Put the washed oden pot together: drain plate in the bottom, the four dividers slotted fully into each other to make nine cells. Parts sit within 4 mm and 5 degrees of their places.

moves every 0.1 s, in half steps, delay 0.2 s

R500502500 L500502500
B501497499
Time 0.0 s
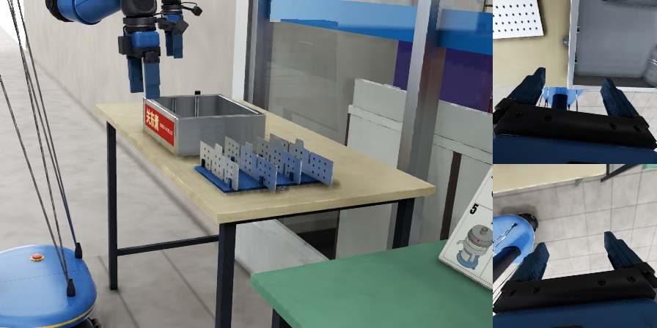C516 R452555571507600498548495412094e395512630 L446555743507600497534495406094e364510754

B505489497
B510477493
B515466490
B518457487
B521450485
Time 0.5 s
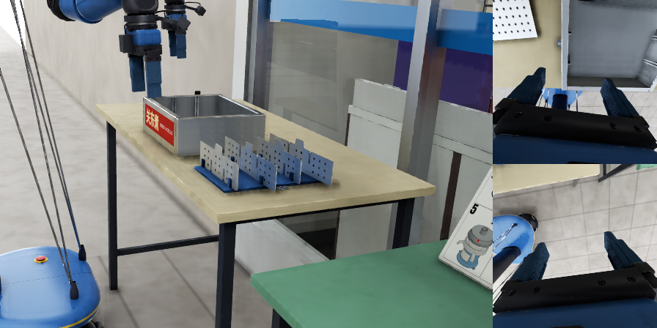C516 R456554563508600497546494411094e401512622 L453555735508600496532494406094e372510747

B523444484
B525442483
B524442483
B523444483
B522447484
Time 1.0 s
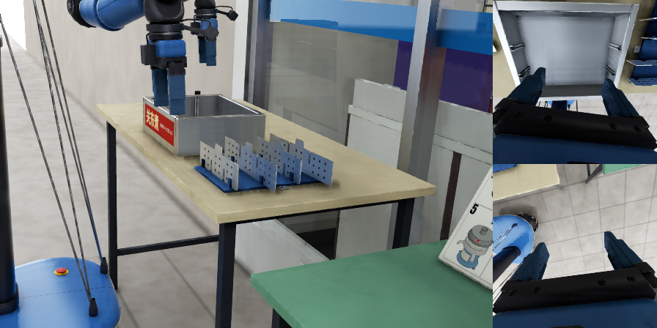C516 R471556535507600498541495409094e416512601 L478555707507600496527495404094e394510727

B520454486
B516462489
B512471491
B508482494
hold
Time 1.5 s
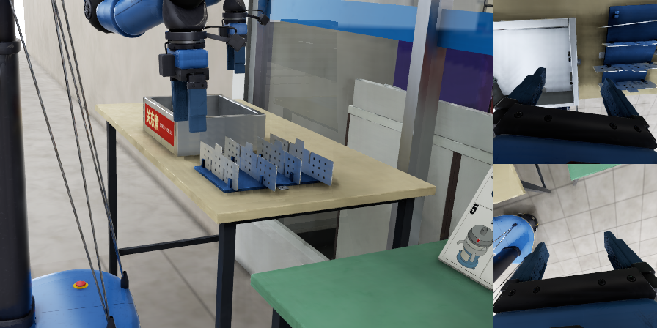C516 R483556508506600498536496407094e432512576 L499556679506600496522495403094e417510703

hold
hold
hold
hold
hold
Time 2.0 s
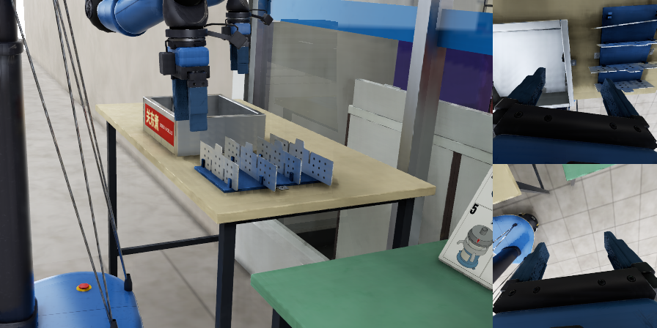C516 R482555507507600497536495407094e434512572 L500555678507600496521494402094e420510699

hold
hold
hold
hold
R498506502 L498508502
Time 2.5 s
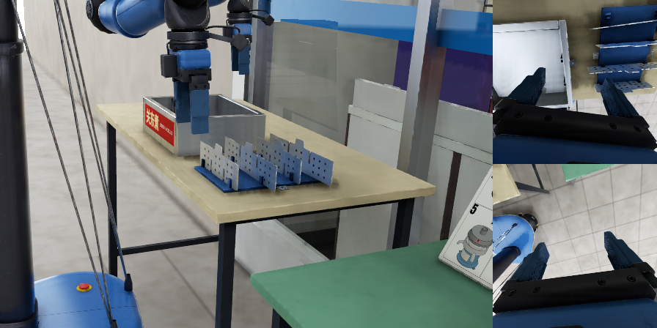C516 R483556505507600497536495407094e434512572 L501555677506600496521495402094e420510699

R500522500e500518500 L500522500e500518500
R502540498e500536500 L502538498e500536500
R502550498e500544500 L502548498e500544500
R502548498e500542500 L502548500e500542500
R500542500e500542500 L500542500e500542500
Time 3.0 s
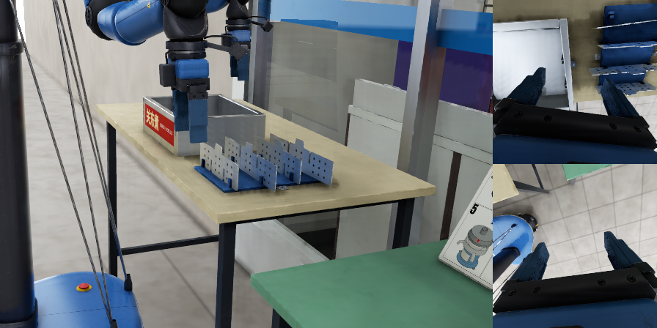C516 R483563506507600497536495407094e434518572 L501562677506600496521495402094e420517699

R498528502e500536498 L498528500e502538500
L498512500
hold
hold
hold
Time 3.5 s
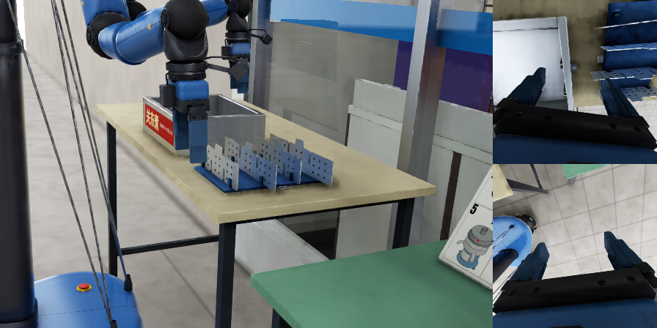C516 R483568506507600497536495407094e434525572 L501568677507600496521495402094e420524699

hold
R503502508498496500500 L497504512500496500500
R506502519496492500495 L493504527500490498496
R512502539494484499500 L487504550502482496500
R520502556494476497489 L481506568504474496492
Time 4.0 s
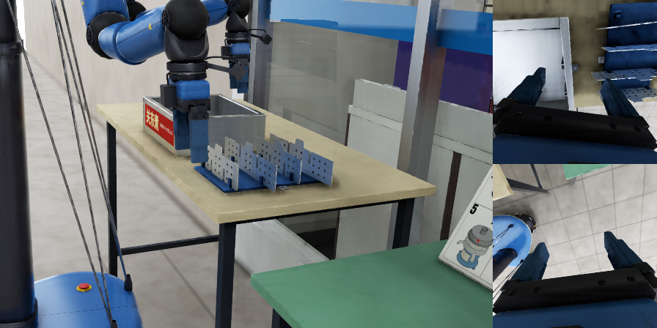C516 R484569508507600496538494408094e434526574 L500569680507600496525494403094e419525700

R524502568492470497500 L477510585503468494500
R526502576490468497489 L476510591503464494497
R529504577490466497500 L474508593506462495500
R529504577492466497495 L474508593506464495496
R529504577492466497500 L474510593506464495500
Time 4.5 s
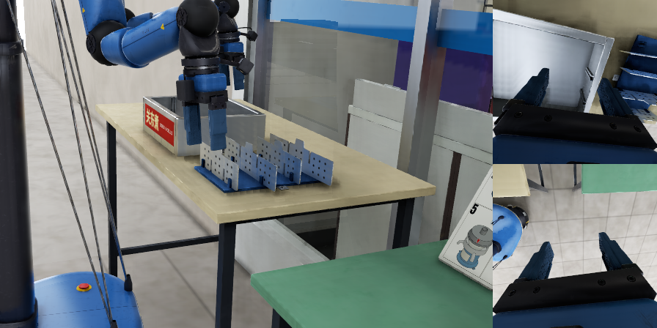C516 R490569524511599490559486421077e431531584 L495570700512599502550495413083e411529707

R529504577492466497495 L474510593508464495497
R529504579494466499500 L474508595508464495500
R529502579494466499494 L474508595508464495496
R529502579494466499500 L474508593508464497500
R529504579494466499495 L472510594508462497496
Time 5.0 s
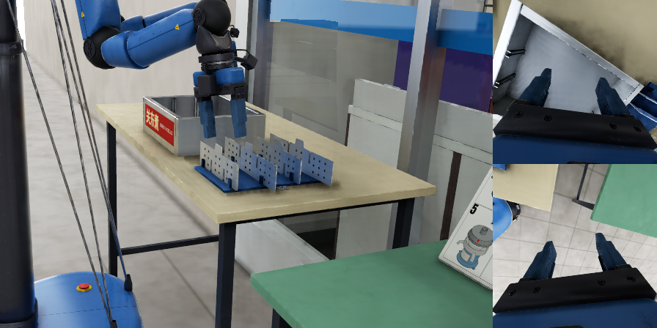C516 R498569546516598487581479445062e425534596 L487572726515598512576496435072e402533713

R529504579494466499500 L472508594508462497500
R529504579494466501494 L472508594508464499497
R527504580492466503500 L472508594508464499500
R527504580492468503495 L472508594508464499496
R527502578492468505500 L472508596508464499500
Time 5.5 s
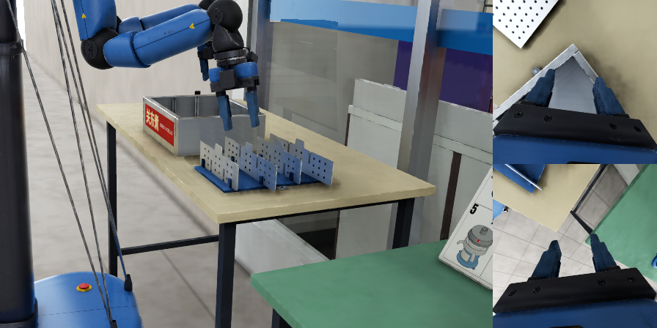C516 R506569568521597486594476476050e422535603 L480574752511597523594498465065e398533717

R526502576493468507495 L472508594508464499497
R526504574491468509500 L472508594508464501500
R524504572489470509495 L470508592508464501496
R524502570487472509500 L470508592508464501500
R522502570487472509496 L470510592508464503497
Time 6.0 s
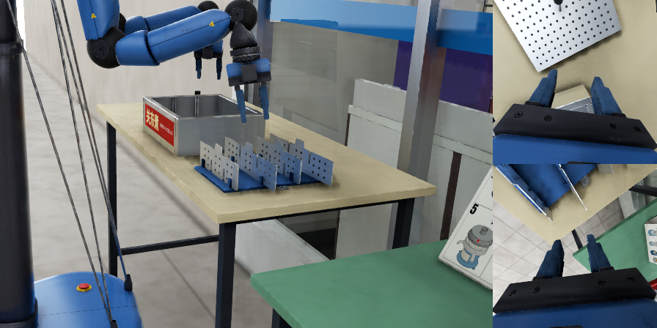C516 R513570591519597483598483510035e426535607 L471576780500595532600499503054e401532725

R522502570487472509500 L472514592508466503500
R524504570485472508495 L473522585506472501500
R526508572485472508500 L476532575504480502500
R526510574487472506500 L481538563504486502500
R526516572488478503500 L487534542
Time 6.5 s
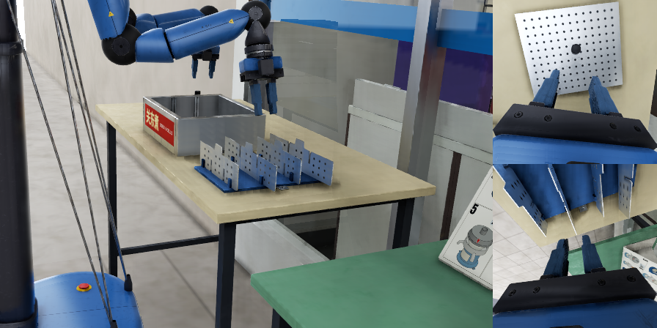C516 R519570608516595474593493535026e432534611 L464580802490593536596500529051e405529733

R523520564492484503500 L492526523
R515520547496492502500 L497514510500500500500
R509516527498496500497
R503510512
hold
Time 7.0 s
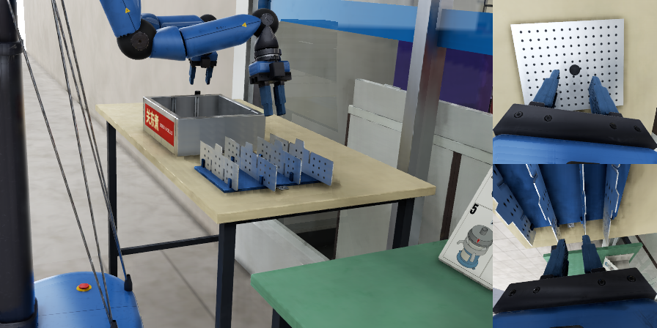C516 R525574625517593469587501549026e439531618 L461586811487592536594500534051e408526738

hold
hold
hold
hold
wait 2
R502504498 L500504498
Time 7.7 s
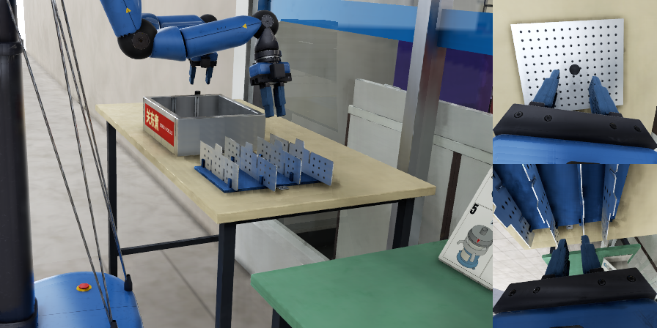C516 R525575625518593469587500550023e439531619 L461586811487592536594500534051e408526738

hold
hold
hold
L498514504500500500497
L497526510500500500496
L494536515
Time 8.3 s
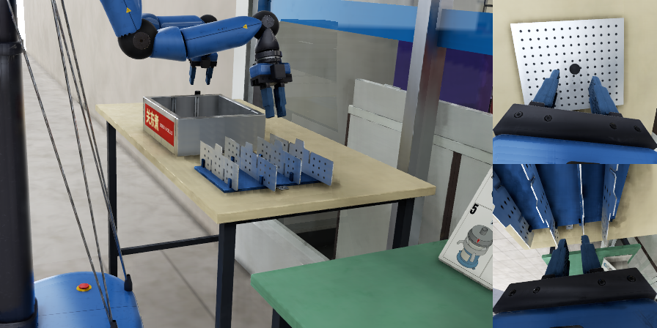C516 R526575625518593469587500550023e440531619 L462587810487592536594500534051e408526738

L494544517
L494548517
L494546517500500500497
L494538515
L495528511
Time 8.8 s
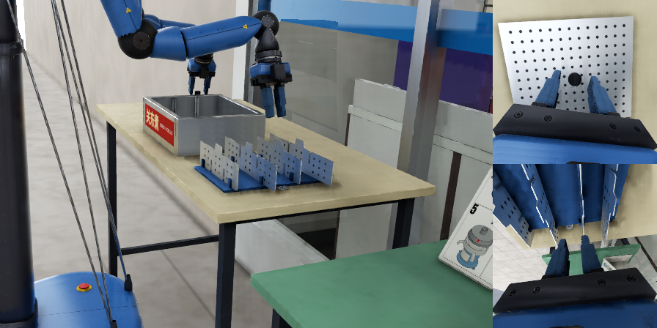C516 R526575625518593469587500550023e440531619 L460598815487592536594500534044e409524741

L499516506
hold
hold
L498502498500500500460
L498502498500500500460
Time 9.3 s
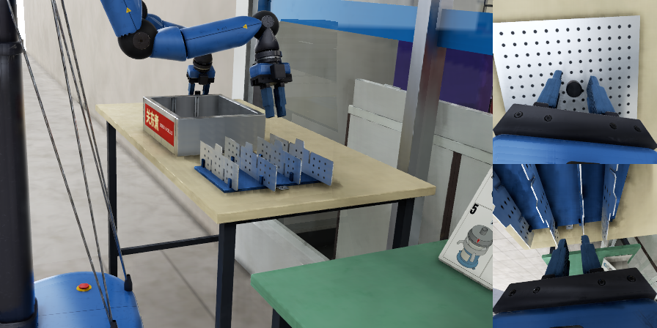C516 R526575625518593469587500550023e440531619 L459602817487592536594500534044e412522745

L500502500500500500460
L500502500500500500466
hold
L500502500
hold
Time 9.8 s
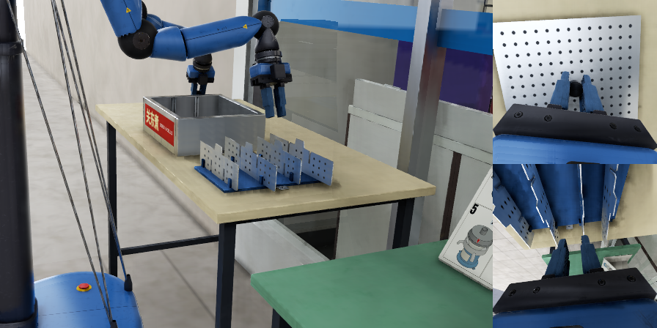C516 R526575625518593469587500550023e440531619 L459603816487592536594500534021e411522744

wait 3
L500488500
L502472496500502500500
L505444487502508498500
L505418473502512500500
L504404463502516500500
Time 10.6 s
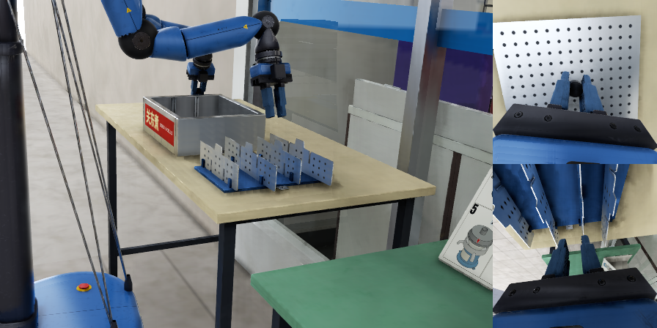C516 R526575626518593469587500550023e440531619 L460596815488592536595500531021e408525741

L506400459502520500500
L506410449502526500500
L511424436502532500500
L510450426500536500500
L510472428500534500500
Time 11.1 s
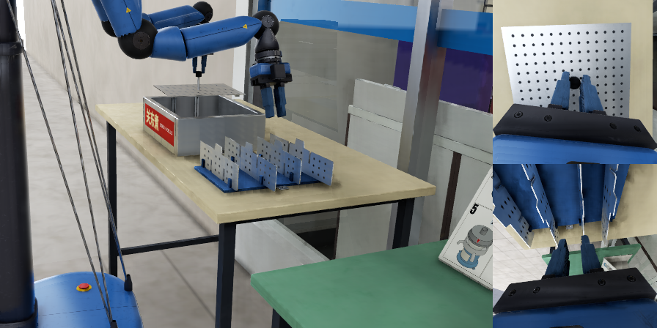C516 R526575625518593469587500550023e440531619 L461573804496592539599499513007e402530733

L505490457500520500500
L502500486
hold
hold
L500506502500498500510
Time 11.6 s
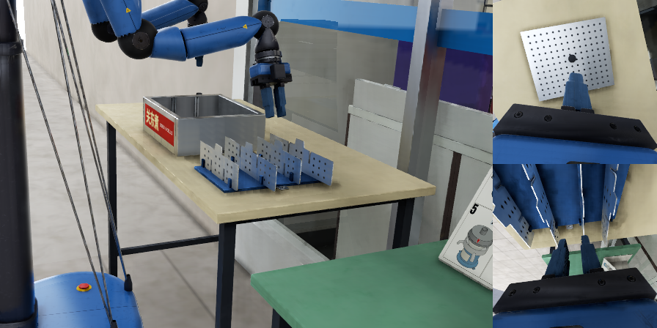C516 R526575625518593469587500550023e440531619 L463567792504592540600499494000e396533726

L498510504500496500520
L499518508498490500500
L499528512498486500539
L500542518498482502500
L498552522498482502540
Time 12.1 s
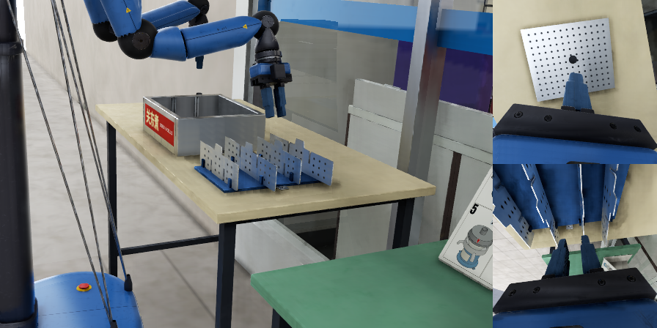C516 R526575625518593469587500550023e440531619 L463571794501592539600499501009e398532727

L498556520498484500500
L500556518498488500512
L500542514
L499526508500498498500
L500512502
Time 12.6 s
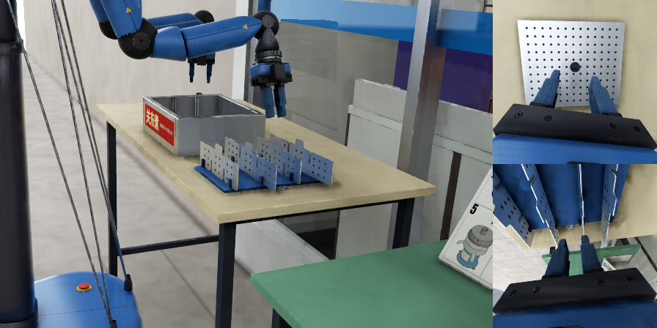C516 R526575625518593469587500550023e440531619 L463584799494593537599501513050e401531730

L500506500500500500500
hold
hold
L500512504
L499526508500500500497
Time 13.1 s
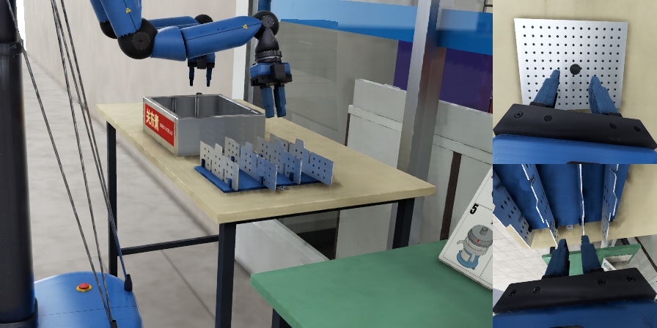C516 R526575625518593469587500550023e440531619 L463586800495593537599500514050e402530731

L498538514
L496544517
L496546519
L498546518500500500495
L500538514
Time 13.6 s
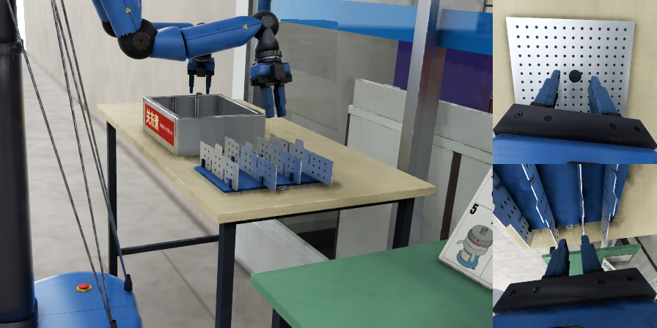C516 R526575625518593469587500550023e440531619 L462595803494593537599501514047e403530733

L497530510
L499516506
hold
hold
L500502498500500500460
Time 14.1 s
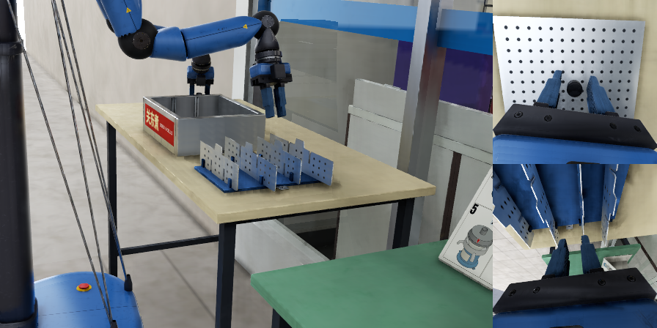C516 R526575625518593469587500550023e440531619 L462602806494593537599500514044e405528736

L500504500500500500460
L500504500500500500460
hold
L500500500500500500469
hold
hold
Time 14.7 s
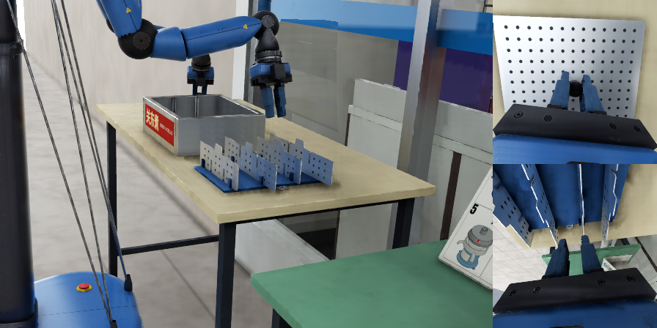C516 R526575625518593469587500550023e440531619 L462602806494593537599501514021e405528736

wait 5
L498500500
hold
hold
L500500500
hold
L500498500
L500486500
L500470498
L501444494502504498500
L501418488502506498500
L500402482502506500500
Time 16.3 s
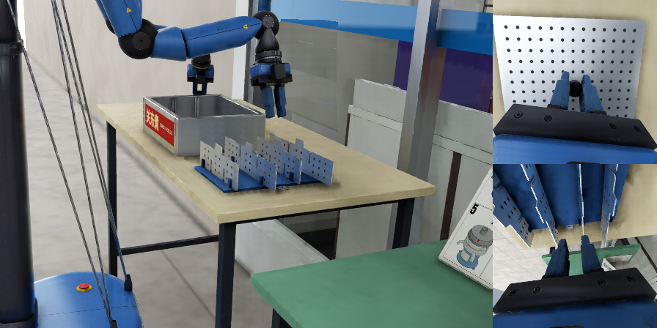C516 R526575625518593469587500550023e440531619 L462598806495593536599501513021e403529734

L504398477502508500500
L506406463500516500500
L508416449500524500500
L509442433502530500500
L509466420502536500500
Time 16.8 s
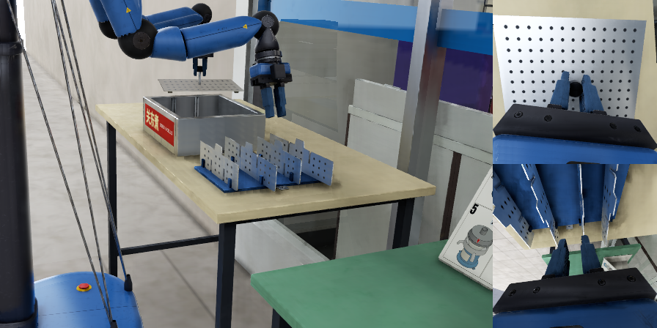C516 R526575625518593469587500550023e440531619 L463575801499593537600500504021e400531730

L509486417502536500500
L511494416502536498500
L511500416500536498500
L511502416500538498500
L511500416502538498500
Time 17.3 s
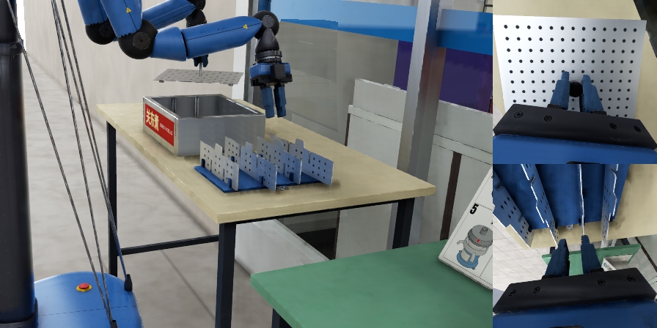C516 R526575625518593469587500550023e440531619 L465566780511592537596499472021e392535721

L509500417502536498500
L509500417500536500500
L511500414500536500500
L511498414500536498500
L509500417500536498500
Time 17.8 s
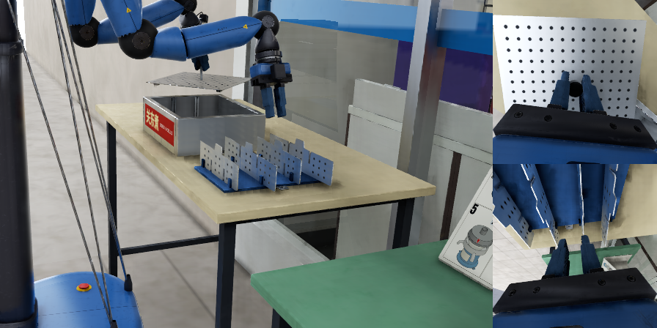C516 R526575625518593469587500550023e440531619 L469566755526592531578499438021e380537713

L509500417500536498500
L509500415498538498500
L509498415498538498500
L509500417500536498500
L507506419500532498500
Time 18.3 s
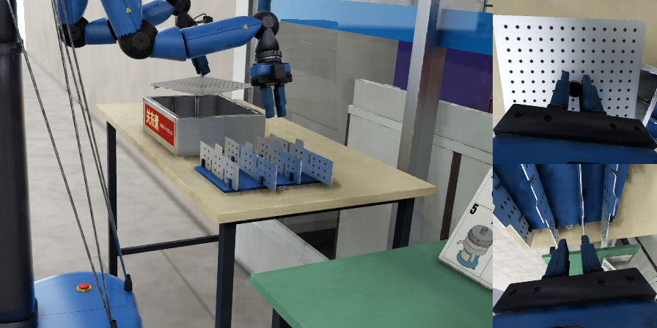C516 R526575625518593469587500550023e440531619 L471566732536591519552498414021e374537711

L506510425500528498500
L504516445498518498500
L503518470498508500500
L501510488
hold
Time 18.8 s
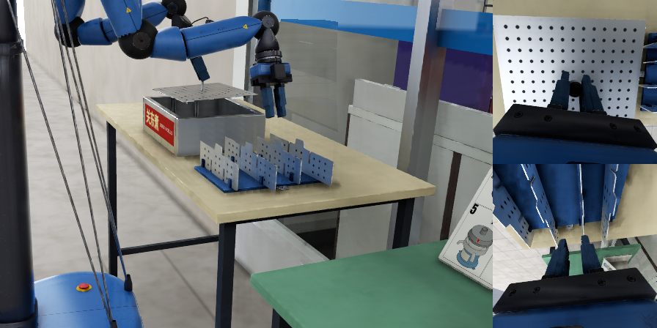C516 R526575625518593469587500550023e440531619 L473568714541591510530497405021e372537711

hold
L498508498
L498518498
L498524498
L500522500500502500500
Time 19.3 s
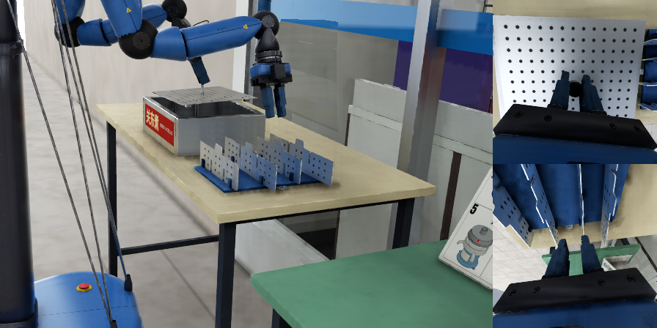C516 R526575625518593469587500550023e440531619 L473571712541591509529497404021e372537711

L498520498
L496518498500500502500
L496518500
L498518504498500504500
L500516504499500506500
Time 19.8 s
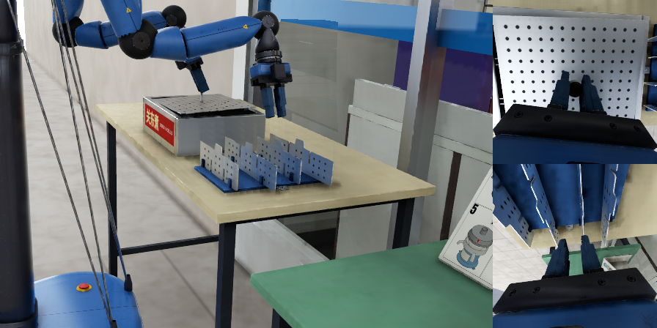C516 R526575625518593469587500550023e440531619 L473577712540591509528497404021e371537711

L502514500501500506500
L502518498504500504500
L500522498504500502500
L500526498502500502500
L498528498
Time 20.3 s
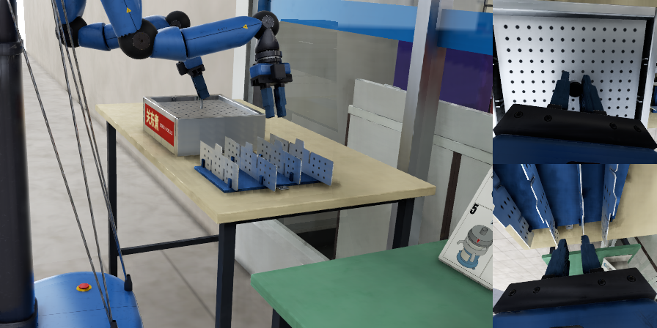C516 R526575625518593469587500550023e440531619 L474582712536593510529499404021e373537711

L498530498
L498534498
L498532500
L500526500
L498520500
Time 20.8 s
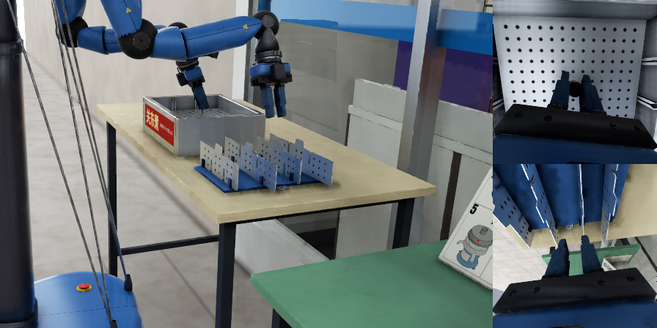C516 R526575625518593469587500550023e440531619 L474590712535593511529500404021e373537711

L498512500
L498504500
hold
hold
L500504498500500500517
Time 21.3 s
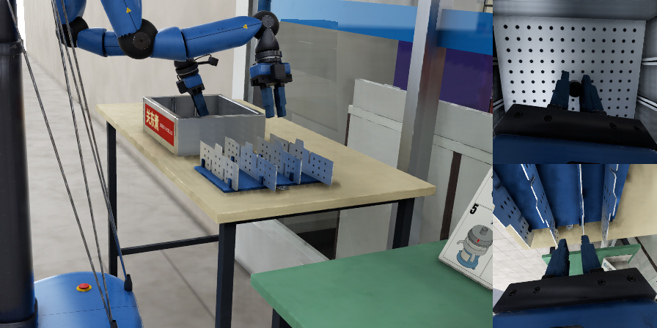C516 R526575625518593469587500550023e440531619 L474595712535593511529500404021e373537711

hold
hold
hold
hold
hold
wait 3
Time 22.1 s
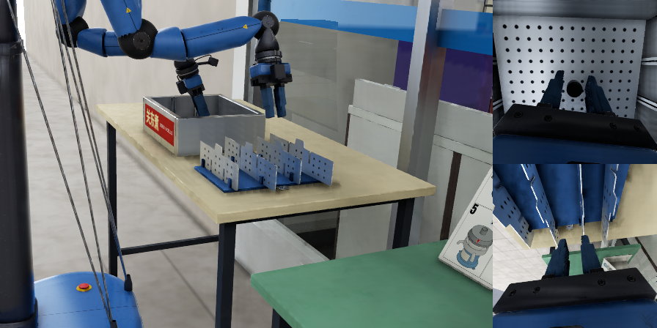C516 R526575625518593469587500550023e440531619 L474595712535593511528500404038e373537711

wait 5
R507504505 L500492500
R517506510 L500476500
R532510519 L500452500
R545518525 L498432504500500500503
R552526530 L492422519500494500500
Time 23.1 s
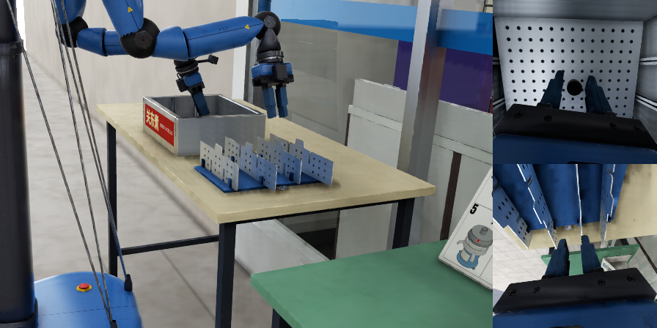C516 R528576627518593469587500550023e444529620 L474591712535593511528500404038e373537711

R550534531 L484426540500488502511
R543538527 L473448565498482502500
R535538522 L463472585498478500518
R524532515 L458484593498476500500
R513522511 L458488593498474500508
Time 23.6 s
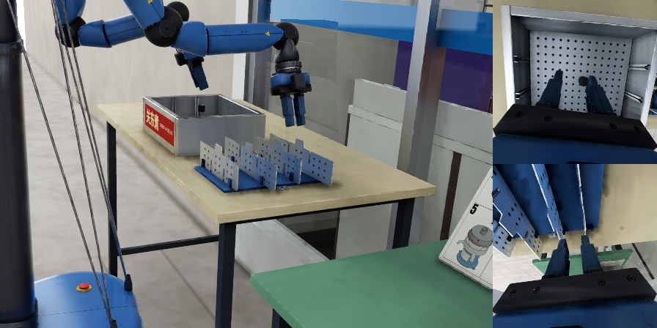C516 R540583634517593468587501550023e455522625 L470574720534593513536500407048e372537711

L458488593498474500500
R500504500 L460488593498474500507
L460488595498474500500
L460488595498474500507
L458488597500474500500
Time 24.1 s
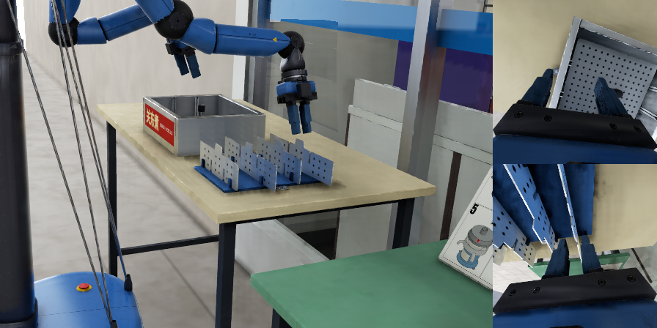C516 R544587636518593469587500550023e459519627 L459569746530594517557497418071e369536709

L460488597500472498508
L460488595498472498500
L460488593498474500506
L461488587500476500500
L466490576500480500500
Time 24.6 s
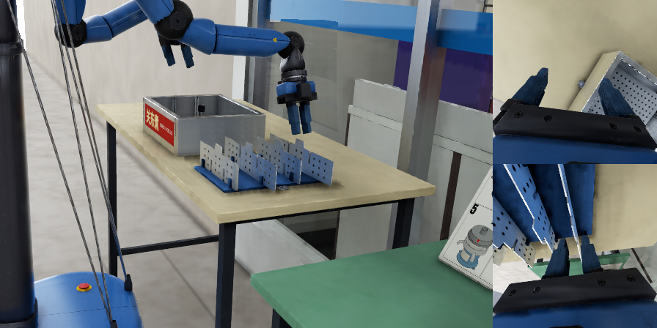C516 R544588636518593469587500550023e459519627 L448565771527594522575494434086e374537710

L476494555500486500500
L486498534500490500500
L494500515
L498500504
hold
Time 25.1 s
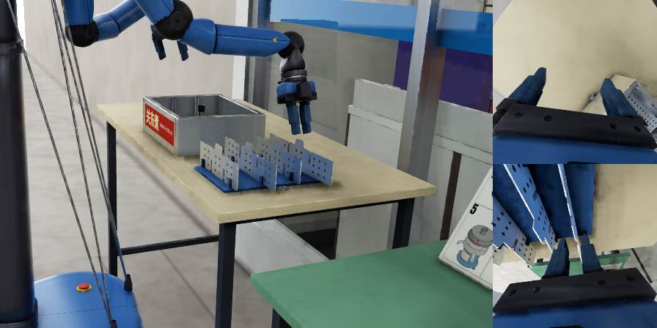C516 R544588636518593469587500550023e459519627 L440562789523594525585493448092e379536716

hold
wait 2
R500502502
hold
hold
R500502500
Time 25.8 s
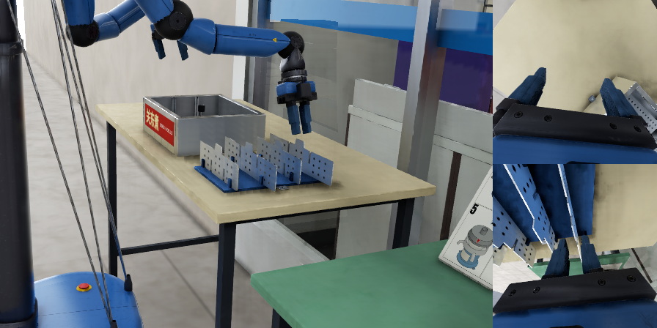C516 R544588636518593469587500550023e459519627 L440562789523594525585493448092e379536717

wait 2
R500510500
R500518500
R500528500
R500536500
R500540500
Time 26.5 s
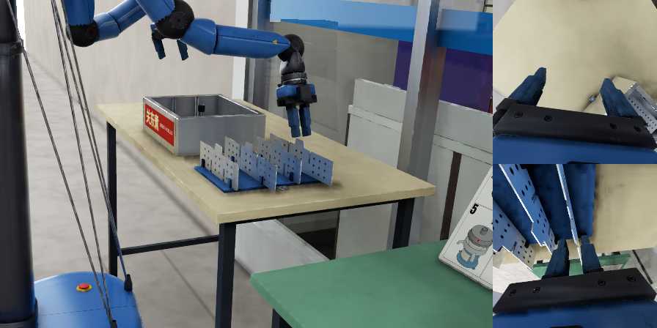C516 R544590636518593469587500550023e460518628 L440562789523594525585493448092e379536717

R500538500
R500530500
R500522500
R498512500
hold
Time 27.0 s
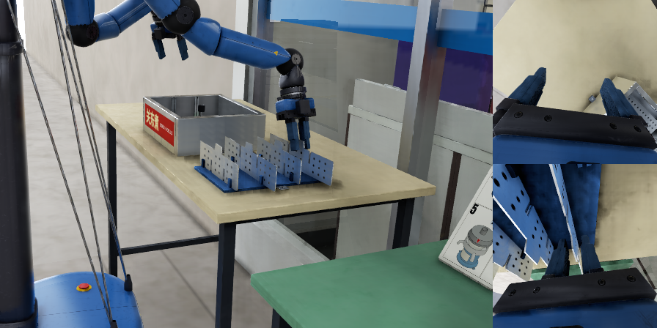C516 R544600636518593469587500550023e464515629 L440562789523594525585493448092e379536717

hold
R500502500500502500477
hold
hold
hold
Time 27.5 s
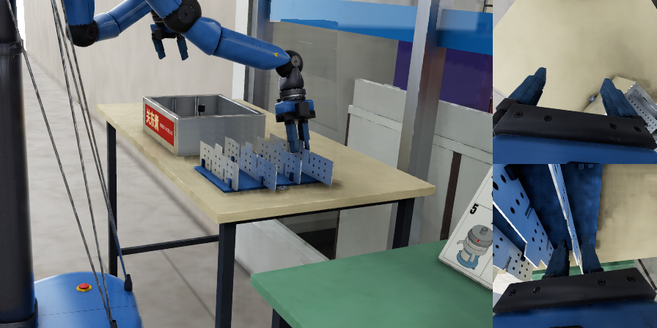C516 R544600636518593469587500549023e464515629 L440562789523594525585493448092e379536717

hold
hold
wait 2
R500488500
R500472500
R496446504
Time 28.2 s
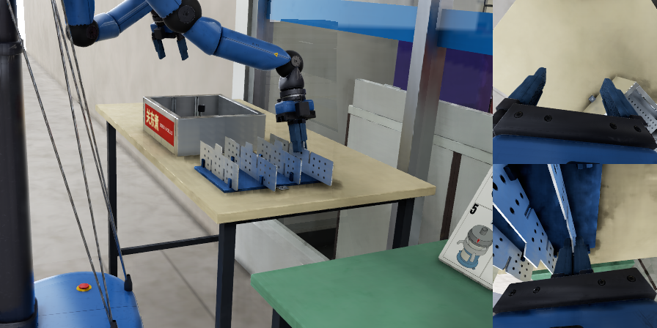C516 R544600636518593469587500549006e464515629 L440562789523594525585493448092e379536717

R491424511
R481410524
R470408536500500500500 L498502500
R459418551
R451434562500502502500
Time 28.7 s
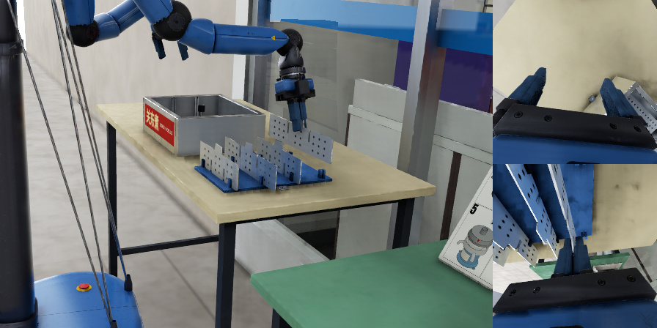C516 R542584639518593469587500549006e457520628 L440562789523594525585493448092e379536717

R442454575
R437474581500502502500
R433488586502502502500
R431496586502502502500
R431502586
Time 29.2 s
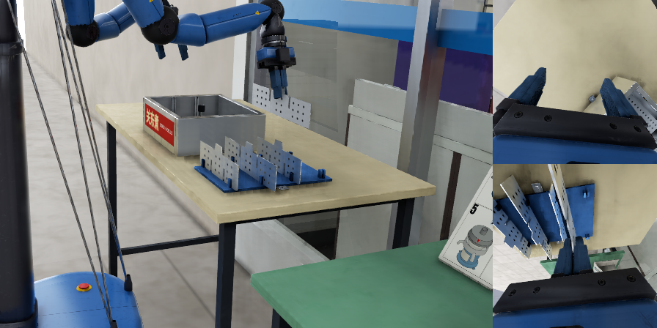C516 R528568657517594469587500548006e450523634 L440562789523594525585493448092e379536717

R433502586502502500500
R433502586
R433502586502502502500
R431500586
R431500584502502502500
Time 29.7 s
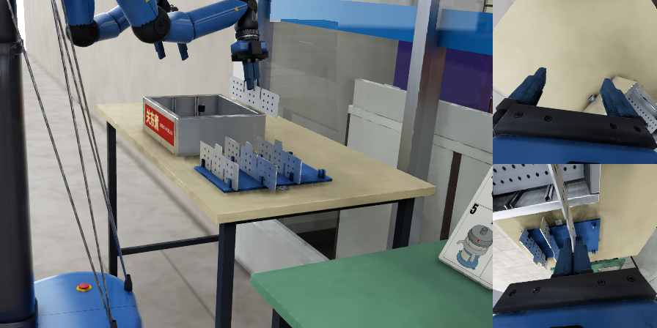C516 R507567682516594470588500547006e442522644 L440562789523594525585493448092e379536716

R433502584
R435502584502502502500
R438506577
R445512568502502500500
R463516546
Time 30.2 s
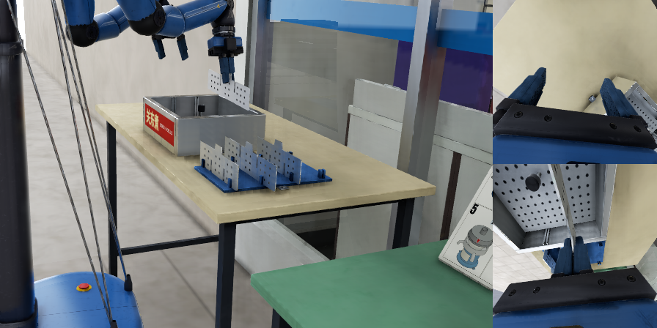C516 R490567703514595471589500545006e438519654 L440562789523594525585493448092e379536716

R481518524
R493512511
hold
R500502498
hold
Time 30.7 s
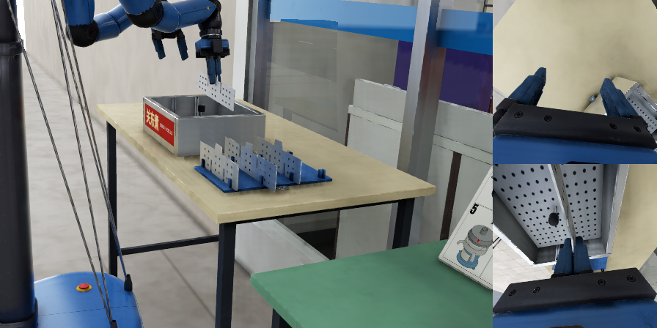C516 R482571715514595472590500544006e436515661 L440562789523594525585493448092e379536716

hold
hold
R500506500
R500514498
R500518496
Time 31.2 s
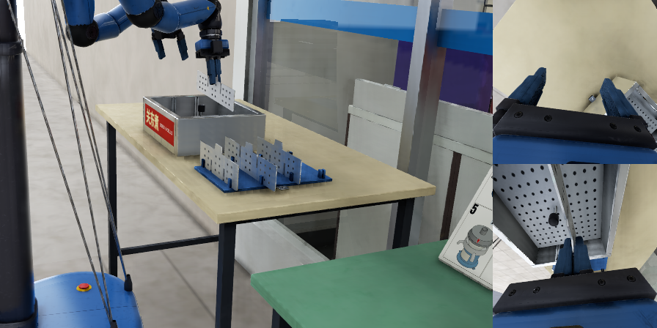C516 R482571715514595472590500544006e436515660 L440562789523594525585493448092e379536716

R502518496
R502518496
R500518498
R498516500498500500500
R498516502496500498500
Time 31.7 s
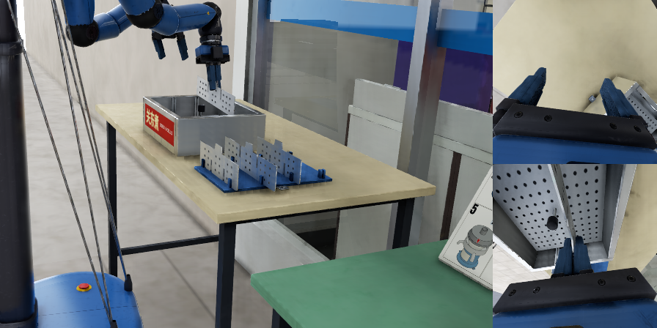C516 R482576714514595472590500544006e436516660 L440562789523594525585493448092e379536716

R498518504496500496500
R496520504496500496500
R498524504
R498528502498500500500
R500530500
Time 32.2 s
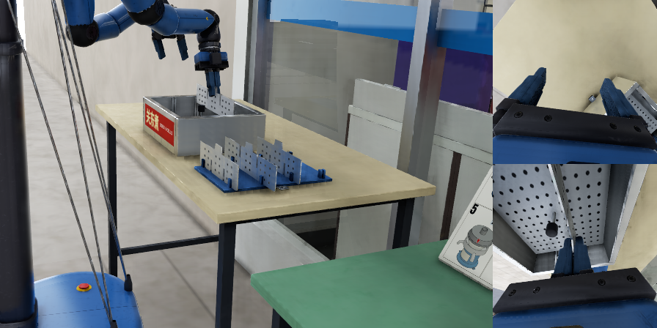C516 R481581714516593468590500544006e436514663 L440562789523594525585493448092e379536716

R500532500
R500532500
R500528502
R500520502
R498514500
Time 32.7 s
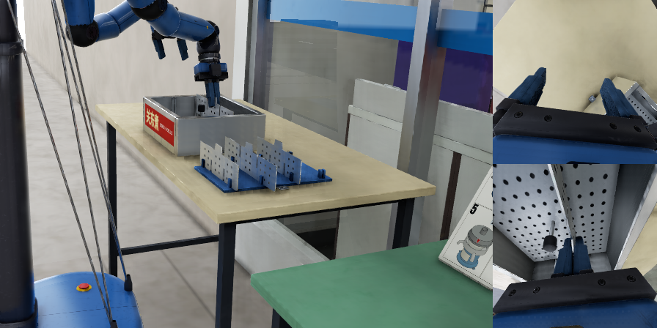C516 R482590715515593467590501544006e438509666 L440562789523594525585493448092e379536716

hold
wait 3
R500504500500500500514
hold
hold
hold
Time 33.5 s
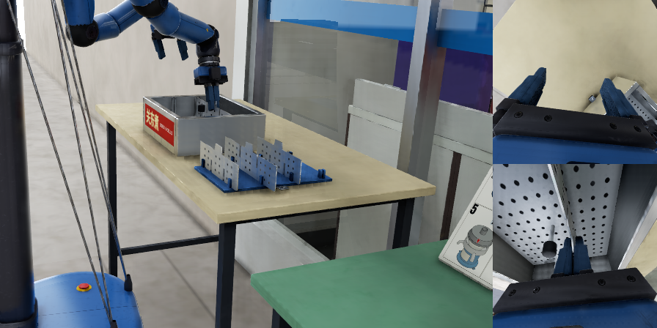C516 R481591715516593468590500544006e438509667 L440562789523594525585493448092e379536716

hold
hold
hold
hold
R500498500 L500498500
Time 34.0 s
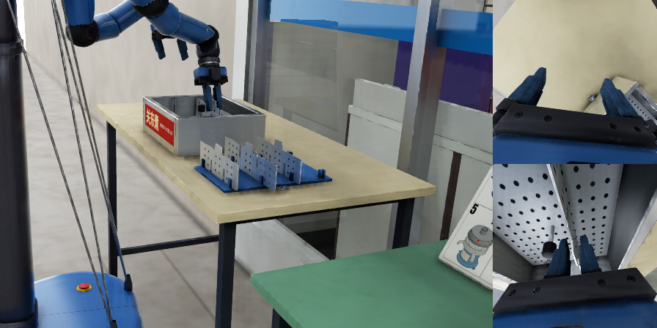C516 R481592715516593467590500544020e438509667 L440562789523594525585493448092e379536716

R500486500e500486498 L500486500e500484500
R500470498e500468498 L500468500e500466500
R500458500e500460498 L500458500e500456500
R500458498e498462496 L498458498e500458500
R500466498e500460500 L498466498e498460498
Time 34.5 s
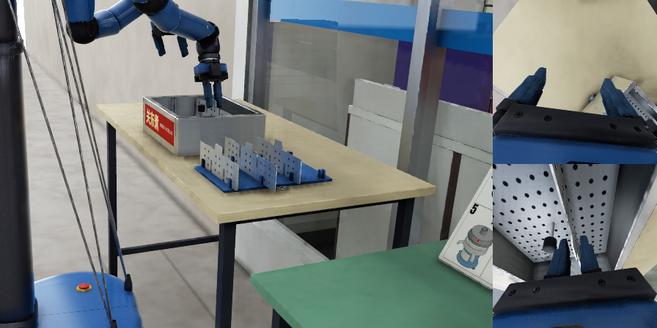C516 R482588715516593468590500544020e438506667 L440558789523594525585493448092e379533717

R500482500e500470502 L500482500e498472498
hold
L500502500
hold
hold
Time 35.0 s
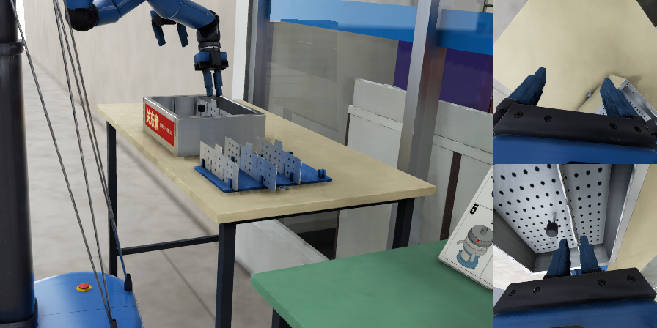C516 R481580714516593468590500544020e438497667 L440551789523594525585493448092e379525716

R500498498
R500488496502500500500
R503480490504500500500
R509482475510498499500
R515488458516498496500
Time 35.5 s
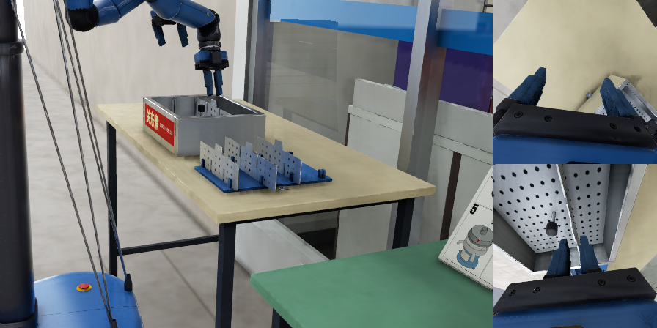C516 R482579714516593468590500544020e438499666 L440551789523594525585493448092e379525716

R520492441520498496500
R526498425528496495500
R532504410533496492500
R534506404533496492500
R534506404532496494503
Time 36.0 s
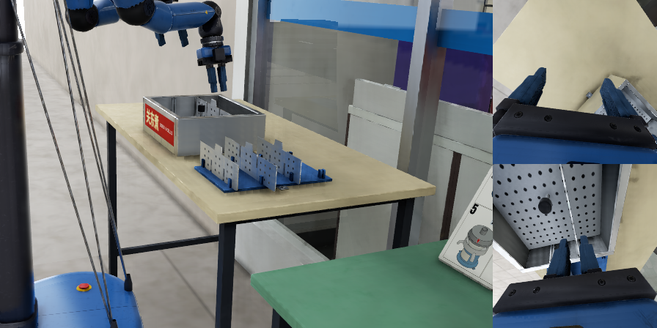C516 R486575702519597485588490546020e431515644 L440551789523594525585493448092e379525717

R532506404530498501500
R531506402527498505500
R529506402521498508500
R529506402517498512500
R527504402514496519500
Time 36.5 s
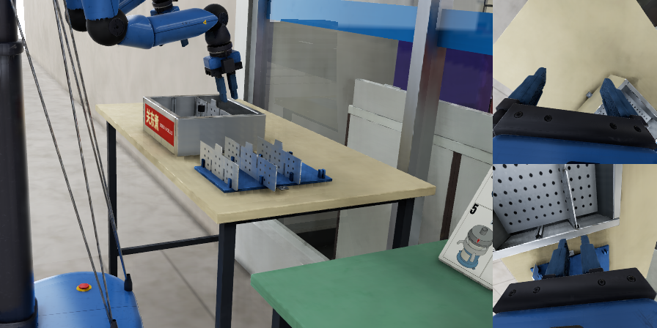C516 R496576673520597516587475542023e419524616 L440551789523594525585493448092e379525716

R525506399511496523500
R525506399507496525500
R525508403505496528500
R524516407505498526500
R521526415502498520500
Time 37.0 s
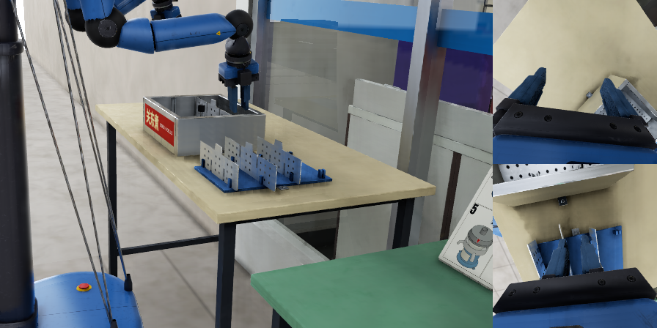C516 R502577648502596528589485543023e424524612 L440551789523594525585493448092e379525716

R518536428502498514500
R516540442501498510500
R510536461
R508526477
R503514490
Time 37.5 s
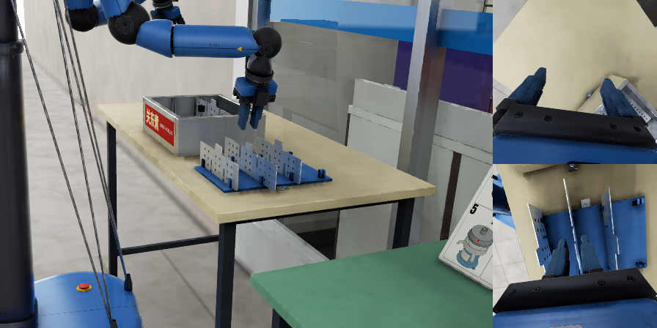C516 R508585626485594532590499545023e438520608 L440551789523594525585493448092e379525716

hold
hold
R500510500
R500520500
R500528500
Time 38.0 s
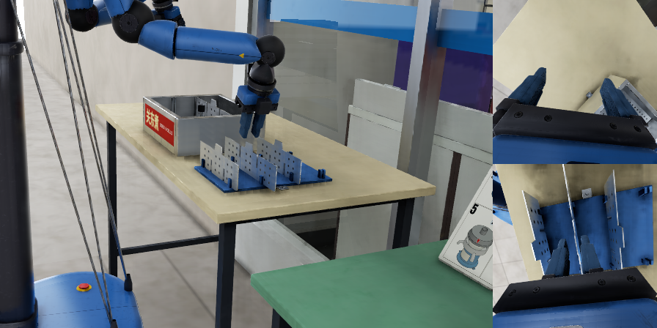C516 R509587624485594531590500545023e439520608 L440551789523594525585493448092e379525716

R500536502
R500540502
R500538500
R500530500
R500522500
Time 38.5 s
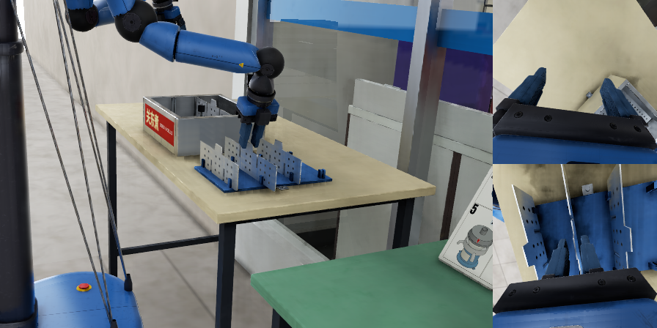C516 R509595624485594531590500545023e441519608 L440551789523594525585493448092e379525716

R500512500
hold
R500502500
R498502500500500500477
hold
R500502500
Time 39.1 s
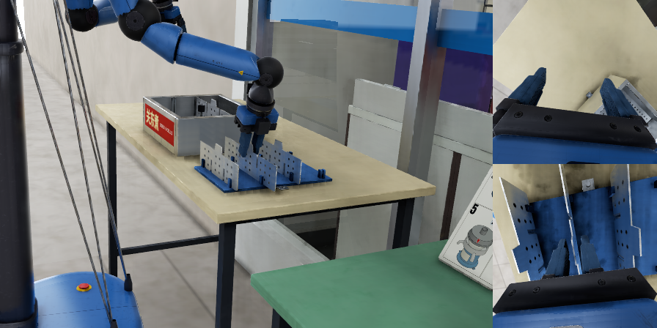C516 R509600624485594531590500544023e442519608 L440551789523594525585493448092e379525716

hold
hold
hold
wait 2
R500490500
R500474500
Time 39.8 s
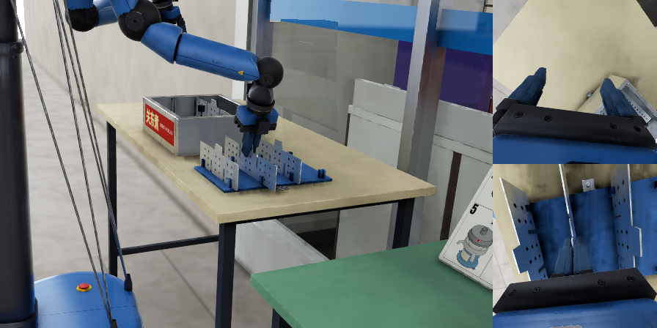C516 R509600624485594531590500544006e442519608 L440551789523594525585493448092e379525716

R498448504
R493424511
R487412524
R478412537
R470420554
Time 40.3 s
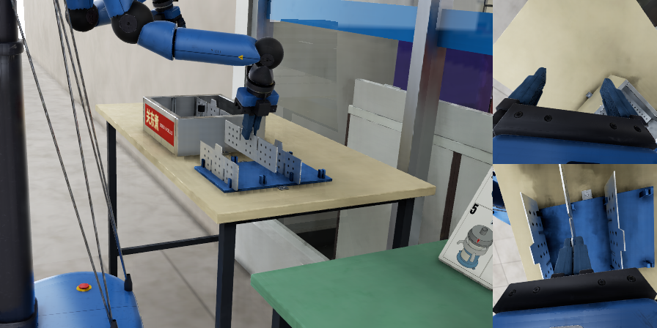C516 R508584626486594531590499544006e437521609 L440551789523594525585493448092e379525716

R463432566502500502500
R456454579
R451472588502500504500
R450486592
R450496592
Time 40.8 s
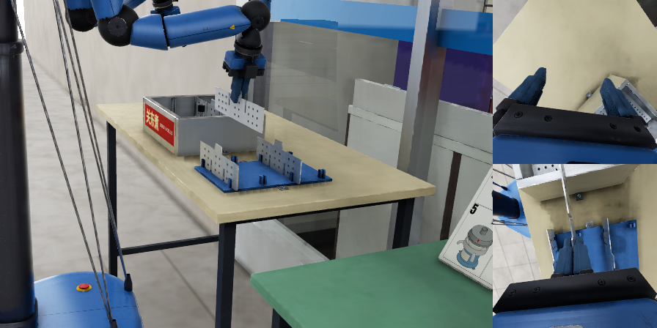C516 R498568643485594531590500544006e430523611 L440551789523594525585493448092e379525716

R448500592504500500500
R448500592504500502500
R448502594504500502500
R450502594
R450502594
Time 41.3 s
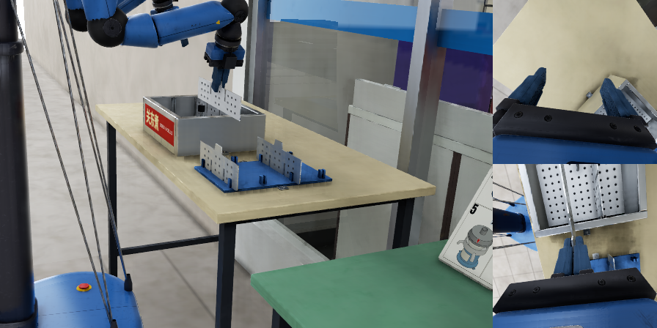C516 R483567671484593533590500544006e422524616 L440551789523594525585493448092e379525716

R450500594502500502500
R448500594504500502500
R450502592
R453506586
R460512575502500502500
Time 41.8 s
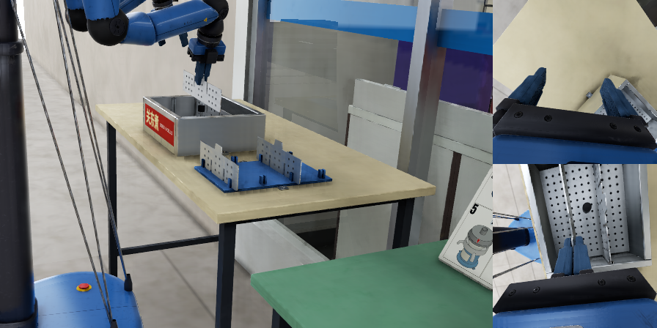C516 R470567693483592534590500544006e421524620 L440551789523594525585493448092e379525716

R474516553
R485518530
R495512511
R500506502
hold
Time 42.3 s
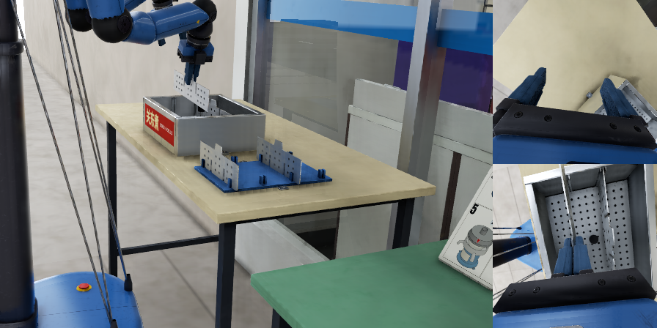C516 R462570708482592535590500544006e422523626 L440551789523594525585493448092e379525716

hold
R500506500
R500514498
R500518498
R502518496
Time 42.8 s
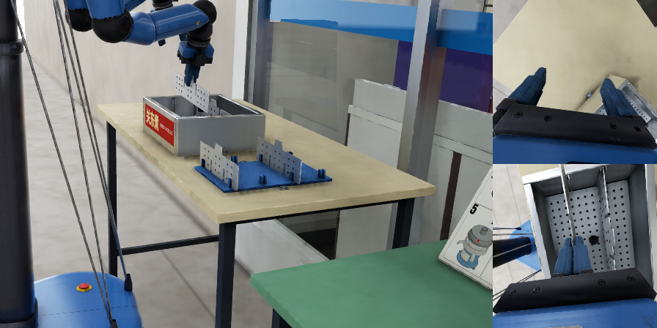C516 R462572708482592535590500544006e422523626 L440551789523594525585493448092e379525716

R502518496
R500518498
R498518500498500498500
R498518502496500496500
R498518504496500496500
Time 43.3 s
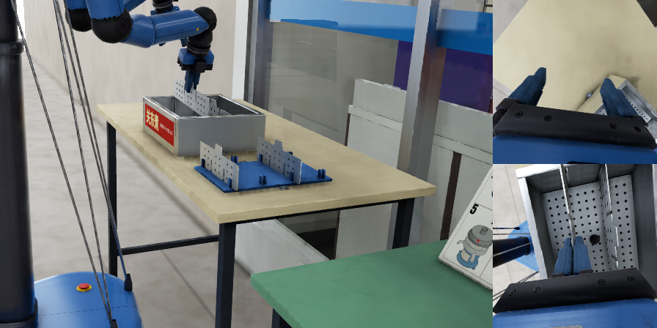C516 R463576708482592535590500544006e422523625 L440551789523594525585493448092e379525716

R498520504496500498500
R498524500496500498500
R500528500
R500532500
R498534500
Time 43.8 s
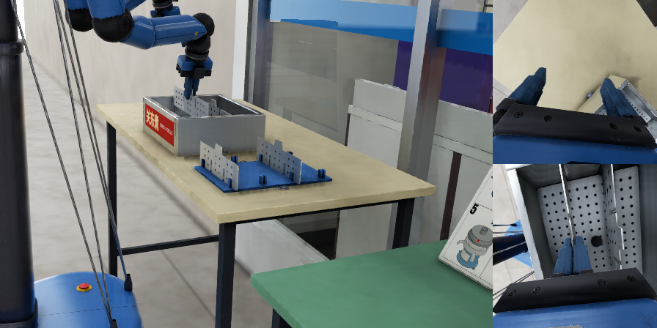C516 R462583708485594531590500544006e423522627 L440551789523594525585493448092e379525716

R498532498
R500528498
R500520500
R500514500
hold
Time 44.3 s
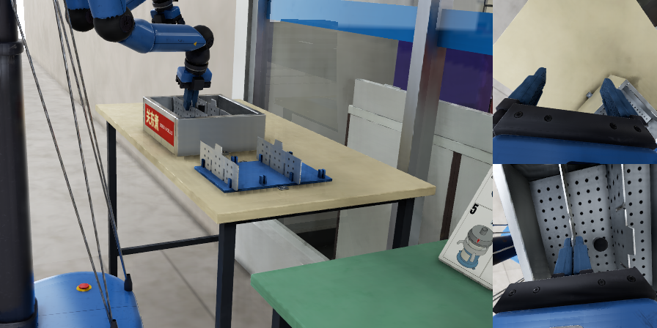C516 R462591708485594531590500544006e423522628 L440551789523594525585493448092e379525716

hold
hold
hold
R500504500500500500514
hold
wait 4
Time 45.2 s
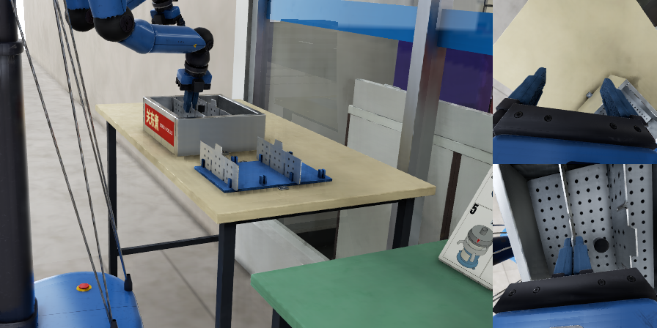C516 R462591708485594531590500544006e423522628 L440551789523594525585493448092e379525716

hold
hold
R500488500
R500472500
R502448498
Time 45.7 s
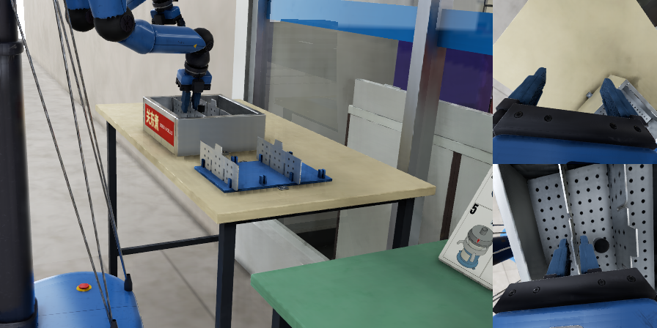C516 R462592708485594531590500544020e423522628 L440551789523594525585493448092e379525716

R509432491500500496500
R530440466497502488500
R554462442494502481500
R570484426493504475500
R576500419493504473500
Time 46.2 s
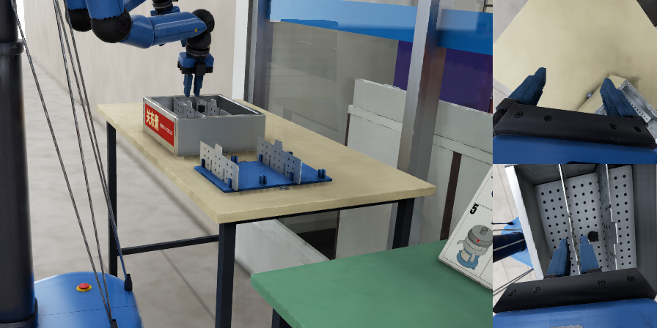C516 R467576703491595530590495544020e421523623 L440551789523594525585493448092e379525716

R577506417491504473500
R577506417489504473503
R575506417485502477500
R575506417482502484500
R575506415477504489500
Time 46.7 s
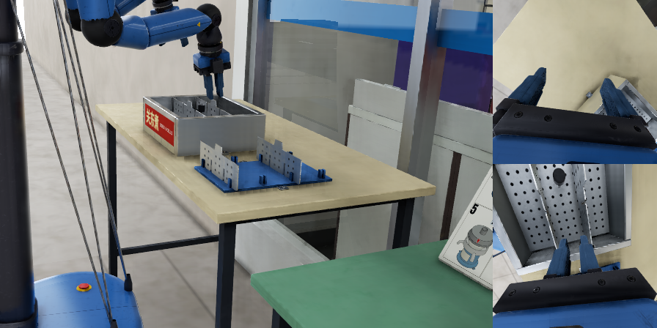C516 R485575684513596523588478542020e418524617 L440551789523594525585493448092e379525716

R573506413473504493500
R571506414472504497500
R571506412468504502500
R569506412464504504500
R567508414464504506500
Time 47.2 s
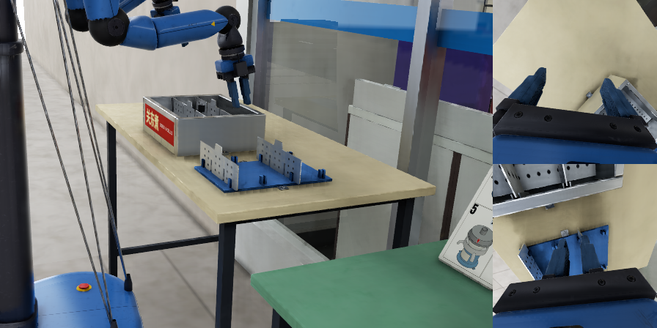C516 R505576661522597503587479544023e424523618 L440551789523594525585493448092e379525716

R562516421468504506500
R556524427474502505500
R549534438482502504500
R541540451488500501500
R528536467494500501500
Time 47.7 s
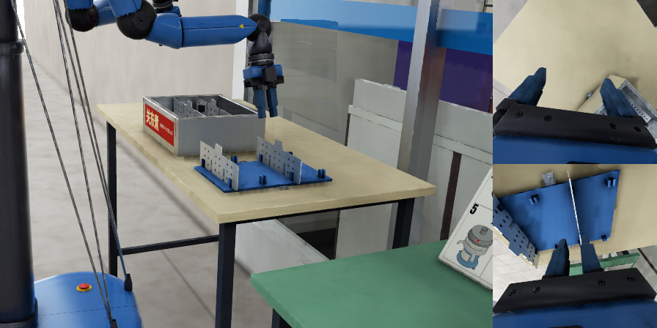C516 R523580639517595474589497545023e439519622 L440551789523594525585493448092e379525716

R516528480498500500500
hold
hold
R500502500
hold
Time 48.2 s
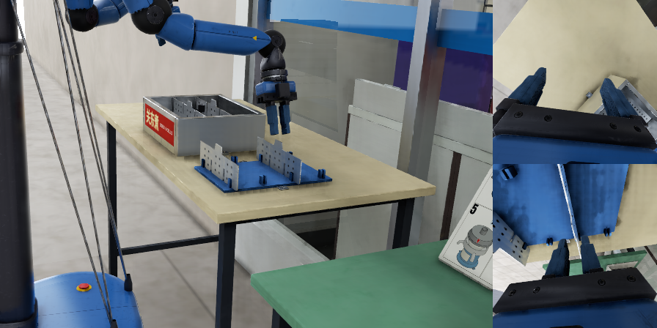C516 R529587630515594469589500545023e447516622 L440551789523594525585493448092e379525716

R500504500
R500510500
R500518500
R500528500
R500536502
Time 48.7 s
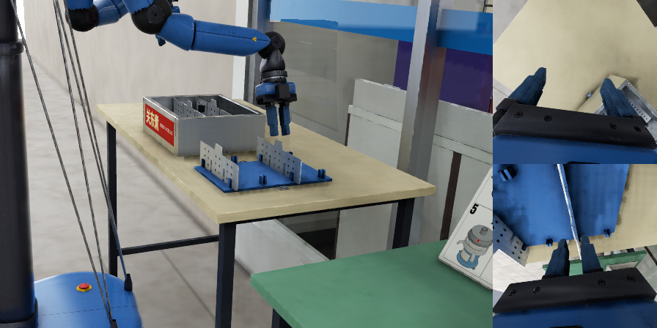C516 R529589630516594469589500545023e447516622 L440551789523594525585493448092e379525716

R500540500
R500538500
R500532500
R498524500
R498512500
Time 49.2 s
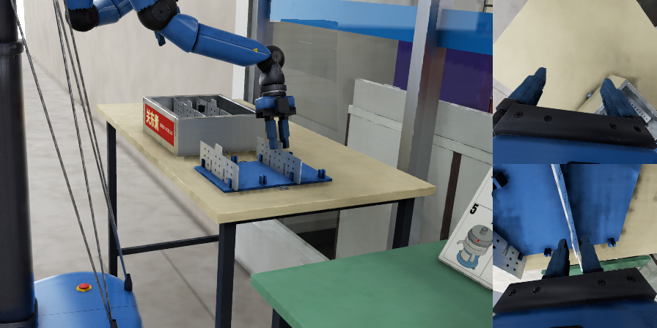C516 R530598630516594468589500545023e450514624 L440551789523594525585493448092e379525716

hold
hold
R500502500500500500477
hold
hold
hold
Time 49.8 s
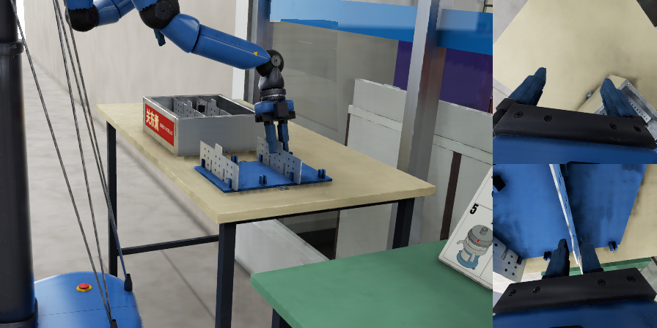C516 R529600630516594469589500545023e451513624 L440551789523594525585493448092e379525716

hold
hold
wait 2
R500490500
R500476502
R496452504500498500500
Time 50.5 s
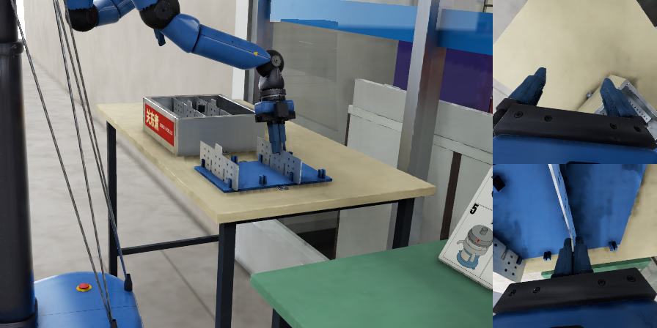C516 R529600630516594469589500545006e451513624 L440551789523594525585493448092e379525716

R491434511498494500500
R479424530498486500500
R467422548498476500500
R460428557498470498500
R458434561500468498500
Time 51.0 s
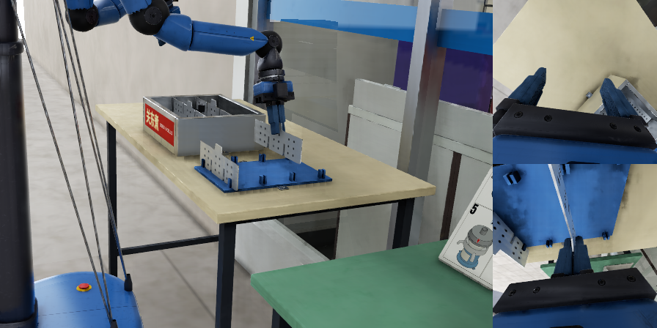C516 R527585634517594469587500550006e444517623 L440551789523594525585493448092e379525716

R457448565500468500500
R455460569498466500500
R456472571498464500500
R454482572498464500500
R454490572500464500500
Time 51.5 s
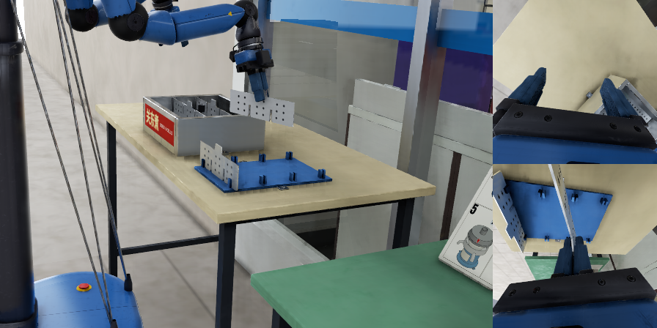C516 R515568653528593476565500576006e431521624 L440551789523594525585493448092e379525716

R454494572500464500500
R454498572500466500500
R454500572500466498500
R452502572500464498500
R452502572500464500500
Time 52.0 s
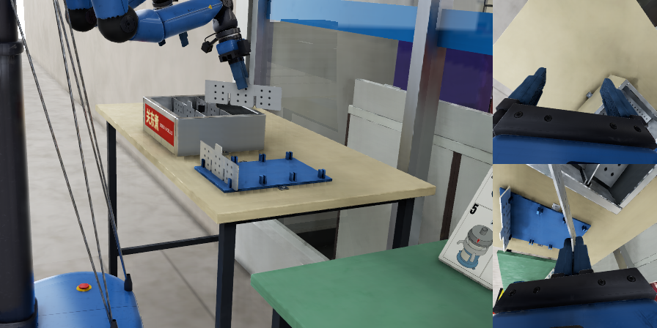C516 R503565671534593485540500592006e426522625 L440551789523594525585493448092e379525716

R453502570502464500500
R454502572502464500500
R452502572500466500500
R452500572500466500500
R451500570500464500500
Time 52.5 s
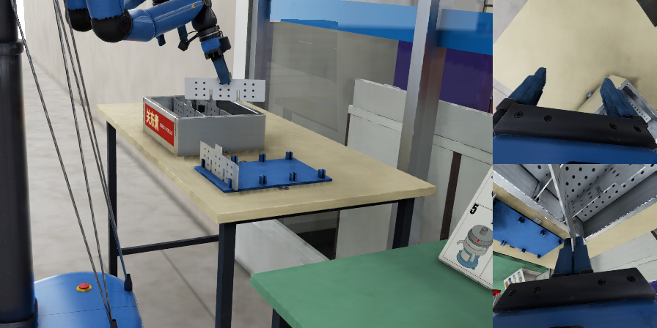C516 R489565693539592499503500600006e421522628 L440551789523594525585493448092e379525716

R452500572502464498500
R450500572502464498500
R449502570500466500500
R455512563500470500500
R462520557502476500500
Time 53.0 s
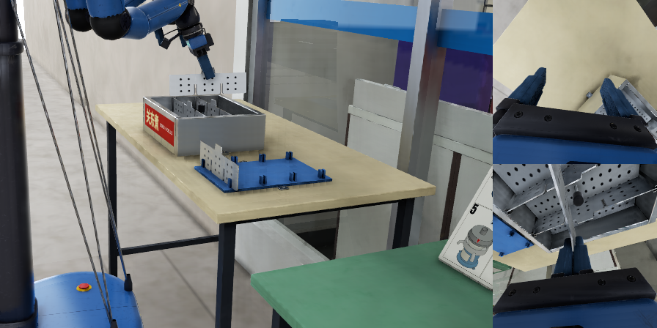C516 R475565712538592512470500595006e420521634 L440551789523594525585493448092e379525716

R474526537502486500500
R486522520500494500500
R495514507
hold
hold
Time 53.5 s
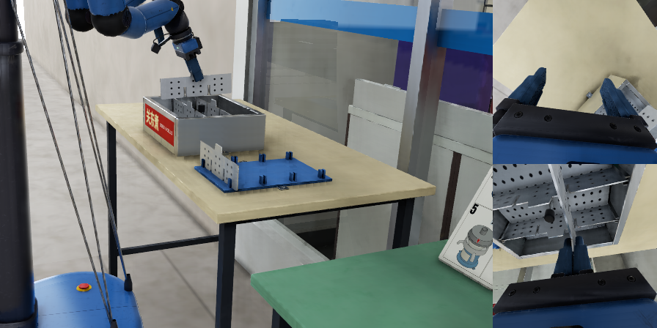C516 R468570723536592517456500590006e419520638 L440551789523594525585493448092e379525716

hold
R500508498
R498516498
R498518498
R498516498
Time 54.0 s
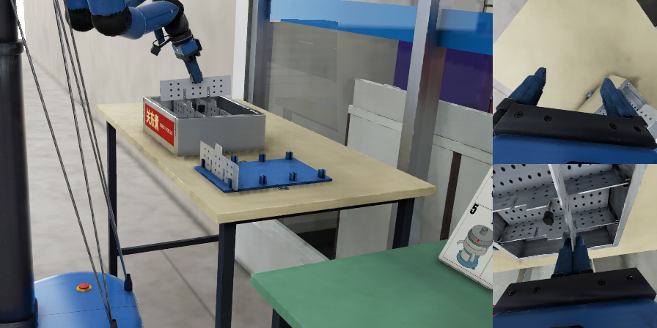C516 R468572723536592517456500590006e419520638 L440551789523594525585493448092e379525716

R498516498
R498516498500500502500
R500516500500500504500
R502516502498500504500
R502520502496500504500
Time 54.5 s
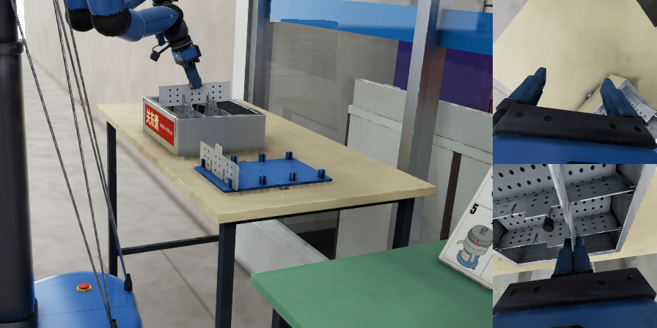C516 R467576723535592517456500590006e419520637 L440551789523594525585493448092e379525716

R502522502496500504500
R502524500498500504500
R502528500
R500532500
R500534498
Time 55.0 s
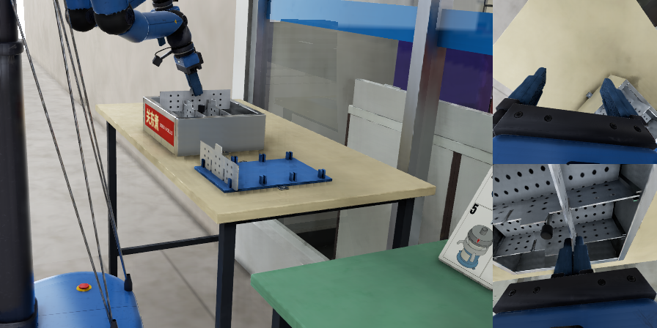C516 R468583723531594515456500590006e421519640 L440551789523594525585493448092e379525716

R498534498
R498530500
R500522500
R500514500
hold
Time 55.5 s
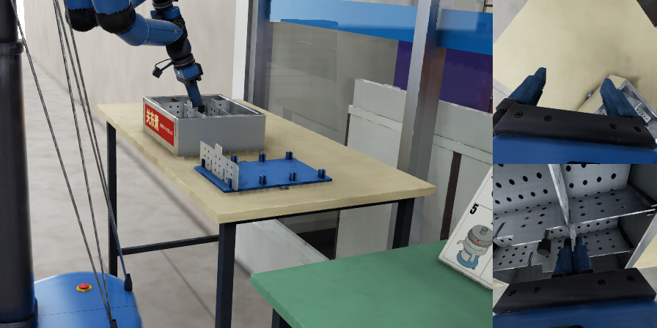C516 R468590723531594515456500590006e421518641 L440551789523594525585493448092e379525716

hold
R500504498500500500514
hold
hold
hold
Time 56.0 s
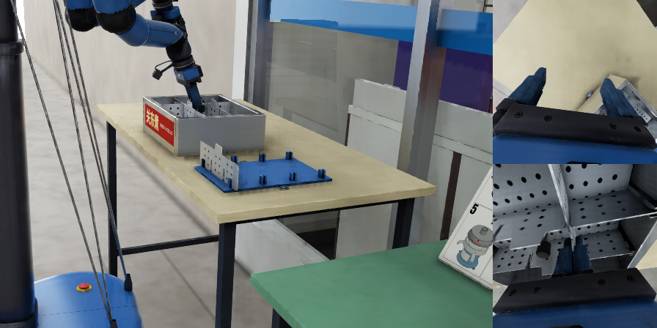C516 R468591723531594516456500590006e421518642 L440551789523594525585493448092e379525716

hold
hold
hold
hold
R500488500
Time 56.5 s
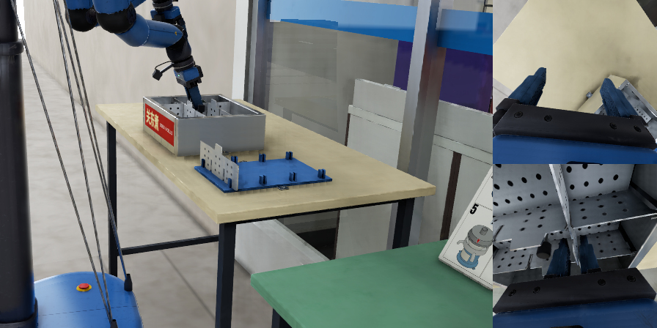C516 R468592723531594516456500590020e421518641 L440551789523594525585493448092e379525716

R500472500
R500448498
R503432490500504500500
R510440461500518502500
R515458432500530502500
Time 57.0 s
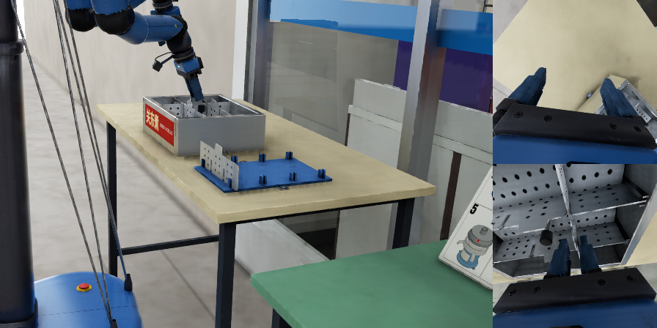C516 R468581722532594516457500590020e420519639 L440551789523594525585493448092e379525716

R517482418498534500500
R521498413498536500500
R521506413498538500500
R519506413498538500500
R519504415500538502500
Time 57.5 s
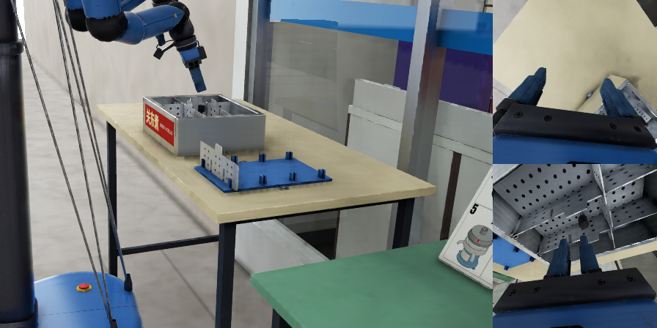C516 R472575703534594506483499599020e418522629 L440551789523594525585493448092e379525716

R519504415500538502500
R519506413498536500500
R517506414498536500503
R517504414500538500500
R517504416500538500500
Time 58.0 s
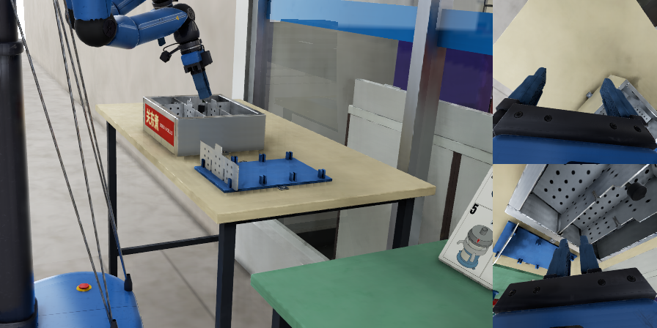C516 R477576680532594494518500598020e414525618 L440551789523594525585493448092e379525716

R517504418500536500500
R517504416498536500500
R517504416498536502500
R517504416500536502500
R517504416500538500500
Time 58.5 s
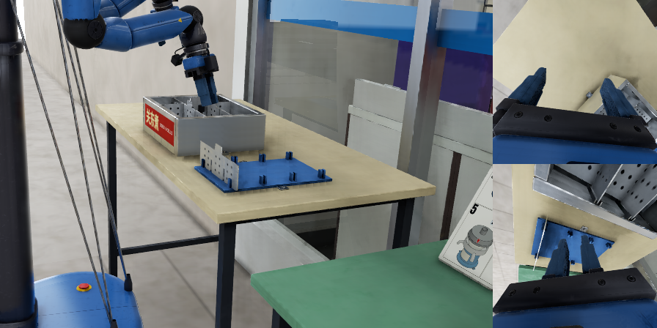C516 R482576656528595484551500586023e410525610 L440551789523594525585493448092e379525716

R515504416500538500500
R517504418500536500500
R517508416498536500500
R517516416498534500500
R517524418500530500500
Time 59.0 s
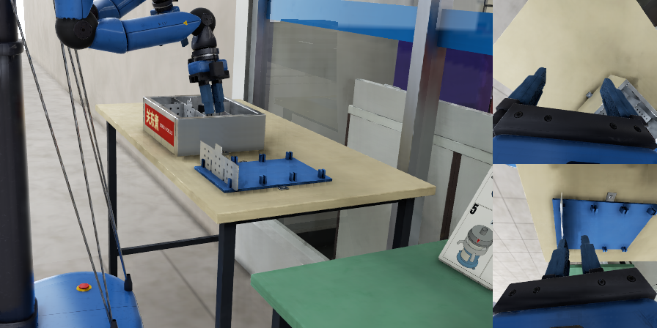C516 R487577633519595476578500563023e406525607 L440551789523594525585493448092e379525716

R514536426500522500500
R511542438498514500500
R509538459
R508528477
R503516492500500498500
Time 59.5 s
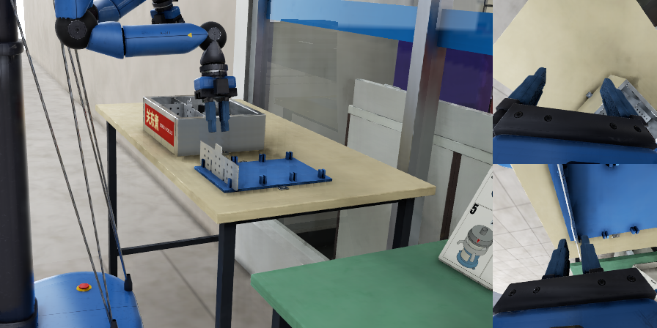C516 R491585614513595473590500544023e406525608 L440551789523594525585493448092e379525716

R500506498
hold
hold
R500510500
R500518500
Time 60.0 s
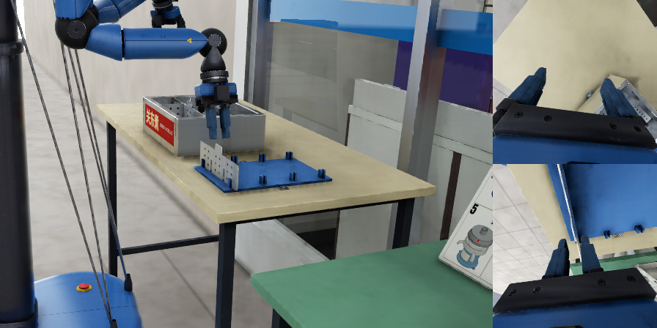C516 R491587612514595472590500544023e406525608 L440551789523594525585493448092e379525716

R500528500
R500536500
R500540500
R500538502
R500532502
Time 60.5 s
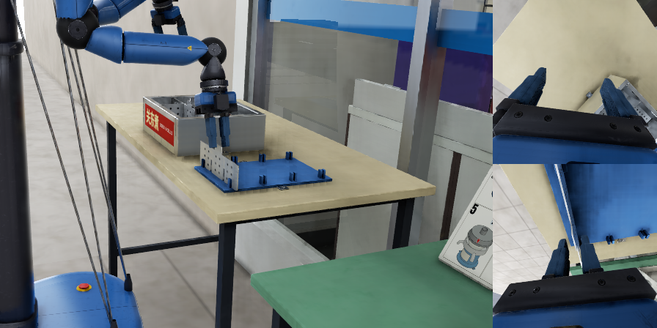C516 R491594612514595472590500544023e407525608 L440551789523594525585493448092e379525716

R500522500
R500512500
hold
hold
R500500500500500500477
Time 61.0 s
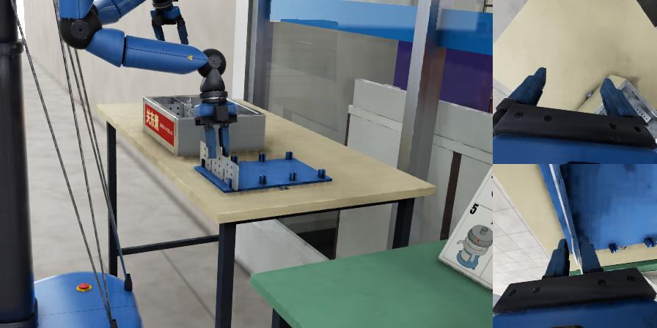C516 R491600612514595472590500544023e408525609 L440551789523594525585493448092e379525716

R500502500
hold
hold
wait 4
R500488500
R500472502
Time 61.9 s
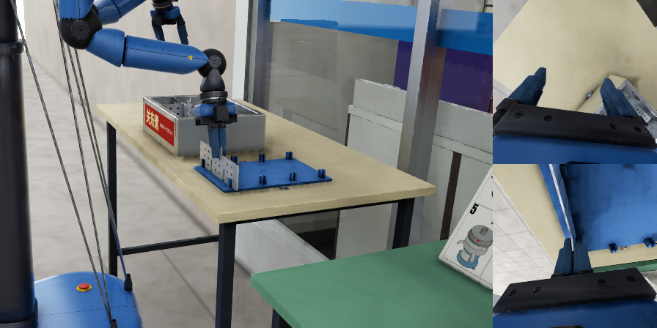C516 R491600612514595472590500544006e408525609 L440551789523594525585493448092e379525716

R499450508500496500500
R498430520500488500500
R494426541500476500500
R490432559498468500500
R491438567498464500500
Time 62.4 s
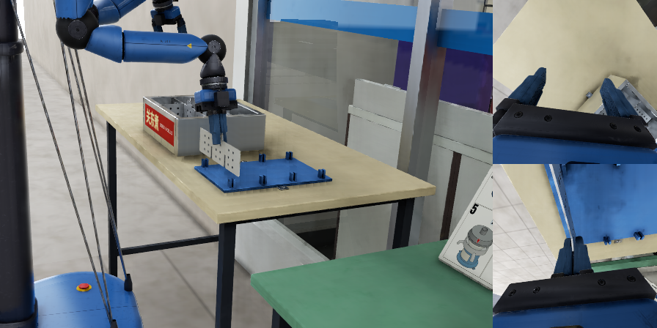C516 R491587615516595474587500550006e405525608 L440551789523594525585493448092e379525716

R492444569500464500500
R492452571500464500500
R492462571500462498500
R492472571500462498500
R492478569500464500500
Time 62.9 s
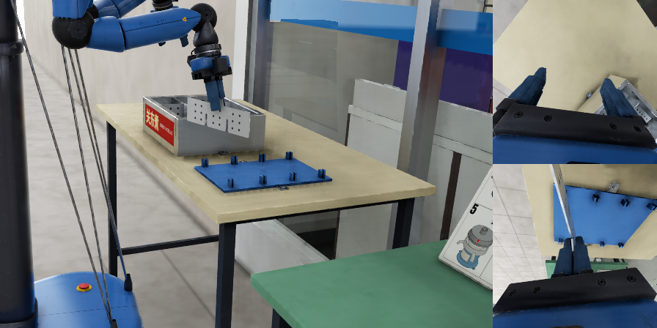C516 R489572632523595478568500574006e405525607 L440551789523594525585493448092e379525716

R492484569500464500500
R490488572500462498500
R490492572500462498500
R492496571500464500500
R490498570500464500500
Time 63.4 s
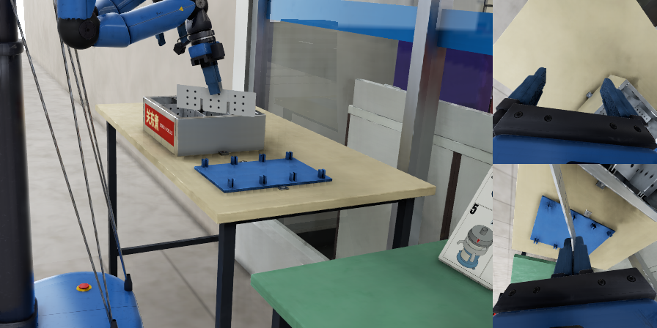C516 R486566653532594488534500594006e408525609 L440551789523594525585493448092e379525716

R490500570500464500500
R490500572502464498500
R488502572502462498500
R488500570502462500500
R488500570500464500500
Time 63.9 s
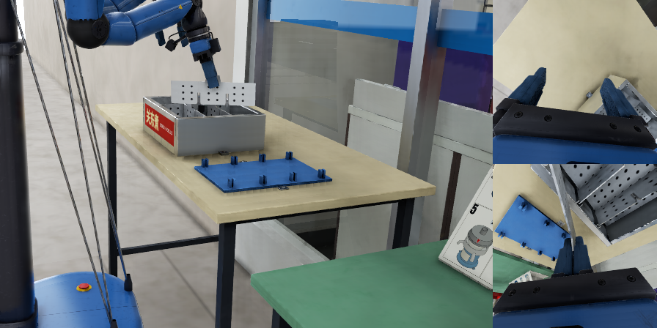C516 R484565671534594498504500600006e412525612 L440551789523594525585493448092e379525716

R488500572500464498500
R488504570502464498500
R489512568502466500500
R489520562500472500500
R493522543500484500500
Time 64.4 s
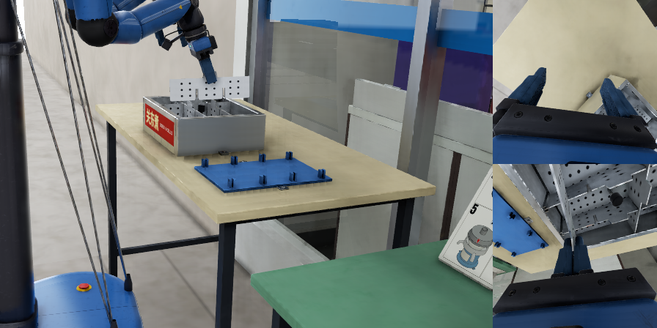C516 R480566692534593512466500594006e416524621 L440551789523594525585493448092e379525716

R494522523502492500500
R497514508
R498506502
hold
hold
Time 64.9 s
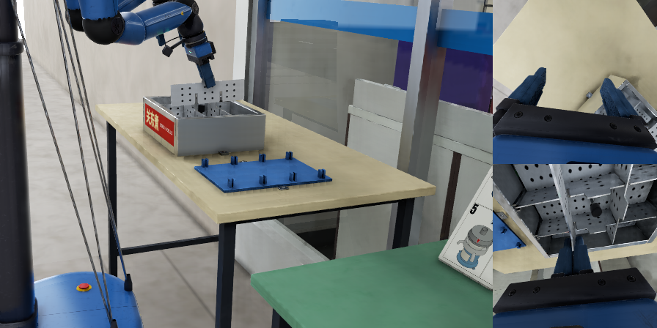C516 R478571701532593516455500589006e418524623 L440551789523594525585493448092e379525716

R500510498
R500518498
R498520498500502500500
R498516498
R496516496
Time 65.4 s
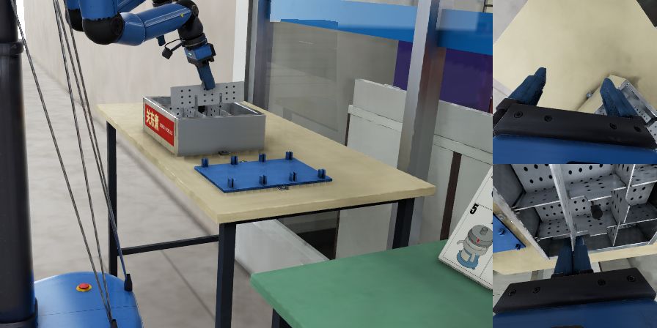C516 R478573701532593516455500590006e417524623 L440551789523594525585493448092e379525716

R498516498
R500516500498500502500
R502516502496500504500
R502518502497500506500
R502522502499500506500
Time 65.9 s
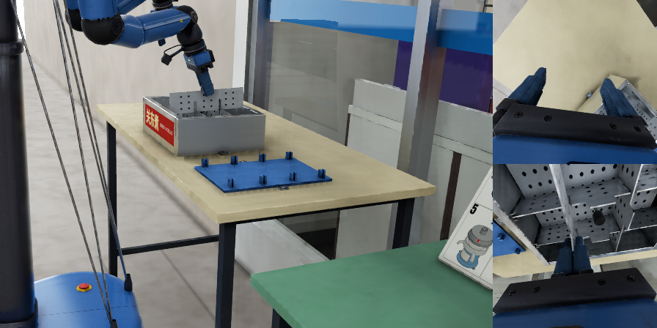C516 R478577700531594515456500590006e418523624 L440551789523594525585493448092e379525716

R502526500
R502528500
R500530500498500500500
R500534500
R498534500
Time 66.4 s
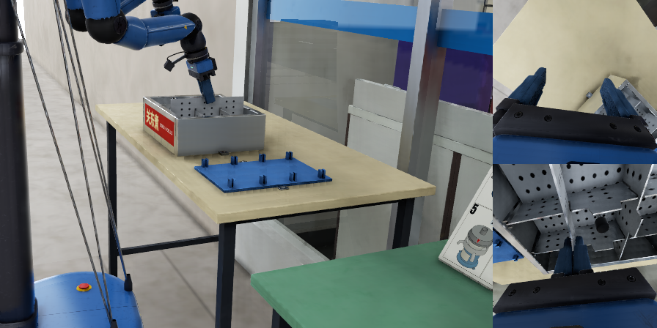C516 R479583701528595514456500590006e419523625 L440551789523594525585493448092e379525716

R498530498
R500520500
R500514500
hold
hold
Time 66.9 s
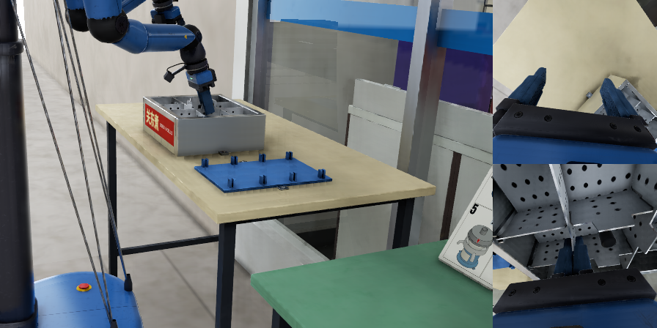C516 R479591701528595513456500590006e420523627 L440551789523594525585493448092e379525716

hold
R500504500500500500514
hold
hold
hold
hold
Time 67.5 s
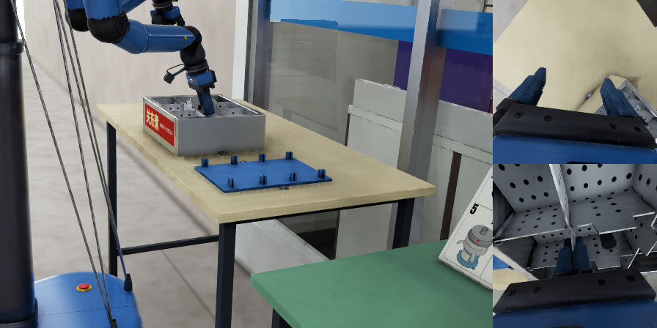C516 R479592701528595513456500590006e420523626 L440551789523594525585493448092e379525716

R500502500
hold
hold
R500490498
R500476498
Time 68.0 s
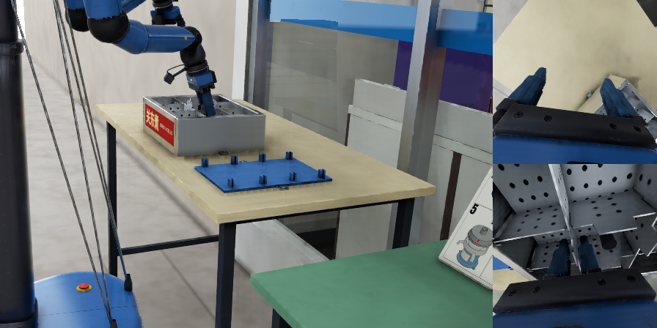C516 R479592701528595513456500590020e420523626 L440551789523594525585493448092e379525716

R500454500
R499436494500500500513
R503430473502504502500
R506432449506508503533
R508448429509512505500
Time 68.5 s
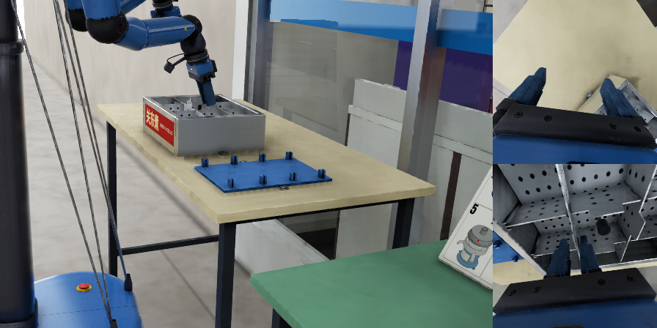C516 R479582700528595514456500590020e419523625 L440551789523594525585493448092e379525716

R510464412509514505540
R512472406511514505538
R510474408510516503539
R509476417508514503500
R508478429506512503515
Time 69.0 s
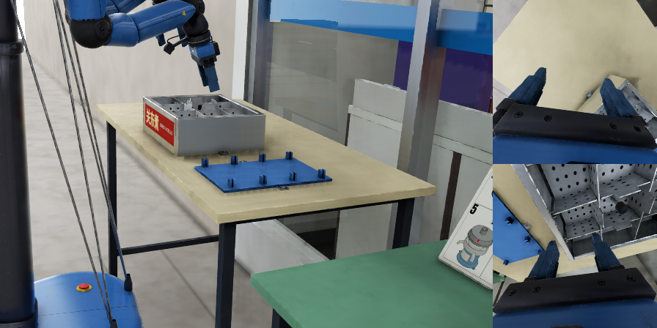C516 R481568680526595519466491593064e412525612 L440551789523594525585493448092e379525716

R506486449504510502500
R505494469502506500500
R502498486502502500500
hold
hold
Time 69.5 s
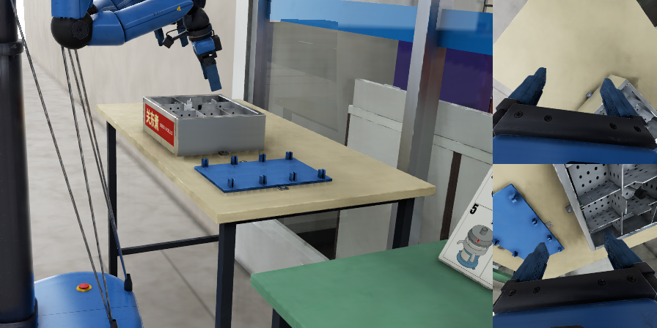C516 R483562664526594522475484596094e404525606 L440551789523594525585493448092e379525716

hold
hold
hold
hold
hold
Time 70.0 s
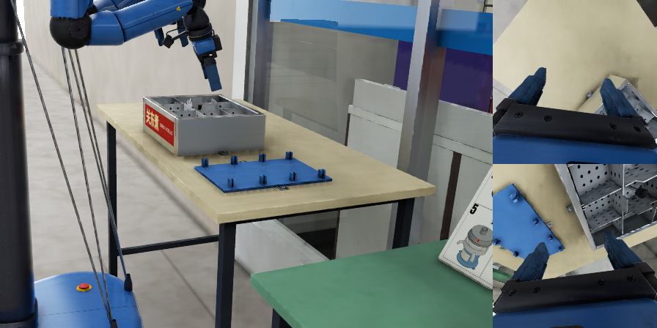C516 R483562663526594523475484596094e404525605 L440551789523594525585493448092e379525716

hold
hold
hold
hold
hold
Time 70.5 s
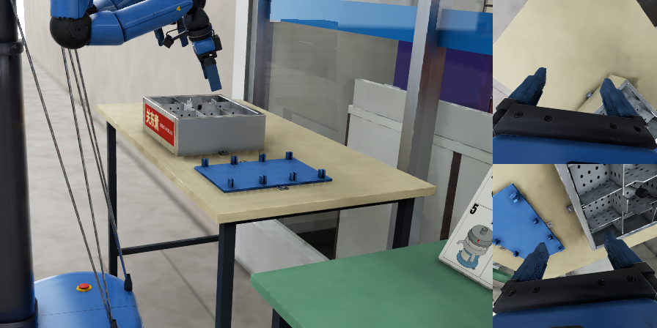C516 R483562663526594523475484596094e404525605 L440551789523594525585493448092e379525716

done
